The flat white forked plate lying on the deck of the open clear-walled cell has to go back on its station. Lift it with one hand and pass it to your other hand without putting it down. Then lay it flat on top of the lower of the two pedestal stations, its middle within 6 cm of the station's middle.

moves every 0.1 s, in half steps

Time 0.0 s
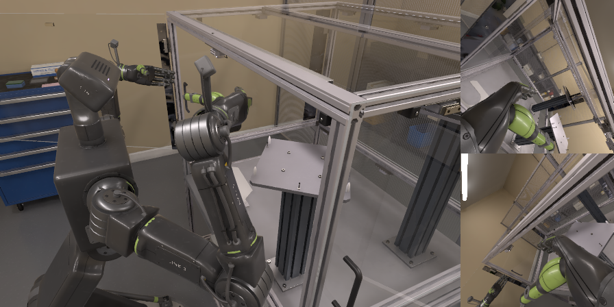C531 R489559410457510590590509542096t515488623i521606624m504606625r487607622l472604602e503625342 L432585538577496436437475426096t515512623i521394624m504394625r487393622l472396602e371657545

R499498498 L499498498
Lm500502500
Li498500500m500519499r500511501l500502501
Li496500500m500544485r500542494l502524507
Li495500500m501555462r502564467l506554496
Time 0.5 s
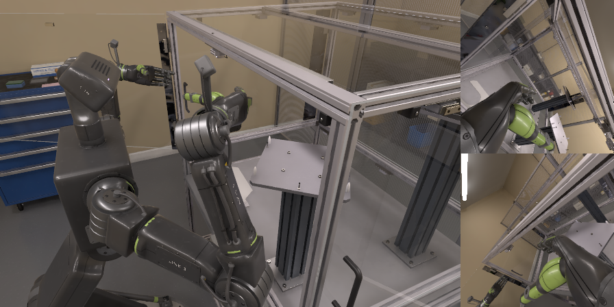C531 R489559410457510590590509542096t515488623i521606624m504606625r487607622l472604602e503625342 L432585538577496436437475426092t515512623i519394624m504415623r487409622l472402605e371657545

Lm502542456r503552448l507561468
Li498500500m502518468r502524456l504538454
Lm501504487l502512463
Lm501501494r500500495l500500483
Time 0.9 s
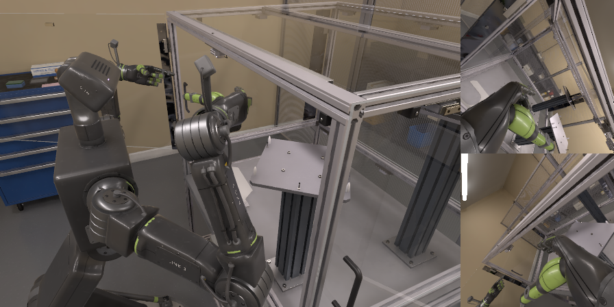C531 R489559410457510590590509542096t515488623i521606624m504606625r487607622l472604602e503625342 L432585538577496436437475426072t515512623i516395624m506456579r490460571l478461565e371656545

Rt500501500i500499500m500499500r500499500l500499500 Lt500499500i500501500m500500496r500499495l501500494
R502510506496500495500t500512501i500488501m500488500r500488500l500491505 L507504496502504499500t500489501i500511501
R503526516492500488500t500511501i500487501l500492504 L516514491508510499500t500486501i500512501m500500498
R507540529489500480500t500513501i500488501m500488500r500489500 L527524485512516498500t500486499i499515495r500500499
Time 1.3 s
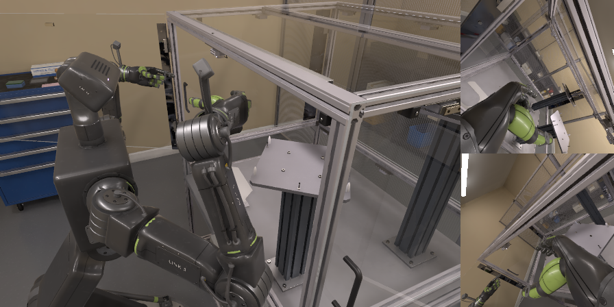C531 R490563413458517589591505542081t515498624i521593625m504596625r488596622l472596607e503626343 L434587537573498432434478429055t515501624i516406625m506456575r490460566l479461559e372658544

R510550539488500475500t500506500i500495500m500495500l501496502 L536532482516522497500t500489493i500514488
R512554544484500471500t500505500i500497500m500495500r500495500l500497501 L542536480518526498500t500487485i500513483
R513554546483500468500t500506500i500498500m500499500 L542538480520526498500t501489484i500504492
R512550549484500465500t500516500i500492500m500495500 L542538480520526496500t500496491i500503494
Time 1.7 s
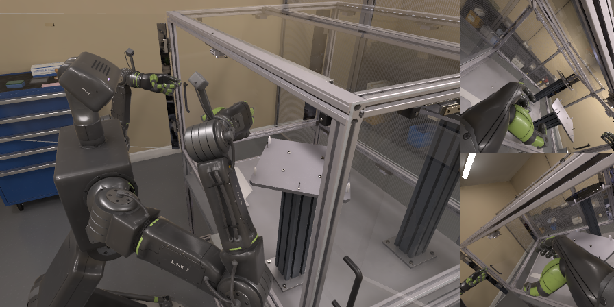C531 R493576423464536586590489542069t515506624i521589626m504591625r488590622l472592608e504631346 L443596532559507420420489441032t516485609i515420610m506456574r490460566l479461559e375663542

R512546549486500464500t500499500i500499500m500499500e506520525 L543538482520528496500t499498498i500501500
R512544549489500466500i500502500l500499500 L543538484520528496500t499493500i501508498m500500498r500500498l500499499
R512540551489500466500 L541538485522526495500t500496499i500503499m500500499r500500499l500499500
R512536549488500464500t500497500l500501500 L542538486521526493500t501492498i501507498m500500497r500500497l500499498
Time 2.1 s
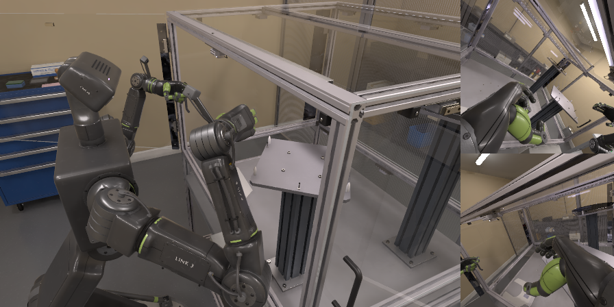C531 R496587434476553581584469545070t515505624i521589626m504589625r488590622l472590608e505636351 L452606528541519411409501458025t515481608i516426608m506456573r490460565l479460559e380665541

R511534547490500463500l500501500 L542540486521526493500t501503499i500496499m500500501r500500501l500500501
R509534548491500465500 L542540486522526495500
R508532546491500465500 L541540489522526495500
R506530544491498465500 L541542491521526493500
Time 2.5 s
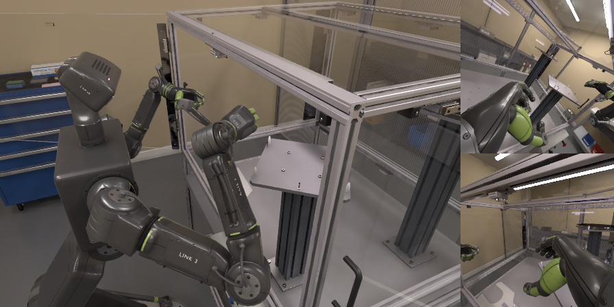C531 R499595445491563577573451549070t515505625i521589626m504589625r488590622l472591608e506638356 L461616526523532408403510479029t516483607i516422608m506456574r490460566l478461560e387665542

R506530544491498465500 L543542490519526494500e542500501
R505528542490498463500 L541544491519526494500e546500500
R505528541492498463500 L542546493521524493500
R504528539493498465500 L540548493521524493500
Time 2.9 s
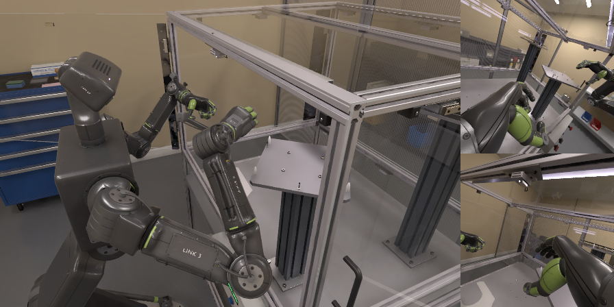C531 R501601454506569572558439553070t515505625i521589626m504589625r488590622l472591608e506641361 L470626525508543410401516498030t516484607i516422608m506456574r490460566l478461560e396664542

R503530537491498465500 L539548491521526493500
R503530535491498465500 L537550492520526491500
R502532533491498465500 L537552492520526491500
R502534531490500463500 L535554493521526493500
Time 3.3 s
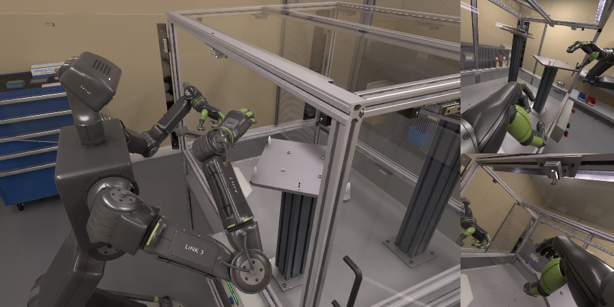C531 R503609463526570567537429560070t515505625i521589626m504589625r488590622l472591608e506643365 L479640523492558419405520524030t516484607i516422608m506456574r490460566l478461560e406663542

R500532527490500463500 L534556493520526491500e533484504
R500534525489498466500 L532558494520526491500e529482505
R501536523489498466500 L530560495520526491500e532484502
R502538518489498466500 L528562495520526491500e528482503
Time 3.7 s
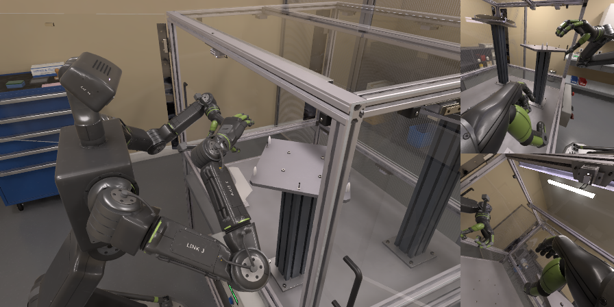C531 R504617469544566561516427567070t515505625i521589626m504589625r488590622l472591608e505647367 L486654523480570431414521547030t516484607i516422608m506456574r490460566l478461560e413659542

R502540514487500466500 L526564496520526489500e529484499
R502542512486500464500 L524566496520526489500
R501542508488500464500 L522568497520526489500
R501544504487500466500 L521568500519526488500e528486497
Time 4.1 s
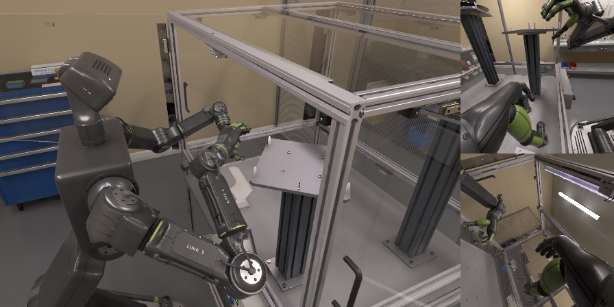C531 R506627472561557555497433574070t515505625i521589626m504589625r488590622l472591608e503650366 L491670523473580447427519566030t516484607i516422608m506456574r490460566l478461560e421657540

R500544500487500466500 L519570500519526488500e525484498
R501546496487500466500 L516572503521524487500
R499548492487502466500 L516574503520524485500
R500548487487502466500 L518572503520524485500
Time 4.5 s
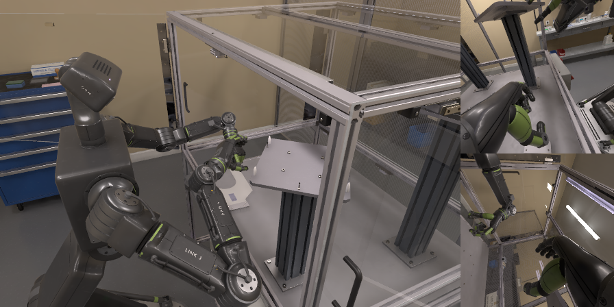C531 R506637471575545549481443580070t515505625i521589626m504589625r488590622l472591608e500655362 L495688525473590465443515581030t516484607i516422608m506456574r490460566l478461560e426655539

R501548485486502464500 L516572505522522484500
R501550479486502464500 L515574508522520482500
R500550475487502466500 L515574508522520482500
R499550471487504466500e474512460 L518572509524518482500
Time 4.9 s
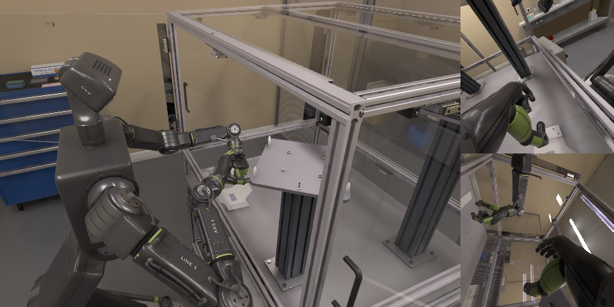C531 R507646467585530544471457585070t515505625i521589626m504589625r488590622l472591608e494660354 L498703528480596482457508590030t516484607i516422608m506456574r490460566l478461560e431656535

R500550466487504466500 L520570508525516479500
R500546466488504468500 L518562509523514480500
R497542465488504470500 L515552508522512482500
R496534470492502475500 L513538506517508486500
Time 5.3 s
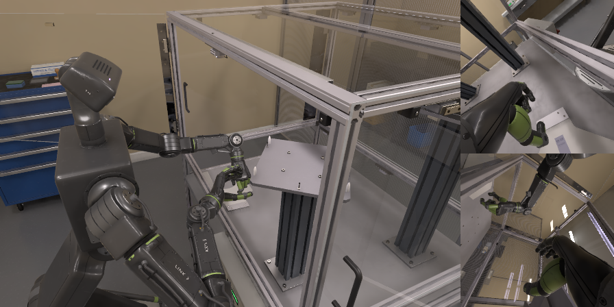C531 R507656459591512539465473590070t515505625i521589626m504589625r488590622l472591608e488662345 L503717531492600500468497595030t516484607i516422608m506456574r490460566l478461560e433659532

R497524478494502483500 L510524505511504490500
R498512486497502490500 L507512502508502493500
R498504494 L502504499
hold
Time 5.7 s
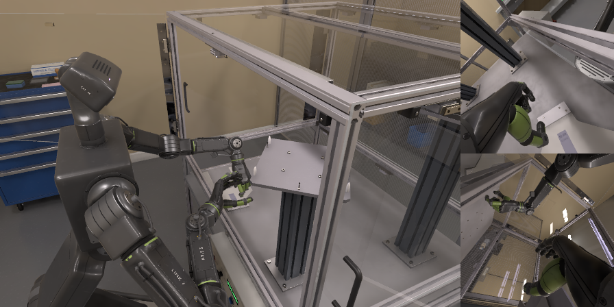C531 R507660456592505538464479591070t515505625i521589626m504589625r488590622l472591608e484663341 L505721532497600507470493595030t516484607i516422608m506456574r490460566l478461560e432660531

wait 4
R497496499 L497496499
hold
R497496499
hold
R497498499
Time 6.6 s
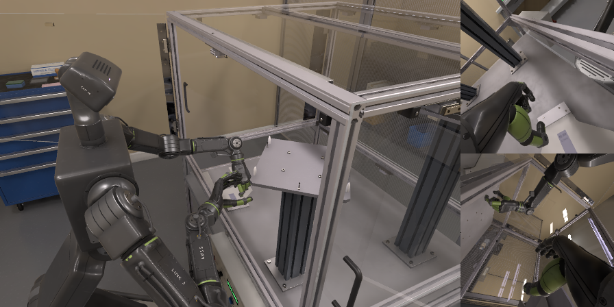C531 R507659456592505538464479591070t515505625i521589626m504589625r488590622l472591608e484663341 L505721531498600507470493595030t516484607i516422608m506456574r490460566l478461560e432660531

R497500499 L497498499
R497510499e502508499 L497510499e501516497
R497526499e504526501 L497526499e501532497
R499538498e502540499 L499538496e501542497
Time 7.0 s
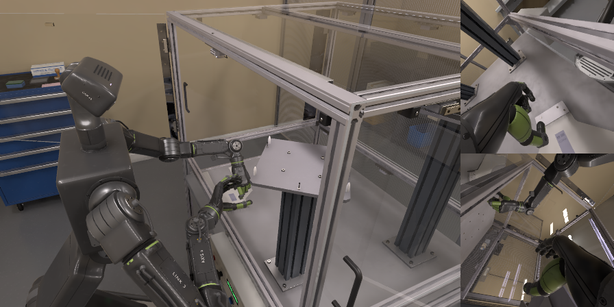C531 R507662456592505538464479591070t515505625i521589626m504589625r488590622l472591608e485666341 L504725531497600507469493595030t516484607i516422608m506456574r490460566l478461560e432663531

R499538498e502542499 L499536498e500542500
R497530499e502532499 L500528500e500534500
R498514501e503516501 L498514501
Re500504500
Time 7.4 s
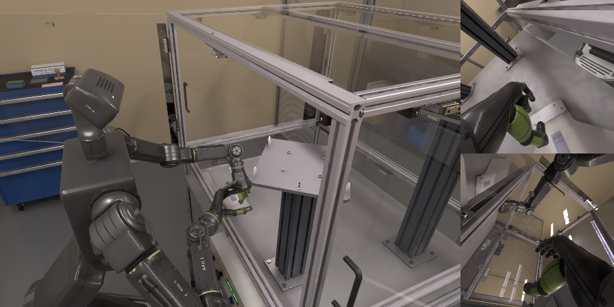C531 R507669456592505538464479591070t515505625i521589626m504589625r488590622l472591608e485673341 L505731531498600507470493595030t516484607i516422608m506456574r490460566l478461560e432671531

hold
hold
hold
R497498499 L499508498
L499518498
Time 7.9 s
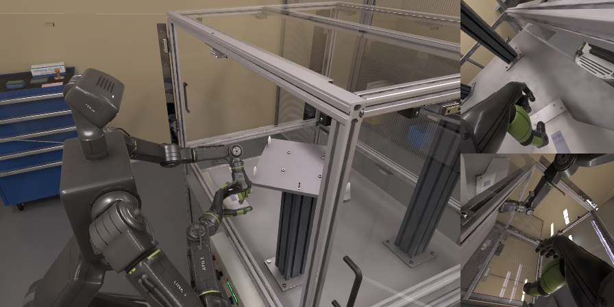C531 R507669456592505538464479591070t515505625i521589626m504589625r488590622l472591608e485673341 L505732531497600507469493595030t516484607i516422608m506456574r490460566l478461560e432671530

L499526498499500498500
L497530499
L497532499
L499532498
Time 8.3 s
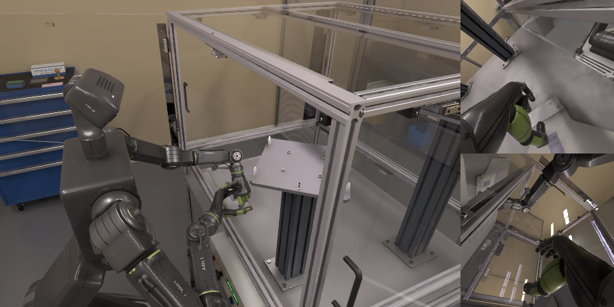C531 R507669456592505538464479591070t515505625i521589626m504589625r488590622l472591608e485673341 L504739531498600506469494595030t516484607i516422608m506456574r490460566l478461560e434672528

L499526498
L499520498
L500514500
L498508501
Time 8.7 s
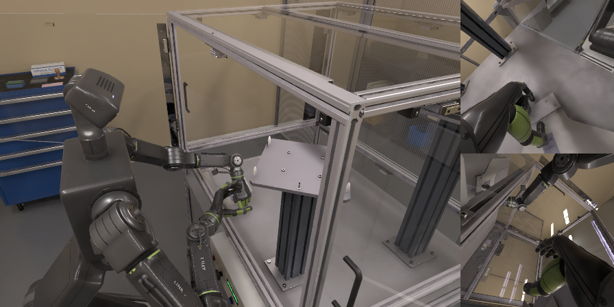C531 R507669456592505538464479591070t515505625i521589626m504589625r488590622l472591608e485673341 L505744531498600506469493595030t516484607i516422608m506456574r490460566l478461560e437671526

Lt499501500
L497502499
hold
Lt499501500
Lt500495499i500505500
L497504499
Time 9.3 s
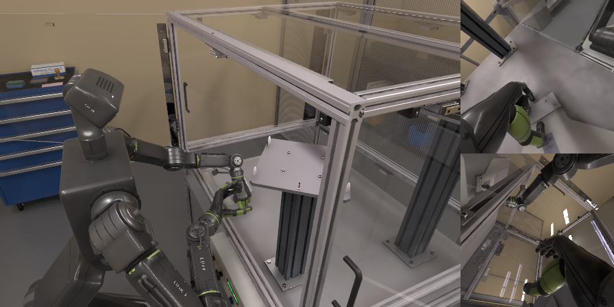C531 R507669456592505538464479591070t515505625i521589626m504589625r488590622l472591608e485673341 L505744531498600507469493595029t516483607i516423607m506456574r490460566l478461560e437671525

L497506499i500505500
L497506499t501496500i501505500
hold
Li501504501
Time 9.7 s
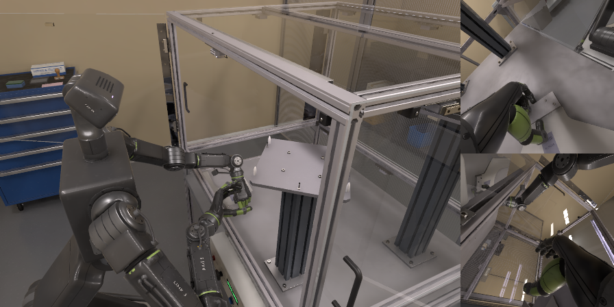C531 R507669456592505538464479591070t515505625i521589626m504589625r488590622l472591608e485673341 L505745531498600507469493595021t516479606i517430607m506456574r490460566l478461560e438671525

Li500504501
Lt500501501i500500501
Lt500495499i500506498m500500499r500500499l501500499
Lt501487496i502512494m500500497r500500497l501500497
Lt501481494i503517491
Lm500500497r500500497
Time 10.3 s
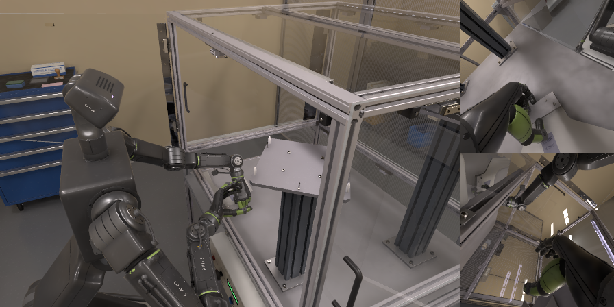C531 R507669456592505538464479591070t515505625i521589626m504589625r488590622l472591608e485673341 L505745531498600506469493595019t517477606i517431607m506456571r490460564l479460557e438671525

Lt502480494i504520491m500500497r500500497l500500498
L497502499m500500497l500500498
L496490499497500499500m500500497r500500497l500500498
L493476498493500498500t501480493m500500497r500500497l501499498
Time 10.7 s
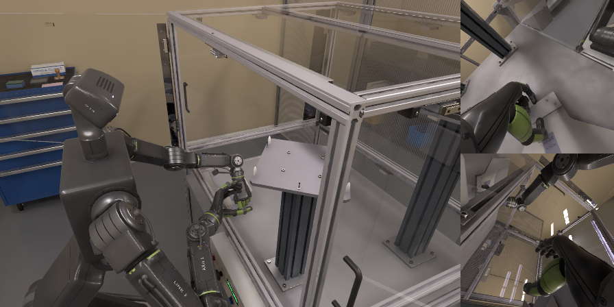C531 R507669456592505538464479591070t515505625i521589626m504589625r488590622l472591608e485673341 L505744531498600506469494595018t518477607i520432608m506456568r490460561l479460555e437671526

L497460497491500497500
L501450496488500495500t500480491i501520488m500500497r500499497l500499498
L505446490484500495500
L508436487481500494500
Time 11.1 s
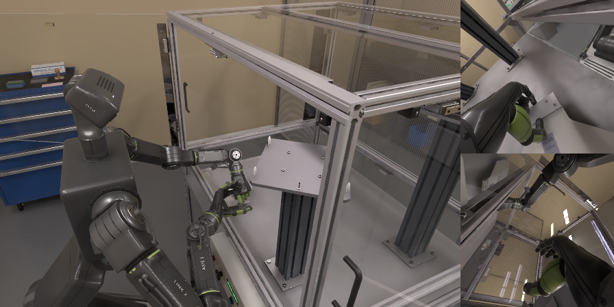C531 R507669456592505538464479591070t515505625i521589626m504589625r488590622l472591608e485673341 L505737530501600499469502595018t516477608i517432608m506456565r490459558l479459553e434671528

L513428481479498492500t503480491i504519489m500499498r500499499l500499498
L515426474477498493500
L519424467474498492500
L523420461474496490500r499499499
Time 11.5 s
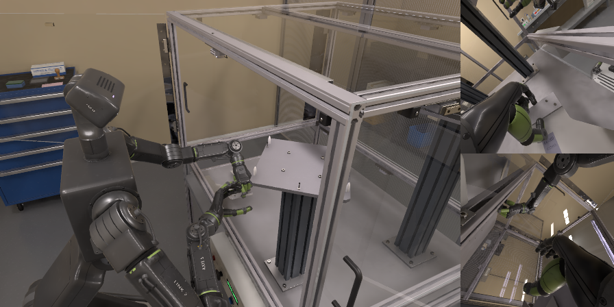C531 R507669456592505538464479591070t515505625i521589626m504589625r488590622l472591608e485673341 L509720524507598479468522592019t517477608i518432608m506455563r490458557l478458551e434670530

L526422456474494490500
L527424453474494492500
L529426453474494492500e512498492
L531428452474496490500e511498490
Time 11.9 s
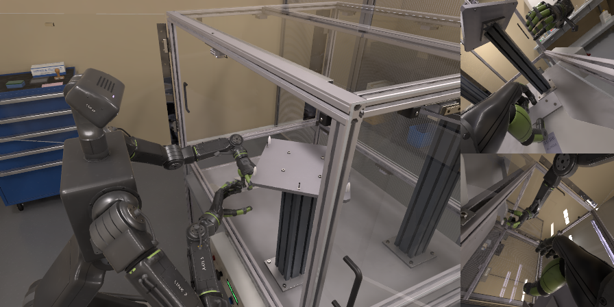C531 R507669456592505538464479591070t515505625i521589626m504589625r488590622l472591608e485673341 L516704514515591461467542584019t517477608i518433608m506455563r490458556l478458551e435671528

L530430450473496488500
L530430450473494488500
L531432452473494488500
L529432453470496486500
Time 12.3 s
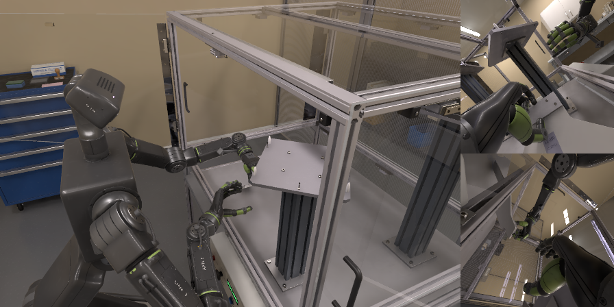C531 R507669456592505538464479591070t515505625i521589626m504589625r488590622l472591608e485673341 L524689502525579444468561573019t518477608i518433608m506455563r490458556l478458551e438672524

L526434456468496487500
L519438462470498486500
L512442471470498485500
L506446481470500485500
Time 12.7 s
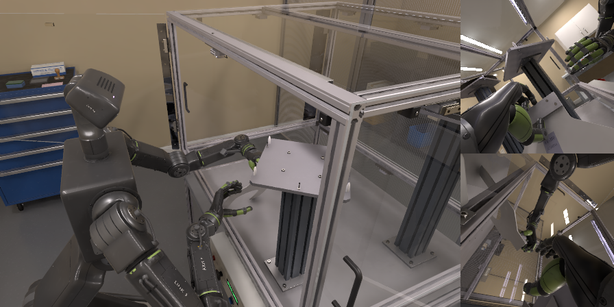C531 R507669456592505538464479591070t515505625i521589626m504589625r488590622l472591608e485673341 L529675493533561428474579555019t518477608i518433608m506455563r490458556l478458551e441674518

L499454496470500485500
L492458509468500485500t500479490r500499500
L483466526468500487500
L478470543470500486500
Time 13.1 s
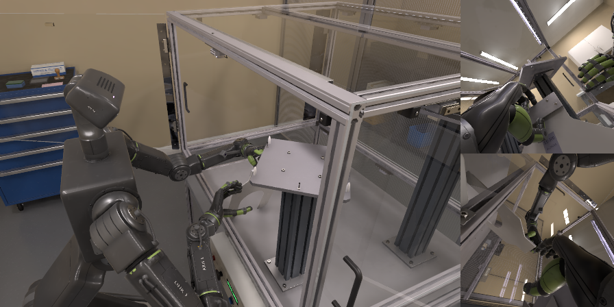C531 R507669456592505538464479591070t515505625i521589626m504589625r488590622l472591608e485673341 L529666494538541417483591538019t518477608i518432608m506455563r490457556l478458551e442675515

L472476555473500488500
L469480560475500487500
L470480556480500490500
L475478546484502490500
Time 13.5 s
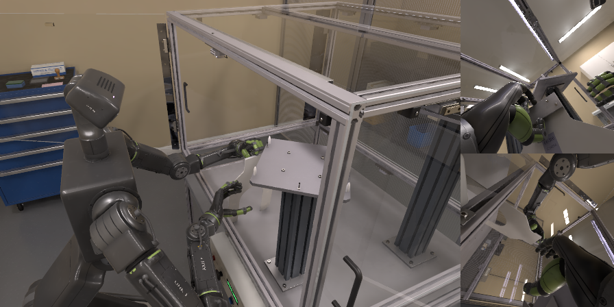C531 R507669456592505538464479591070t515505625i521589626m504589625r488590622l472591608e485673341 L523661507542519411492598517019t517478608i518433608m506455563r490457556l478458551e441675517

L480478536487502492500
L483482531490500495500
L487486523493500498500
L490490514496500499500
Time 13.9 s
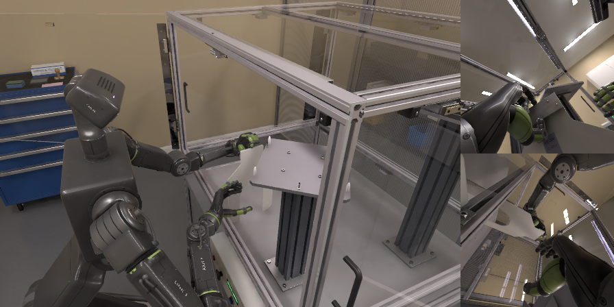C531 R507669456592505538464479591070t515505625i521589626m504589625r488590622l472591608e485673341 L519657514542509410496600508019t517478608i518433608m506455563r490457556l478458551e441672520

L494494506497500499500
hold
hold
hold
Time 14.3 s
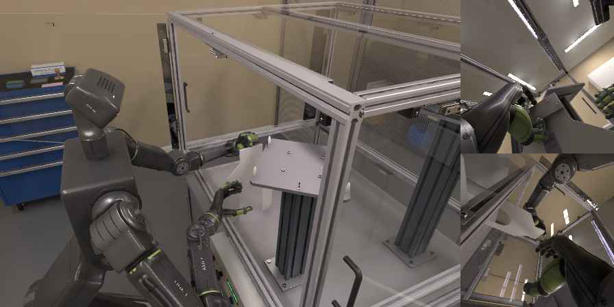C531 R507669456592505538464479591070t515505625i521589626m504589625r488590622l472591608e485673341 L519657516542508410496600507019t517478608i518433608m506455563r490457556l478458551e441672520

R497494499 L497490497e501492508
R497482499e500482500 L497478497e500478506
R497466499e500468500 L497464499e503464501
R499454498e502458499 L497450499e504456501
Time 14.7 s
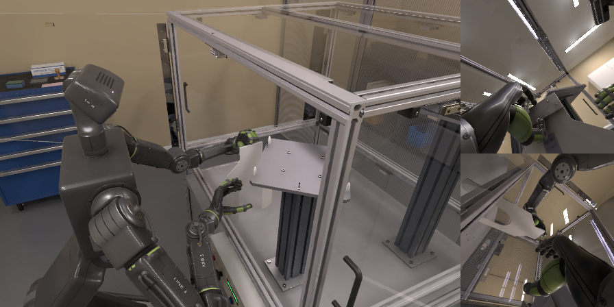C531 R507665456592505538464479591070t515505625i521589626m504589625r488590622l472591608e485669341 L519653515542508410496600507019t517478608i518433608m506455563r490457556l478458551e441668520

R499444498e504452501 L497442499e503454501
R497444499e504452501 L497442499e503454501
R497452499e503456501 L497450499e503454501
R497458499e500458500 L497454497e503456501
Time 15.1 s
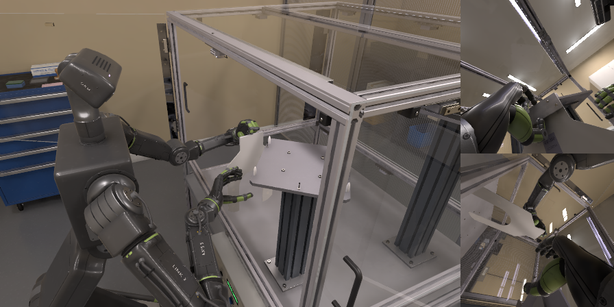C531 R507654456592505538464479591070t515505625i521589626m504589625r488590622l472591608e485659341 L519642516542508410496600507019t517478608i518433608m506455563r490457556l478458551e441659520

R497458499e500458500 L497454497e503456501
R497462499e497460499 L497458499t500479489i503518491e503454501
R497474499e495466497 L496470499e505456503
R497488499e497484499 Le504474501
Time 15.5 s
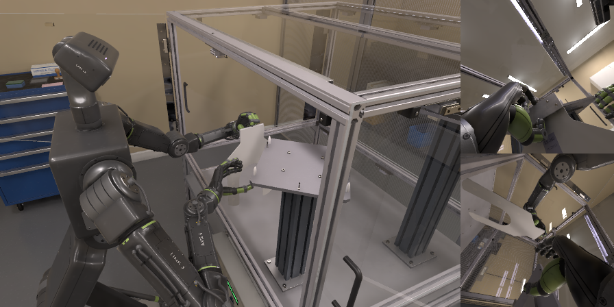C531 R507647456592505538464479591070t515505625i521589626m504589625r488590622l472591608e485650341 L519635515542508410496600507019t517478608i518433608m506455563r490457556l478458551e441650520

Re500498500
L497496497
hold
hold
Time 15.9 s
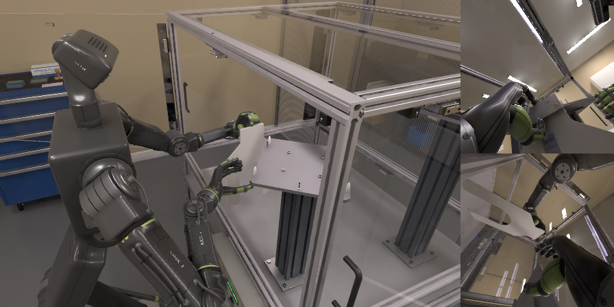C531 R507646456592505538464479591070t515505625i521589626m504589625r488590622l472591608e485650341 L519634516542508410496600507019t517477608i517433608m506455563r490457556l478458551e441649520

R497498499498500494500 L501494497500498500500
R497498499497502490500 L508496499500494500500
R497500499496502489500 L513498500500490500500
R497500499495502485500 L516500499500488500500
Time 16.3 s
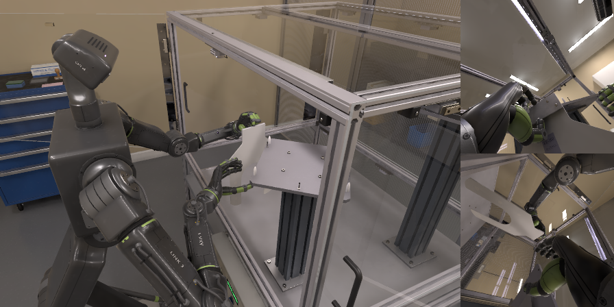C531 R507646456593501537464483592070t515505625i521589626m504589625r488590622l472591608e484650341 L521635516546508411496600506019t517477608i517433608m506455563r490457556l478458551e441650520

R498500501496504480500 L520502498500486500500
R498500501496506480500 L523500499499482498500
R497502499495506478500 L526500502499478498500
R497502499494508475500 L530502503500476500500
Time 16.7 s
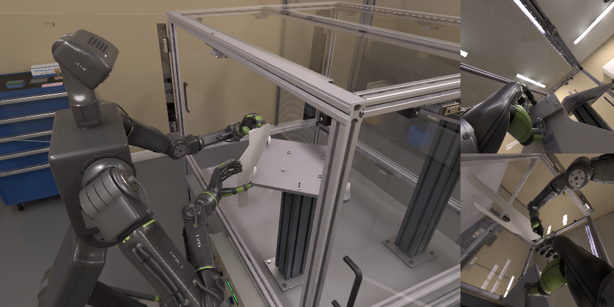C531 R507646456593488534465492593070t515505625i521589626m504589625r488590622l472591608e483652343 L528636516557507418496600506019t517477608i517433608m506455563r490457556l478458551e441651518

R497502499494508475500 L532504502500474500500
R497500499495508477500 L534504500502472499500
R497502497495510477500 L534502502502470499500
R497502497494510475500 L532502502500468500500
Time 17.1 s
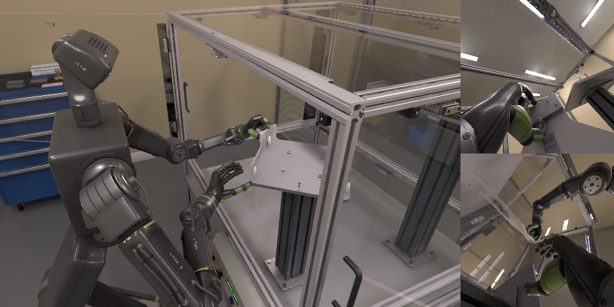C531 R507647456592472528471503596070t515505625i521589626m504589625r488590622l472591608e481655345 L536638517573508432494600505019t516477608i517433608m506455563r490457556l478458551e441655513

R495500497494510475500 L528500501500466500500
R494500496495510477500 L523496501499468498500e489526472
R494500496495510477500 L520494502499468498500e489524472
R493500498495510477500 L515494501500468500500
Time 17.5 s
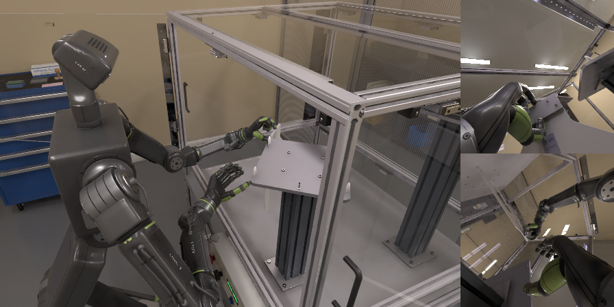C531 R506647455587456523480512597070t515505625i521589626m504589625r488590622l472591608e480658346 L543639519588508452493600504019t516477608i517433608m506455563r490457556l478458551e438661507

R493500498495510477500 L507490502500468500500
R492500496495512477500e499506511 L502486499500468500500
R491498497495512477500 L496480499500466500500
R491498497495510477500 L487474500499466498500e477526461
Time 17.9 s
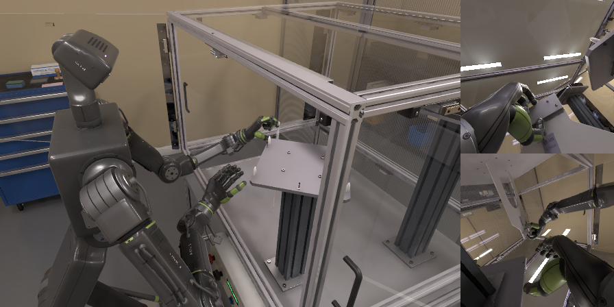C531 R505646455580442518492519598070t515505625i521589626m504589625r488590622l472591608e479660349 L545638520597508476492600502019t516477608i517433608m506455563r490457556l478458551e435667497

R489498497495512477500 L480470498499468498500e470526472
R487496500495512477500 L474464498500468500500e465524478
R488496502495512477500 L463456497502468499500e460524488
R488494502496512476500 L456448495501470497500e457522497
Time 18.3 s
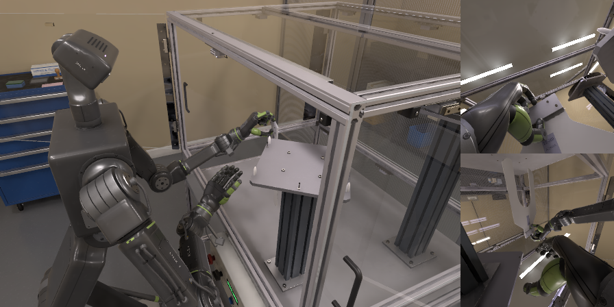C531 R502646454569429514504524597070t515505625i521589626m504589625r488590622l472591608e478662351 L540631522600508501492600500019t516477608i517433608m506455563r490457556l478458551e426673492

R484494503496510476500 L452444495499470498500e460518500
R484494503495510477500 L449440493499470498500e461514510
R485494505495512477500 L447440492502474499500
R486492509497512478500 L447440492501476497500
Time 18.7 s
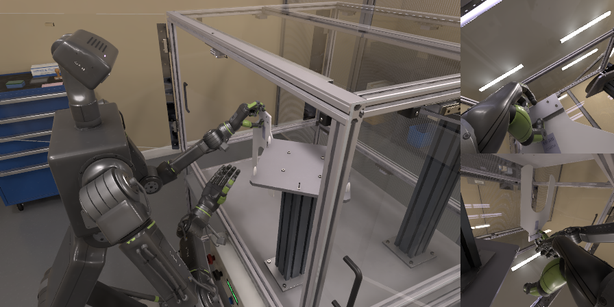C531 R499644455557418511517525595070t515505625i521589626m504589625r488590622l472591608e477664354 L529620521597508522492600498019t516477608i517433608m506455563r490457556l478458551e416676498

R485492511496512476500 L447440492499476498500
R483492512496512476500 L448440489499476498500
R481490512496510476500 L449442485499476498500
R482490514498510475500 L450442483500476500500
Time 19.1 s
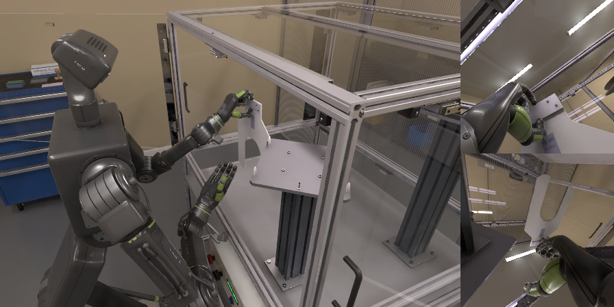C531 R496643458544411510529524593070t515505625i521589626m504589625r488590622l472591608e476666359 L519609521592508538493600497019t516477608i517432609m506455563r490457556l478458551e411673510

R484490516498510475500 L451442480502474499500e520496496
R483490520498510475500 L450444476502474499500e529500478
R482490523498512475500 L451446472500474500500e536496480
R481490525499512477500 L454446469499474498500e545486496
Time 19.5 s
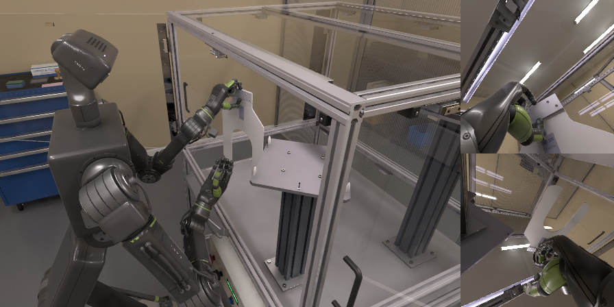C531 R491641463525403508542518589070t515505625i521589626m504589625r488590622l472591608e476668366 L507596516582508557493600496018t516477608i517432609m506455563r490457556l478458551e416672507

R482490529499510477500 L457450465499474498500e552478506
R485490530498510475500 L463456464500474500500e557472507
R485490532501510477500 L469462462500476500500e556472499
R485492532501510479500 L473466462500480500500e554472491
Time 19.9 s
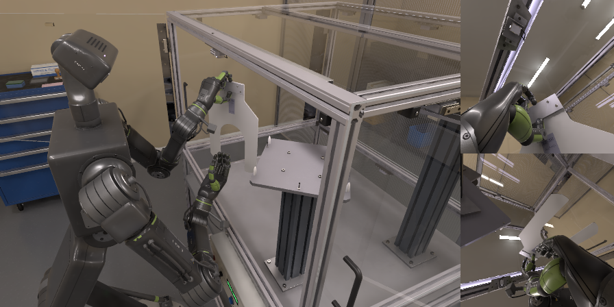C531 R487639469510401508551511585070t515505625i521589626m504589625r488590622l472591608e477669375 L499588510571508570494600494018t516477608i517432609m506455563r490457556l478458551e428667508

R487492532500508481500 L476472466500482500500e548474493
R488492529499508484500 L479476467500484500500e545472496
R489494525499506485500 L486482471500486500500e538476494
R492496520500504487500 L490486476500488500500e531482492
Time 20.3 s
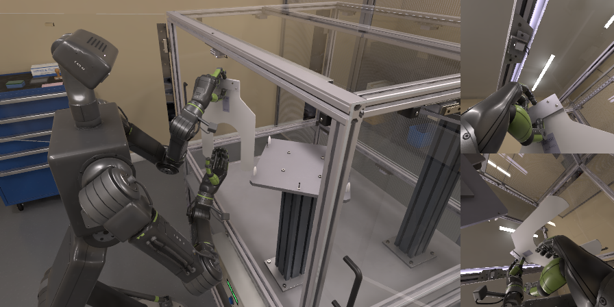C531 R484638477495400507558503582070t515505625i521589626m504589625r488590622l472591608e477668383 L494583502560508580495600494018t516477608i517432609m506455563r490457556l478458551e438661506

R495496516501504489500 L492488482500492500500e524484496
R494496513501504491500 L491490486500494500500e518486503
R496496506 L493492492e509490503
L496494495
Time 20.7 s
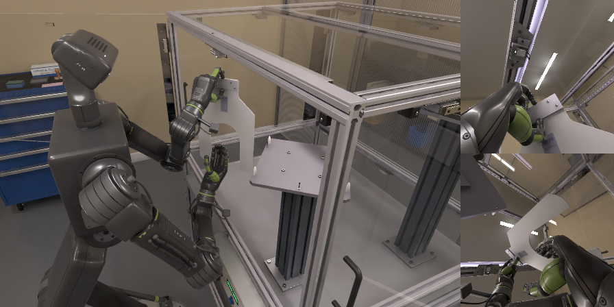C531 R483638480489401507560499580070t515505625i521589626m504589625r488590622l472591608e477668387 L493582500556508583496600493018t516477608i517432609m506455563r490457556l478458551e442658505

R497498499
hold
hold
hold
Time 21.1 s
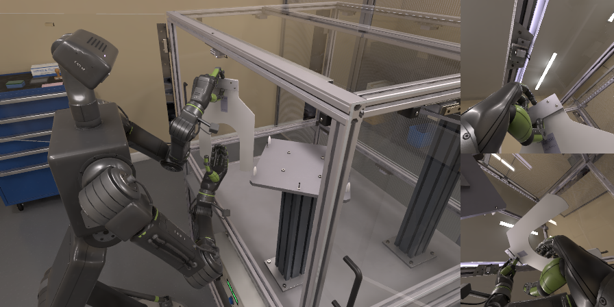C531 R483638480489401507560499580070t515505625i521589626m504589625r488590622l472591608e477668387 L493582500556508583496600493018t516477608i517432609m506455563r490457556l478458551e442658505

R505494509t500504500i500496500m500495500r500495500l500493501
R513490521501498502500
R519486534501496502500t500504500m500495500r500495500l500494500
R524484541503496501500t500504500i500496500m500495500r500495500l500495500
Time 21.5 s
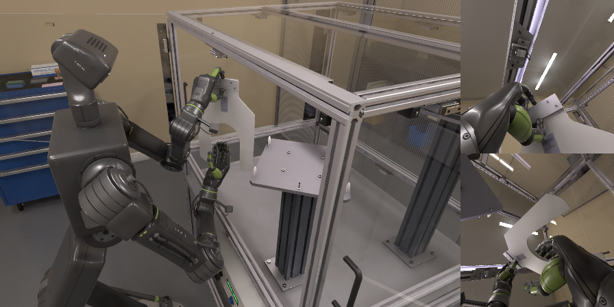C531 R486636485490401506558499581062t515508625i521586626m504585625r488585622l473584609e478667391 L493582500556508583496600493018t516477608i517432609m506455563r490457556l478458551e442658505

R527480546503496501500t500504500i500496500m500495500r500495500l500495500
R529474550503496501500t500504500i500496500m500495500r500495500l500495500
R526460546503496501500t500504500i500496500m500495500r500495500l500495500
R518448536501496502500t500504500i500496500m500495500r500495500l500495500
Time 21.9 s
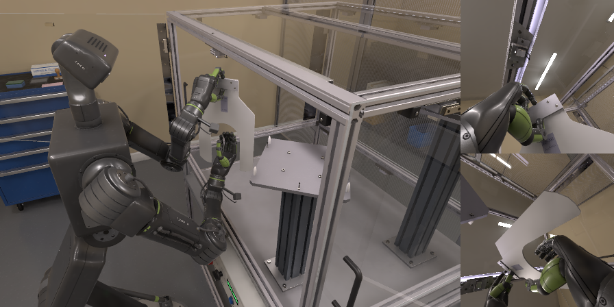C531 R492632494491401504556498583054t515512625i521582626m504580625r488580622l472579609e480662402 L493582500556508583495600493018t516477608i517432609m506455563r490457556l478458551e442658505

R507444521t500504500i500495500m500495500r500495500l500495500
R496444508t500504500i500495500m500495500r500495500l500495500
R494450500t500504500i500494500m500495500r500495500l500495500
R493458498t500505500i500494500m500495500r500495500l500495500
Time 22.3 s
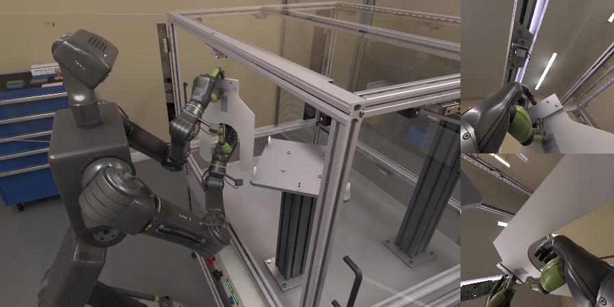C531 R494619499491400504555498584042t515517625i521575626m504572625r488573622l472572609e482659404 L493582500556508583496600493018t516477608i517432609m506455563r490457556l478458551e442658505

R495470497t500505500i500494500m500495500r500495500l500495500
R497480497t500505500i500494500m500495500r500495500l500495500
Rt500505500i500494500m500495500r500495500l500495500
R497494497t500505500i500494500m500495500r500495500l500495500 Lt502479489i503518491
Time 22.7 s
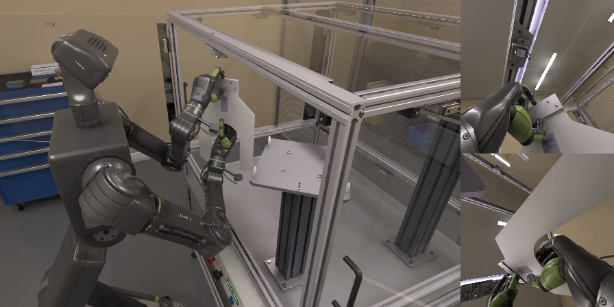C531 R493615499491400504555498584029t515523625i521567626m504566625r488567622l472565609e483659404 L493582500556508583496600493018t516477608i517432609m506455563r490457556l478458551e442658505

Rt500506500i500493500m500495500r500495500l500495500
Rt500506500i500493500m500495500r500495500l500495500
Rt500506500i500493500m500495500r500495500l500495500
Rt500506500i500493500m500495500r500495500l500495500
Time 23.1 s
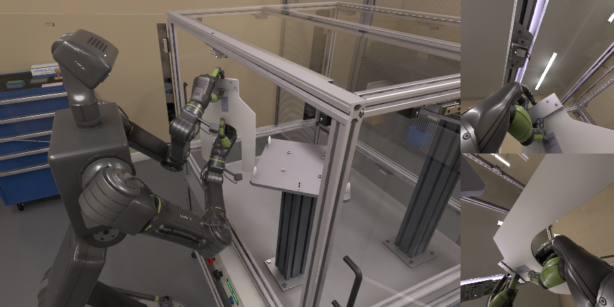C531 R493615499491400504555499584015t515530625i521559626m504560626r488560622l472559609e483659403 L493582500556508583496600493018t517477608i517432609m506455563r490457556l478458551e442658505

Rt500506500i500493500m500495500r500495500l500495500
Rt500506500i500493500m500494500r500495500l500495500
Rt500506500i500498499m500494500r500494500
Rt499506500i500499499m500495500r500495500
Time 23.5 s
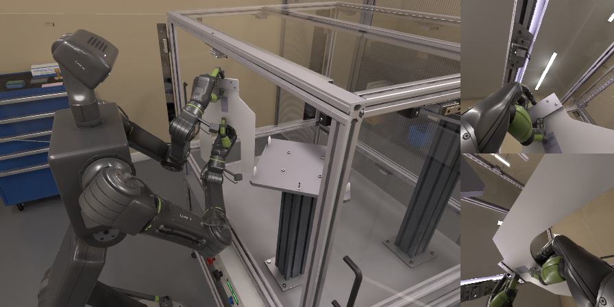C531 R493615499491400504555499584003t516536625i521553627m504554626r488555622l472554609e483659403 L493582500556508583495600493018t517477608i517432609m506455563r490457556l478458551e442658505

Rt500507498i500493498m500499499r500493500l501496500
Rt502521491i499486495m500496497
Rt504533483i498480491m500493495
Rt505536481i497479490m500492496r501494497
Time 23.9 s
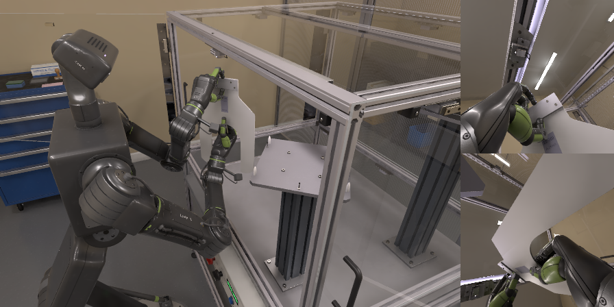C531 R493615499491400504555499584000t516538624i522551626m504551624r487549623l473550609e483659403 L493582500556508583495600493018t517477608i517432609m506455563r490457556l478458551e442658505

Rt504536481i497477489m501492496r501493497
hold
hold
Rr502495497
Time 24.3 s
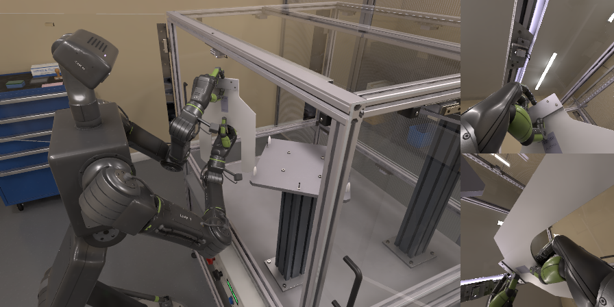C531 R493615499491400504555499584000t516539624i521552626m505550624r487547622l473549609e483659403 L493582500556508583495600493018t517477608i517432609m506455563r490457556l478458551e442658505

hold
R499498496
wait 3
L497496499t500489495i502510496
Lt500499500i500501500
Lt500502500i500498500
R497498497 Lt499505500i499495500
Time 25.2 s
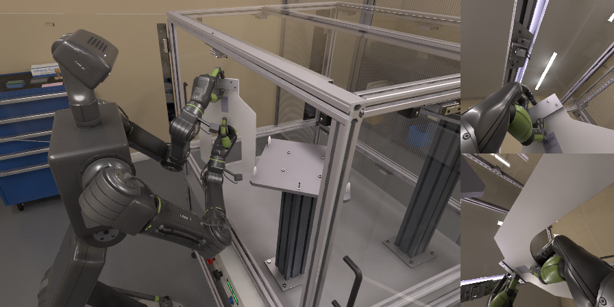C531 R493615499492400504555499584000t516539624i521552626m505550624r488547622l473549609e483659403 L493582500556508583496600493019t517477608i517432609m506455563r490457556l478458551e442658505

Lt497510501i498488499m500501503r500501502l500501501
L499498496t498517510i498484508m500501507r500500504l501502505
Rm500494497r500496498 Lt497515510i499489507m500502507r500501504l500501504
Lt497508507m500501507r500502506l501502504
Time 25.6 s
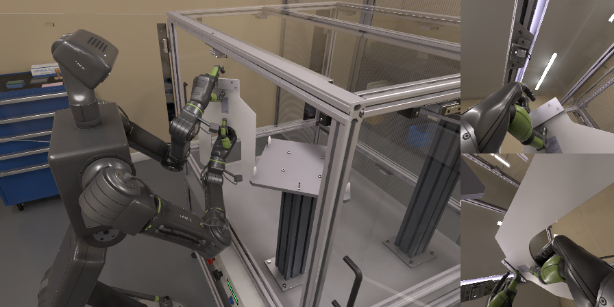C531 R493616499492400504555499583000t516538624i521552626m505550624r488547621l473549609e483659403 L493582500556508583496600493043t515494616i515416616m506457569r490458560l478460554e442658505

Lt499502502m500500505r500502505l500501504
Lt498499500r500501504l501501504
Lt499499500m500499502
Lt500498500r500500502
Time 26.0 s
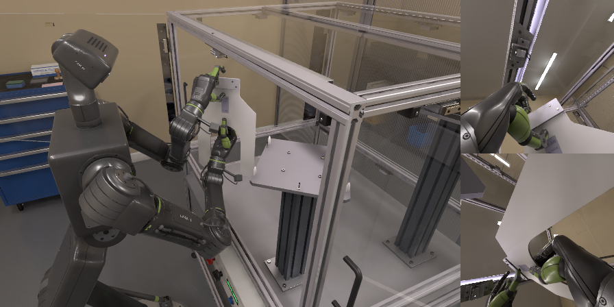C531 R493616499492400504555499584000t516538624i521552626m504550624r487547621l473549609e483659403 L493582500556508583496600493044t513495618i515415616m506457573r490460565l479461558e442658505

Lt502498499l500500501
hold
L495498491t502498499e502496508
L489498480e512486511
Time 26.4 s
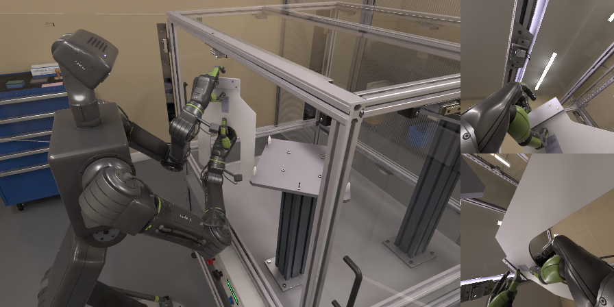C531 R493615499492400504555499584000t516538624i521552626m504550624r487547621l473549609e483659403 L492582499556508583495600493042t515492617i515416616m506456574r490460566l478461559e442658505

L479496469501500497500e515486501
L469496457501500496500t500499498e513496483
L450498462503498489500e501506483
Rt503535481i497476488 L428502479505494477500e482514508
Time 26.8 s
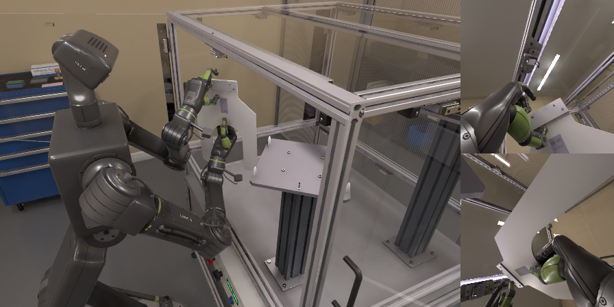C531 R493615498491400504555498584000t516539624i521552626m504550624r487547621l473549609e483659403 L485582492556504583500600495040t515491615i515416616m506456574r490460566l478461559e444656504

L419498503505490469500
L425488522502486466500
L436482537500484466500
L445476545498482467500e490488541
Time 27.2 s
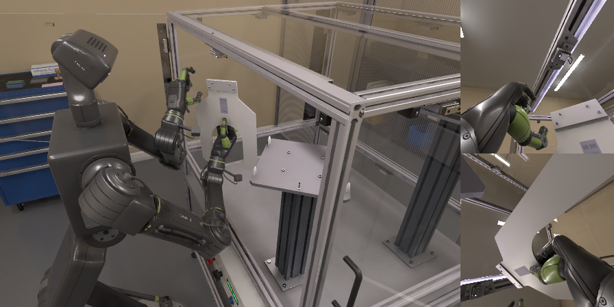C531 R493615499491400504555499584000t516539624i522552626m504550624r487547621l473549609e483659403 L469579496547490588525597497040t515491615i515416616m506456574r490460566l478461559e440658509

L452474551498480467500e488490535
L456474558498480467500
L455476569498480469500
L454476580498482469500
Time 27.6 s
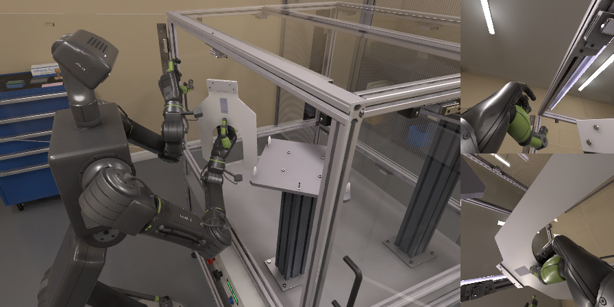C531 R493615498491400504555499584000t516539624i522552626m504550624r487547621l473549609e483659403 L459574511530482594548588501040t515491615i515416616m506456574r490460566l478461559e436655519

L454480586501486472500e452478572
Rt502535481i497475487r502495498 L453482589503488476500e439476577
L453484589504490480500e428486563
L453486589503492484500
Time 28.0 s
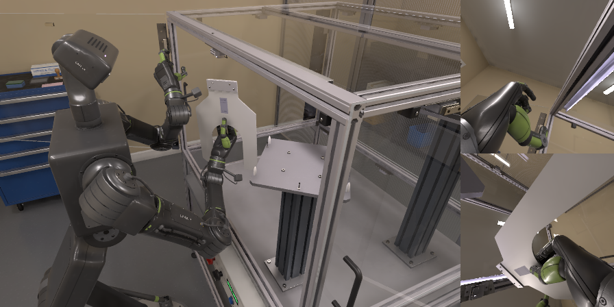C531 R493615499491400504555499584000t516539624i521552626m504550624r488547622l473549609e483659403 L449570532517476596563577508040t515491615i515416616m506456574r490460566l478461559e423651534

R499492496 L455488588501496489500
R499490498501498504500 L455490588499498492500e415500530
R500488500501496508500 L457494581497498497500e420504518
R499486503499494511500 L464496571494498502500
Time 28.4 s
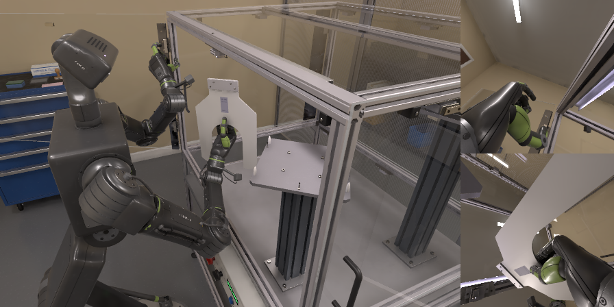C531 R493615499494400504554500584000t516539624i521552626m504550624r488547622l473549609e483659403 L439568552513476596568573509040t515491615i515416616m506456574r490460566l478461559e404650542

R501484502498492513500 L470496558492498502500
R501482502497492516500 L478498543492500502500
R502482499495490518500 L487500525
R501476497494488521500
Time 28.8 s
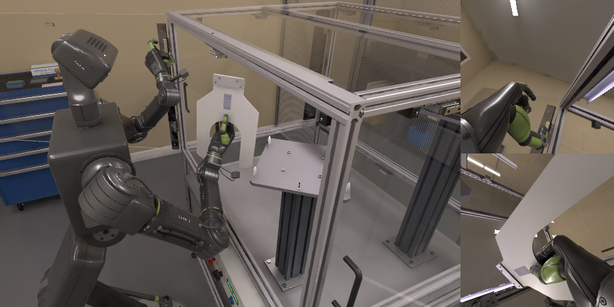C531 R494613500506400506547508588000t516539624i521552626m504550624r488547622l473549609e482661402 L433568563513480597567574507040t515491615i515416616m506456574r490460566l478461559e394648545

R502472493491486524500e501506483 L499498498
R498474488487484523500
R497472484484482522500
R496470480484482522500t501534482i497474487m500495498
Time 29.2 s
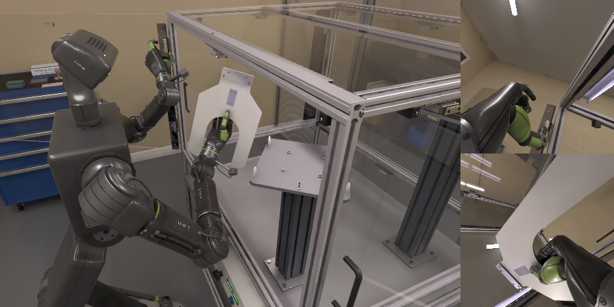C531 R495609500521403516536522591000t516540624i521552626m504550624r488547622l473549609e481663397 L434569563513480597567574506040t515491615i515416616m506456574r490460566l478461559e394648545

R494466475481484519500
R492464469478486518500
R493460465478488516500
R495460464475490514500
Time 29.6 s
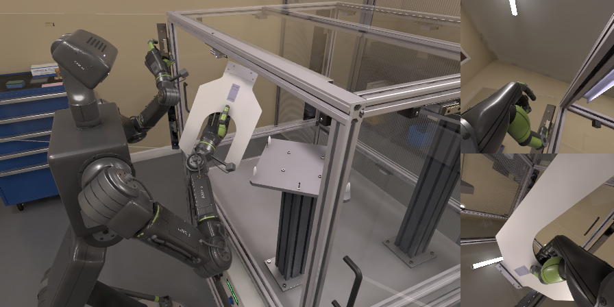C531 R495602494533412535518543589000t516540624i522553626m504550625r488547622l473549609e485661389 L433569563513480597567574506040t515491615i515416616m506456574r490460566l478461559e394648545

R498460463473492513500
R500460462470496512500
R504460461470500512500
R508460460470502512500
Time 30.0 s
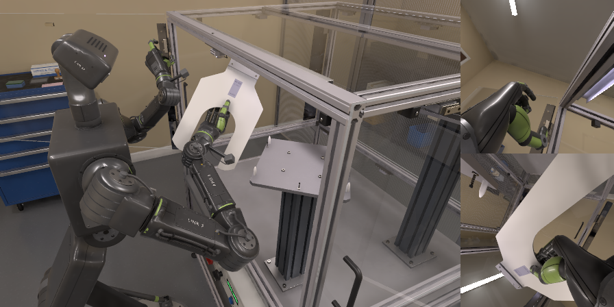C531 R495596488538424553510561579000t516540624i522553626m504550625r488547622l473549609e501643381 L434569563513480597567574506040t515491615i515416616m506456574r490460566l478461559e393648545

R514458460470506510500i497473487m501494497
R521460462471510509500
R526464464471512509500
R533466464473516509500
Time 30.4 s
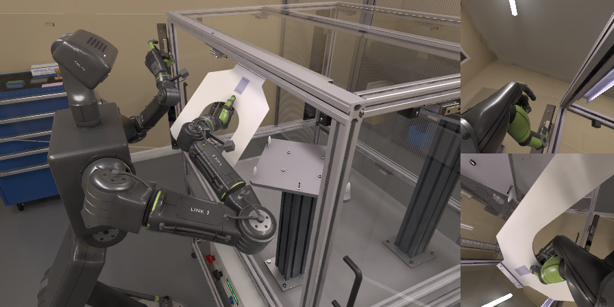C531 R499590480547442567508578562000t516540624i521553626m504551625r488547622l473549609e510624377 L434569563513480597567574506040t515491615i515416616m506456574r490460566l478461559e393648545

R534468464475518508500
R539474464475520508500
R544476467477522507500t500533483
R548480468479524507500
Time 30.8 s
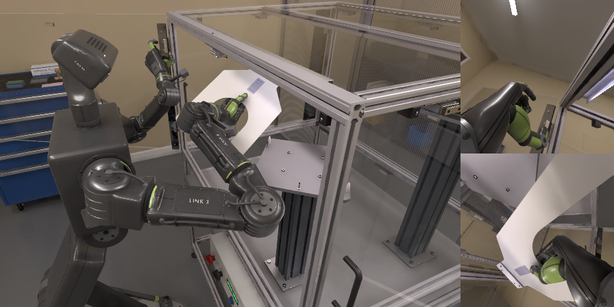C531 R509585472561461569511590541000t516540624i521553626m504551625r488547622l473549609e512609375 L434569563513480597567574506040t515491615i515416616m506456574r490460566l478461559e393648545

R548484468481526506500
R551488469481526506500
R553492470483528506500
R555498468485528505500
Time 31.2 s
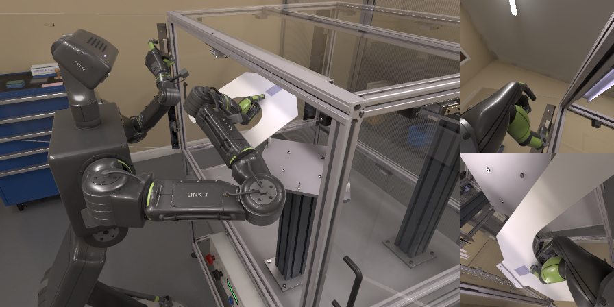C531 R521584465575474561513596525000t516540624i521553626m504551625r488547622l473549609e512601374 L434569563513480597567574506040t515491615i515416616m506456574r490460566l478461559e393648545

R555502469487528506500
R555504469487530506500
R556508471489532506500
R556514471491532505500
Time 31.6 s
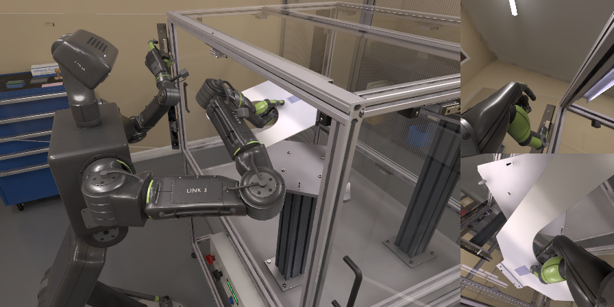C531 R535587458588483544512599512000t516540624i521553626m504551625r488547622l473549609e512598375 L434569563513480597567574506040t515491615i515416616m506456574r490460566l478461559e393648545

R554518472493530504500
R553520475492528502500
R547520476494526502500
R540518481499524503500
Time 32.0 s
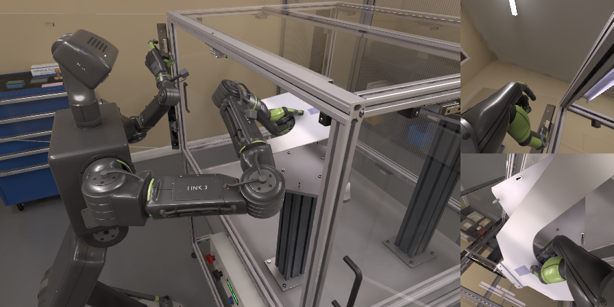C531 R547592453596488525512599504000t516540624i521553626m504551625r488547622l473549609e512598377 L434569563513480597567574506040t515491615i515416616m506456574r490460566l478461559e393648545

R532518483499520503500
R525514488498516501500
R520510489498512501500t500532483i497472486r501494497
R516508491501508502500
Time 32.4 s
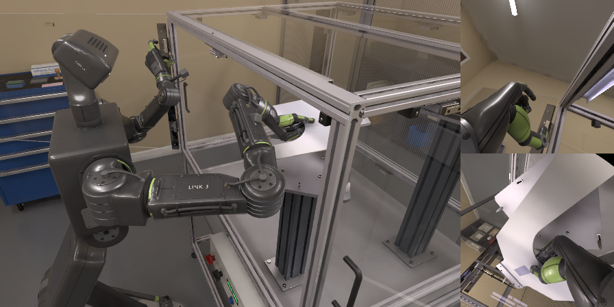C531 R554597450599490512510599501000t516540624i521553626m504551625r488547622l473549609e513600379 L434569563513480597567574506040t515491615i515416616m506456574r490460566l478461559e393648545

R510504492500506500500
hold
hold
hold
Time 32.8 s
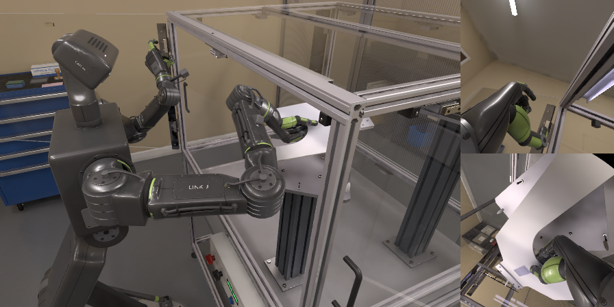C531 R555598449599490509510599500000t516540624i522553626m504551625r487547622l473549609e513600379 L434569563513480597567574506040t515491615i515416616m506456574r490460566l478461559e393648545

hold
hold
hold
L497498497
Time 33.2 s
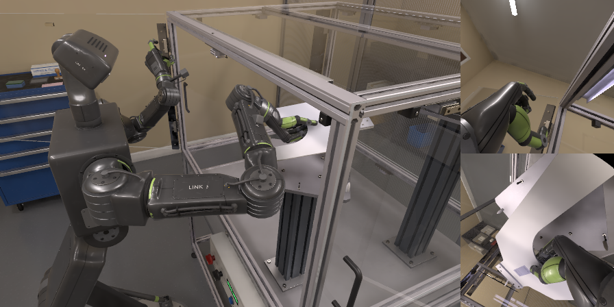C531 R555598449599490510510599500000t516540624i522553626m504551625r487547622l473549609e513600379 L434569563513480597567574506040t515491615i515416616m506456574r490460566l478461559e393648545

hold
hold
R497504497501500502500
R497512499501502502500
R497518499
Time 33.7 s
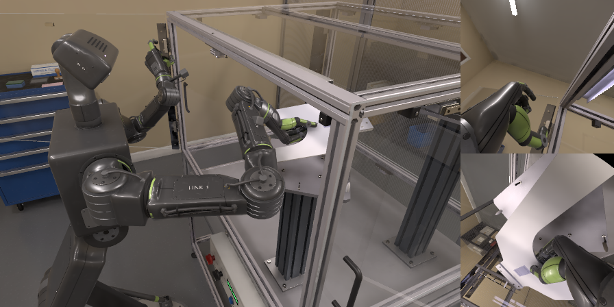C531 R555600449599491509509600500000t516540624i522553626m504551625r487547622l473549609e513601379 L434569563513480597567574506040t515491615i515416616m506456574r490460566l478461559e393648545

R497522499501504502500
R497526499
R496526501501504502500
R497524499501504502500
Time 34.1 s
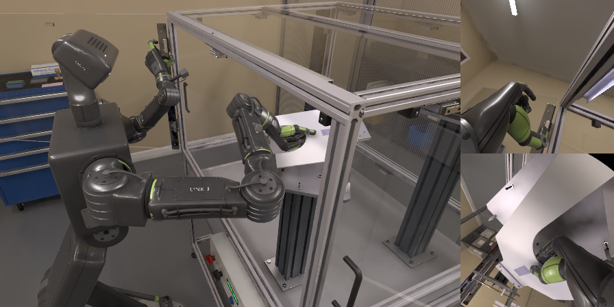C531 R555606450599492506508600500000t516540624i522553626m504551625r487547622l473549609e513604380 L434569563513480597567574506040t515491615i515416616m506456574r490460566l478461559e393648545

R497518499499502503500
R497512499
R497508499501502502500
Rt499532483m501493496r502493496
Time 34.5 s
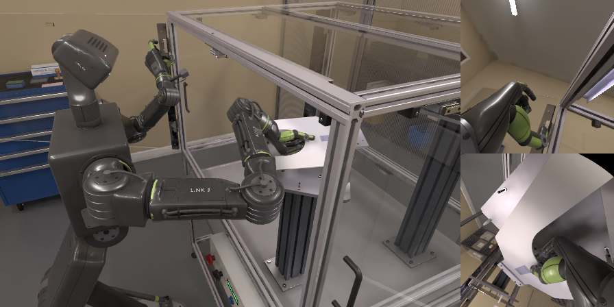C531 R555610450600494505506600499000t516540624i522553626m504551625r487547622l473549609e512606381 L434569563513480597567574506040t515491615i515416616m506456574r490460566l478461559e393648545

hold
hold
hold
R497494497501500497500
hold
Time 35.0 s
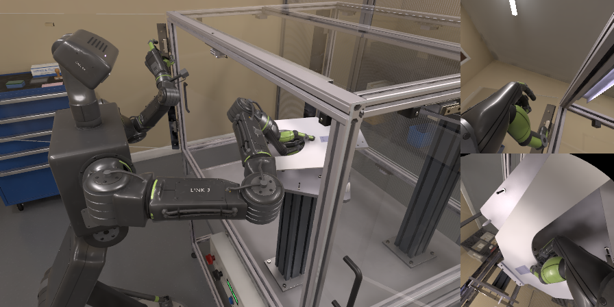C531 R555610450600494505506600500000t516540624i522553626m505551625r488548622l473549609e512606381 L434569563513480597567574506040t515491615i515416616m506456574r490460566l478461559e393648545

R499494496
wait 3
R497498497500500500500t499517493i498485494m500497498r500497498
Rt500499500i500499500m500499500r500499500
Rt500498500i500502500m500502500r500502500l500502500
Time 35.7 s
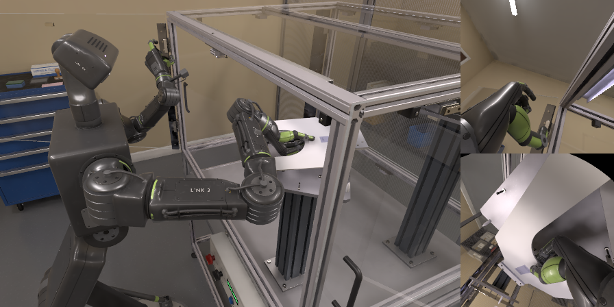C531 R555611450600494505506600500000t516539624i521554627m505552625r488549622l473549609e512606381 L434569563513480597567574506040t515491615i515416616m506456574r490460566l478461559e393648545

Rt500496500i500504500m500504500r501504500l500504500
Rt499489500i500511499m500511500r501514499l500515501
Rt499479501i499520497m500523499r499526498l500521501
Rt499469500i500527495m499530498r500541497l501525501
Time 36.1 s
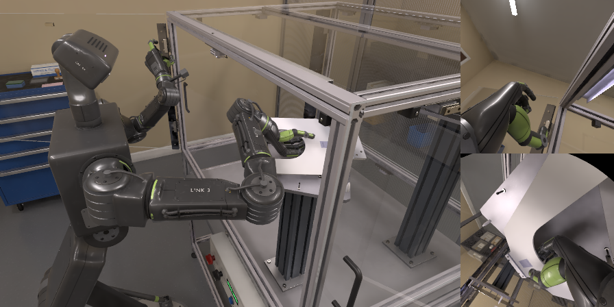C531 R555611450600494505506600500018t516532624i522568628m505563626r488558622l472559610e512606381 L434569563513480597567574506040t515491615i515416616m506456574r490460566l478461559e393648545

Rt500464500i498538492m499542494r500538499l500535496
Rt500475499i498531493m498535493r500521500l500524496
Rt500487499i499516498m498530492r500508500l500514496
Ri500496504m498524493r500502501l500504498
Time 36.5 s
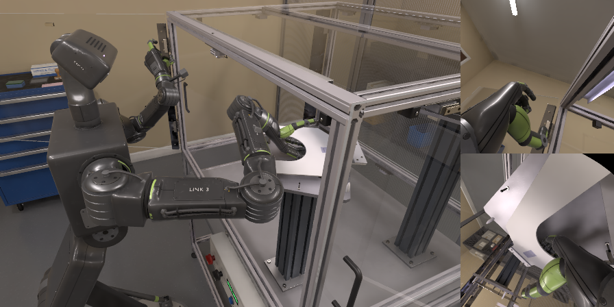C531 R555607450600492504508600501092t515496625i520610620m504596624r488598621l473594607e513605381 L433569563513480597567574506040t515491615i515416616m506456574r490460566l478461559e393648545

Ri501489506 L501498497
R494522500i501490504m499519494r500501500l500505498
Rm499517494l499505498
Rl499506497
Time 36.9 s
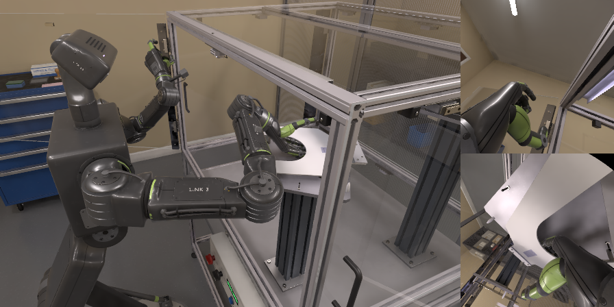C531 R556607450600492504508600501093t515494624i521601625m504603624r488600621l473599605e513605381 L433569563513480597567574506040t515491615i515416616m506456574r490460566l478461559e393648545

Rm499515495l499504498
Rm499514495
R494520500i500497500m499513495
R494518500m499512495l500499501
R492516501i500497501m499511496l500498501
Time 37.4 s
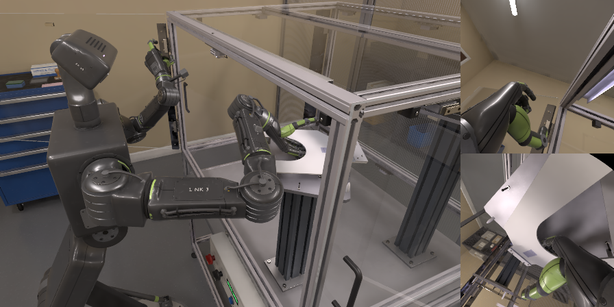C531 R556607450600492504507600501093t515494624i521600625m504603624r488600621l472603603e513605381 L433569563513480597567574506040t515491615i515416616m506456574r490460566l478461559e393648545

R492514501m499511496
R492512501i500497501m499510497
R491510499m499509497l499498501
Ri500496501m499508497
R494506500i500496501m500507497l500497501
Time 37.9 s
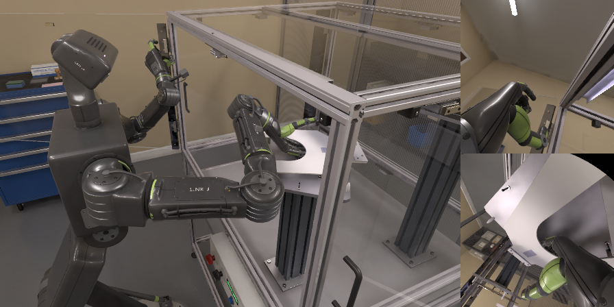C531 R556607450600493504507600501093t515494624i521600625m503604624r488600621l472601604e513605381 L434569563513480597567574506040t515491615i515416616m506456574r490460566l478461559e393648545

Rm500506498l500496502
R493504498i500495501m500505498l500497502
R493502498m500504498
R493500498m500503499l500497501
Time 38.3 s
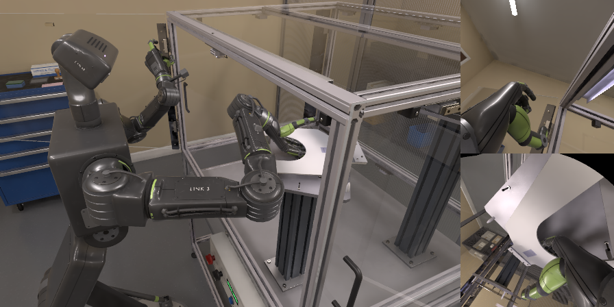C531 R555607450600493504507600500093t515494624i521600625m504604624r488600621l472598605e513604381 L434569563513480597567574506040t515491615i515416616m506456574r490460566l478461559e393648545

Ri500495501m500502499l500499500
R495498497m500501500l500501499
R497496497m500500501l501500500
R497494497m500499500l501500500
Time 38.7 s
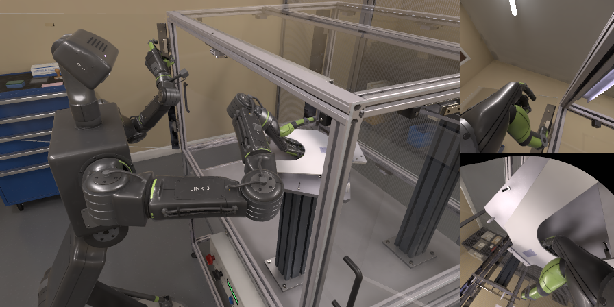C531 R555607450600493505507600500093t515494624i521600625m504604624r488600621l472598605e513604381 L434569563513480597567574506040t515491615i515416616m506456574r490460566l478461559e393648545

R497490497i500494502m500498501l500501500
Rm500496501l500499500
R499490496l500498501
R499490496m500497500l499501500
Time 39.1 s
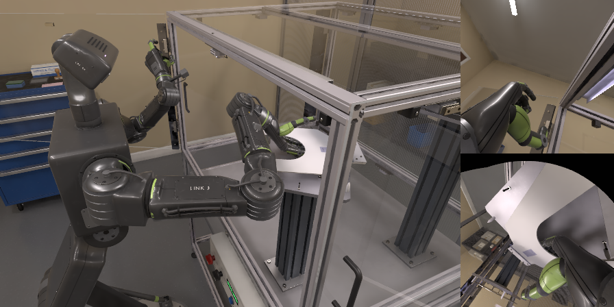C531 R555606450600493505507600500092t515494624i521601625m504601625r488600621l473597606e513604381 L434569563513480597567574506040t515491615i515416616m506456574r490460566l478461559e393648545

R499490496i499493501l499500500
R499490498i499493501m500499500
Ri499492501l500499500
R497492497
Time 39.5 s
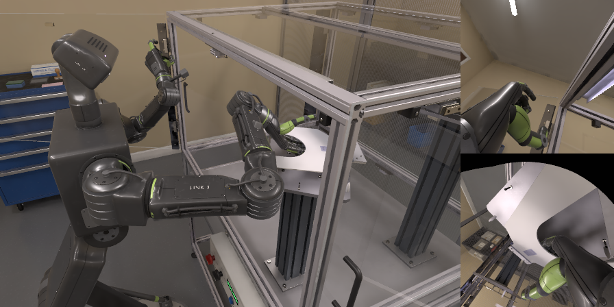C531 R555605450600493505507600500091t515494624i521600625m504600625r488600621l472598605e513603381 L434569563513480597567574506040t515491615i515416616m506456574r490460566l478461559e393648545

Ri500492502
Rl500502500
Rl500501500
Ri500491502l501499501
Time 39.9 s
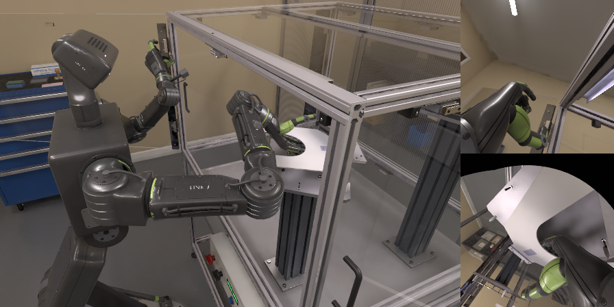C531 R555605450600493505507600500091t515494624i521600625m504600625r488600621l472599605e513603381 L434569563513480597567574506040t515491615i515416616m506456574r490460566l478461559e393648545

Ri500506498m500508500r500505500l500505497
Ri502513495m500515497r498515496l498505497
Ri502514495m500515497r498515496l496504498
Ri504514493m500514496r498515494l493504498
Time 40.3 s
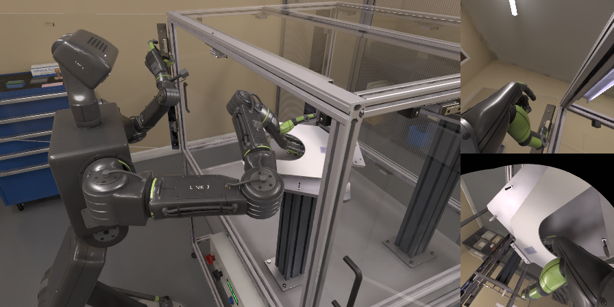C531 R555604450600493505507600500096t515494624i522611621m504611624r487609620l472602604e513603381 L434569563513480597567574506040t515491615i515416616m506456574r490460566l478461559e393648545

Ri504514492m500509498r499511496
Rm500507499r499508497l495504497
Ri500509493m500505499r500506498l498504497
Ri498504497m500505499r500505498l500505497
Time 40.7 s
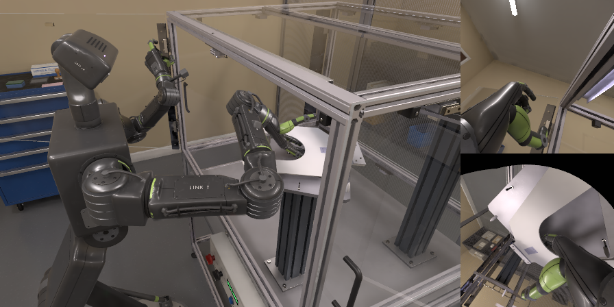C531 R555604450600493505507600499096t515494624i526626613m504623621r485624614l466607601e513603381 L434569563513480597567574506040t515491615i515416616m506456574r490460566l478461559e393648545

Ri496507495m500504499l503505496
Ri495508494m500504499l504505496
Ri495509492m500505498r499501499l503505496
Ri496505495m501505498r500500499l500504496
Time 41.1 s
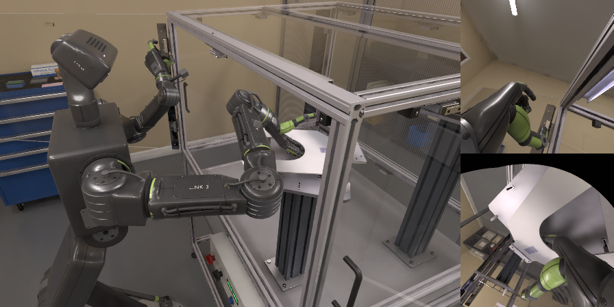C531 R555604450600493505507600499096t515494624i523627613m504627620r485627613l469614595e513603382 L433569563513480597567574506040t515491615i515416616m506456574r490460566l478461559e393648545

Rl496503497
Ri501505496m501502499l492503497
R499504498i504505496l490502497
R499508498i507505496m500501498l490502497
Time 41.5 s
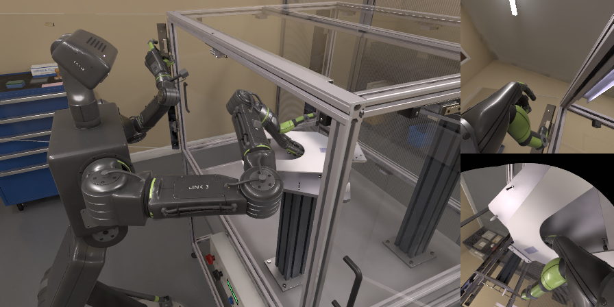C531 R555604450600493505507600499096t515494624i521627613m504628620r485627612l464619591e513603382 L433569563513480597567574506040t515491615i515416616m506456574r490460566l478461559e393648545

Ri510505496m499500498l491502497
Ri510505496r500500501l497503496
Ri507505496m497504497r499500501l503504495
Ri501505496m496506497r499500501l507505495
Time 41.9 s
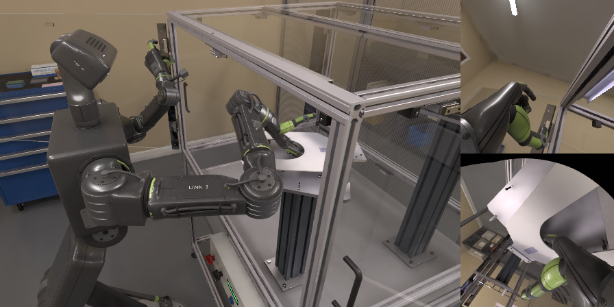C531 R555604450600493505507600500096t515494624i529626614m505625620r486627613l458621588e513603382 L433569563513480597567574506040t515491615i515416616m506456574r490460566l478461559e393648545

Ri494506495m496507497r498501500
R494506494i490506495m497506498r500501499
R482506491i490506495
R467504488i490505494m501505499
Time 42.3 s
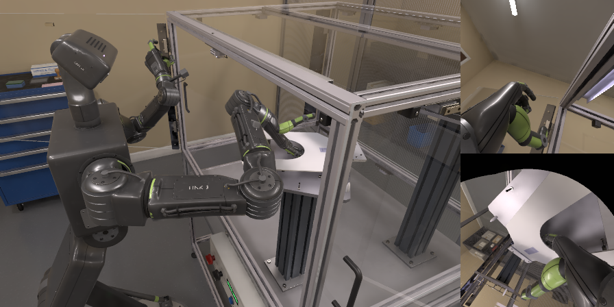C531 R554604449600493505507600500096t515494624i521627612m501627620r485628613l464624584e513603381 L434569563513480597567574506040t515491615i515416616m506456574r490460566l478461559e393648545

R453502486500498500500m504504498
R443494485501494496500i500506495m507503499l501502498e499482485
R435484487501490489500i509505497m508501498l503502497e500458479
R443472487500488481500i510498503m505498500e497448478
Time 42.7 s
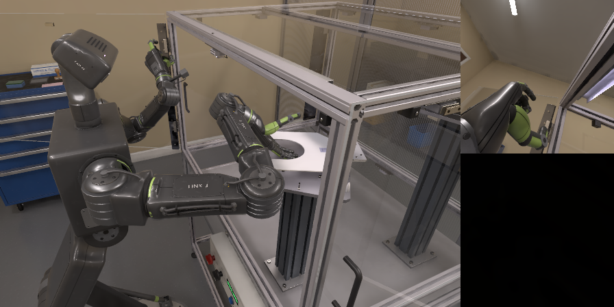C531 R544603448599490508510599501096t515494624i518631608m505631619r485628612l465626583e513599378 L434569563513480597567574506040t515491615i515416616m506456574r490460566l478461559e393648545

R463460489502490474500i507496504m499497501e495448478
R474448490505488471500i501496503m496499501e495458477
R473442488507486470500i498500501
R470438486505484471500m498500500
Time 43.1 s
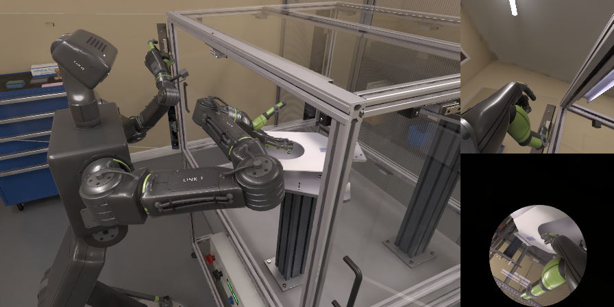C531 R535592446594470517530595506096t515494624i526628611m505628620r485628612l467627581e511589373 L433569563513480597567574506040t515491615i515416616m506456574r490460566l478461559e393648545

R470436486506482473500
R473440488507484477500
R477450487506486479500
R482460489503488484500
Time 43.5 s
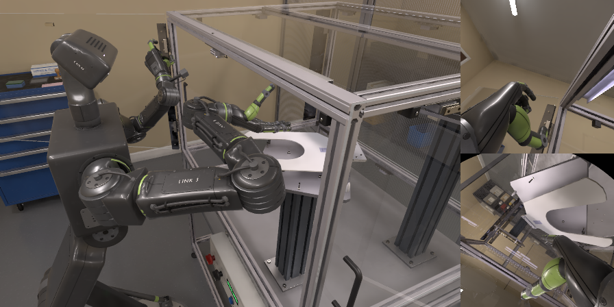C531 R528577444582450527548586516096t515494624i524629612m504628620r485628612l467627581e510586366 L433569563513480597567574506040t515491615i515416616m506456574r490460566l478461559e393648545

R487468492503492489500
R492480494502496493500
hold
hold
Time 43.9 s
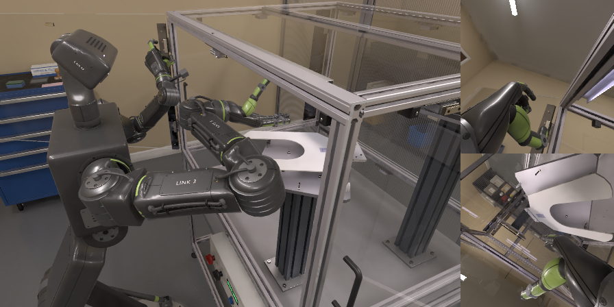C531 R527573443578445529552583519096t515494624i524629612m504628620r485628612l467627581e509584363 L434569563513480597567574506040t515491615i515416616m506456574r490460566l478461559e393648545

hold
hold
hold
R499500498
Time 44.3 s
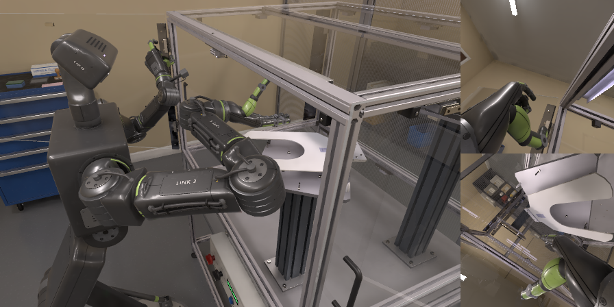C531 R527573443578445529552583519096t515494624i524629612m504628620r485628612l467627581e509584363 L434569563513480597567574506040t515491615i515416616m506456574r490460566l478461559e393648545

hold
hold
hold
hold
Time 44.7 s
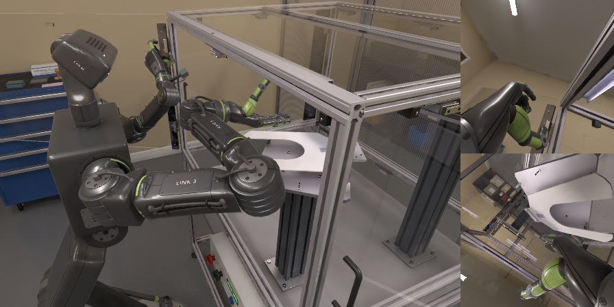C531 R527573443578445529552583519096t515494624i524629612m504628620r485628612l467627581e509584364 L434569563513480597567574506040t515491615i515416616m506456574r490460566l478461559e393648545

done
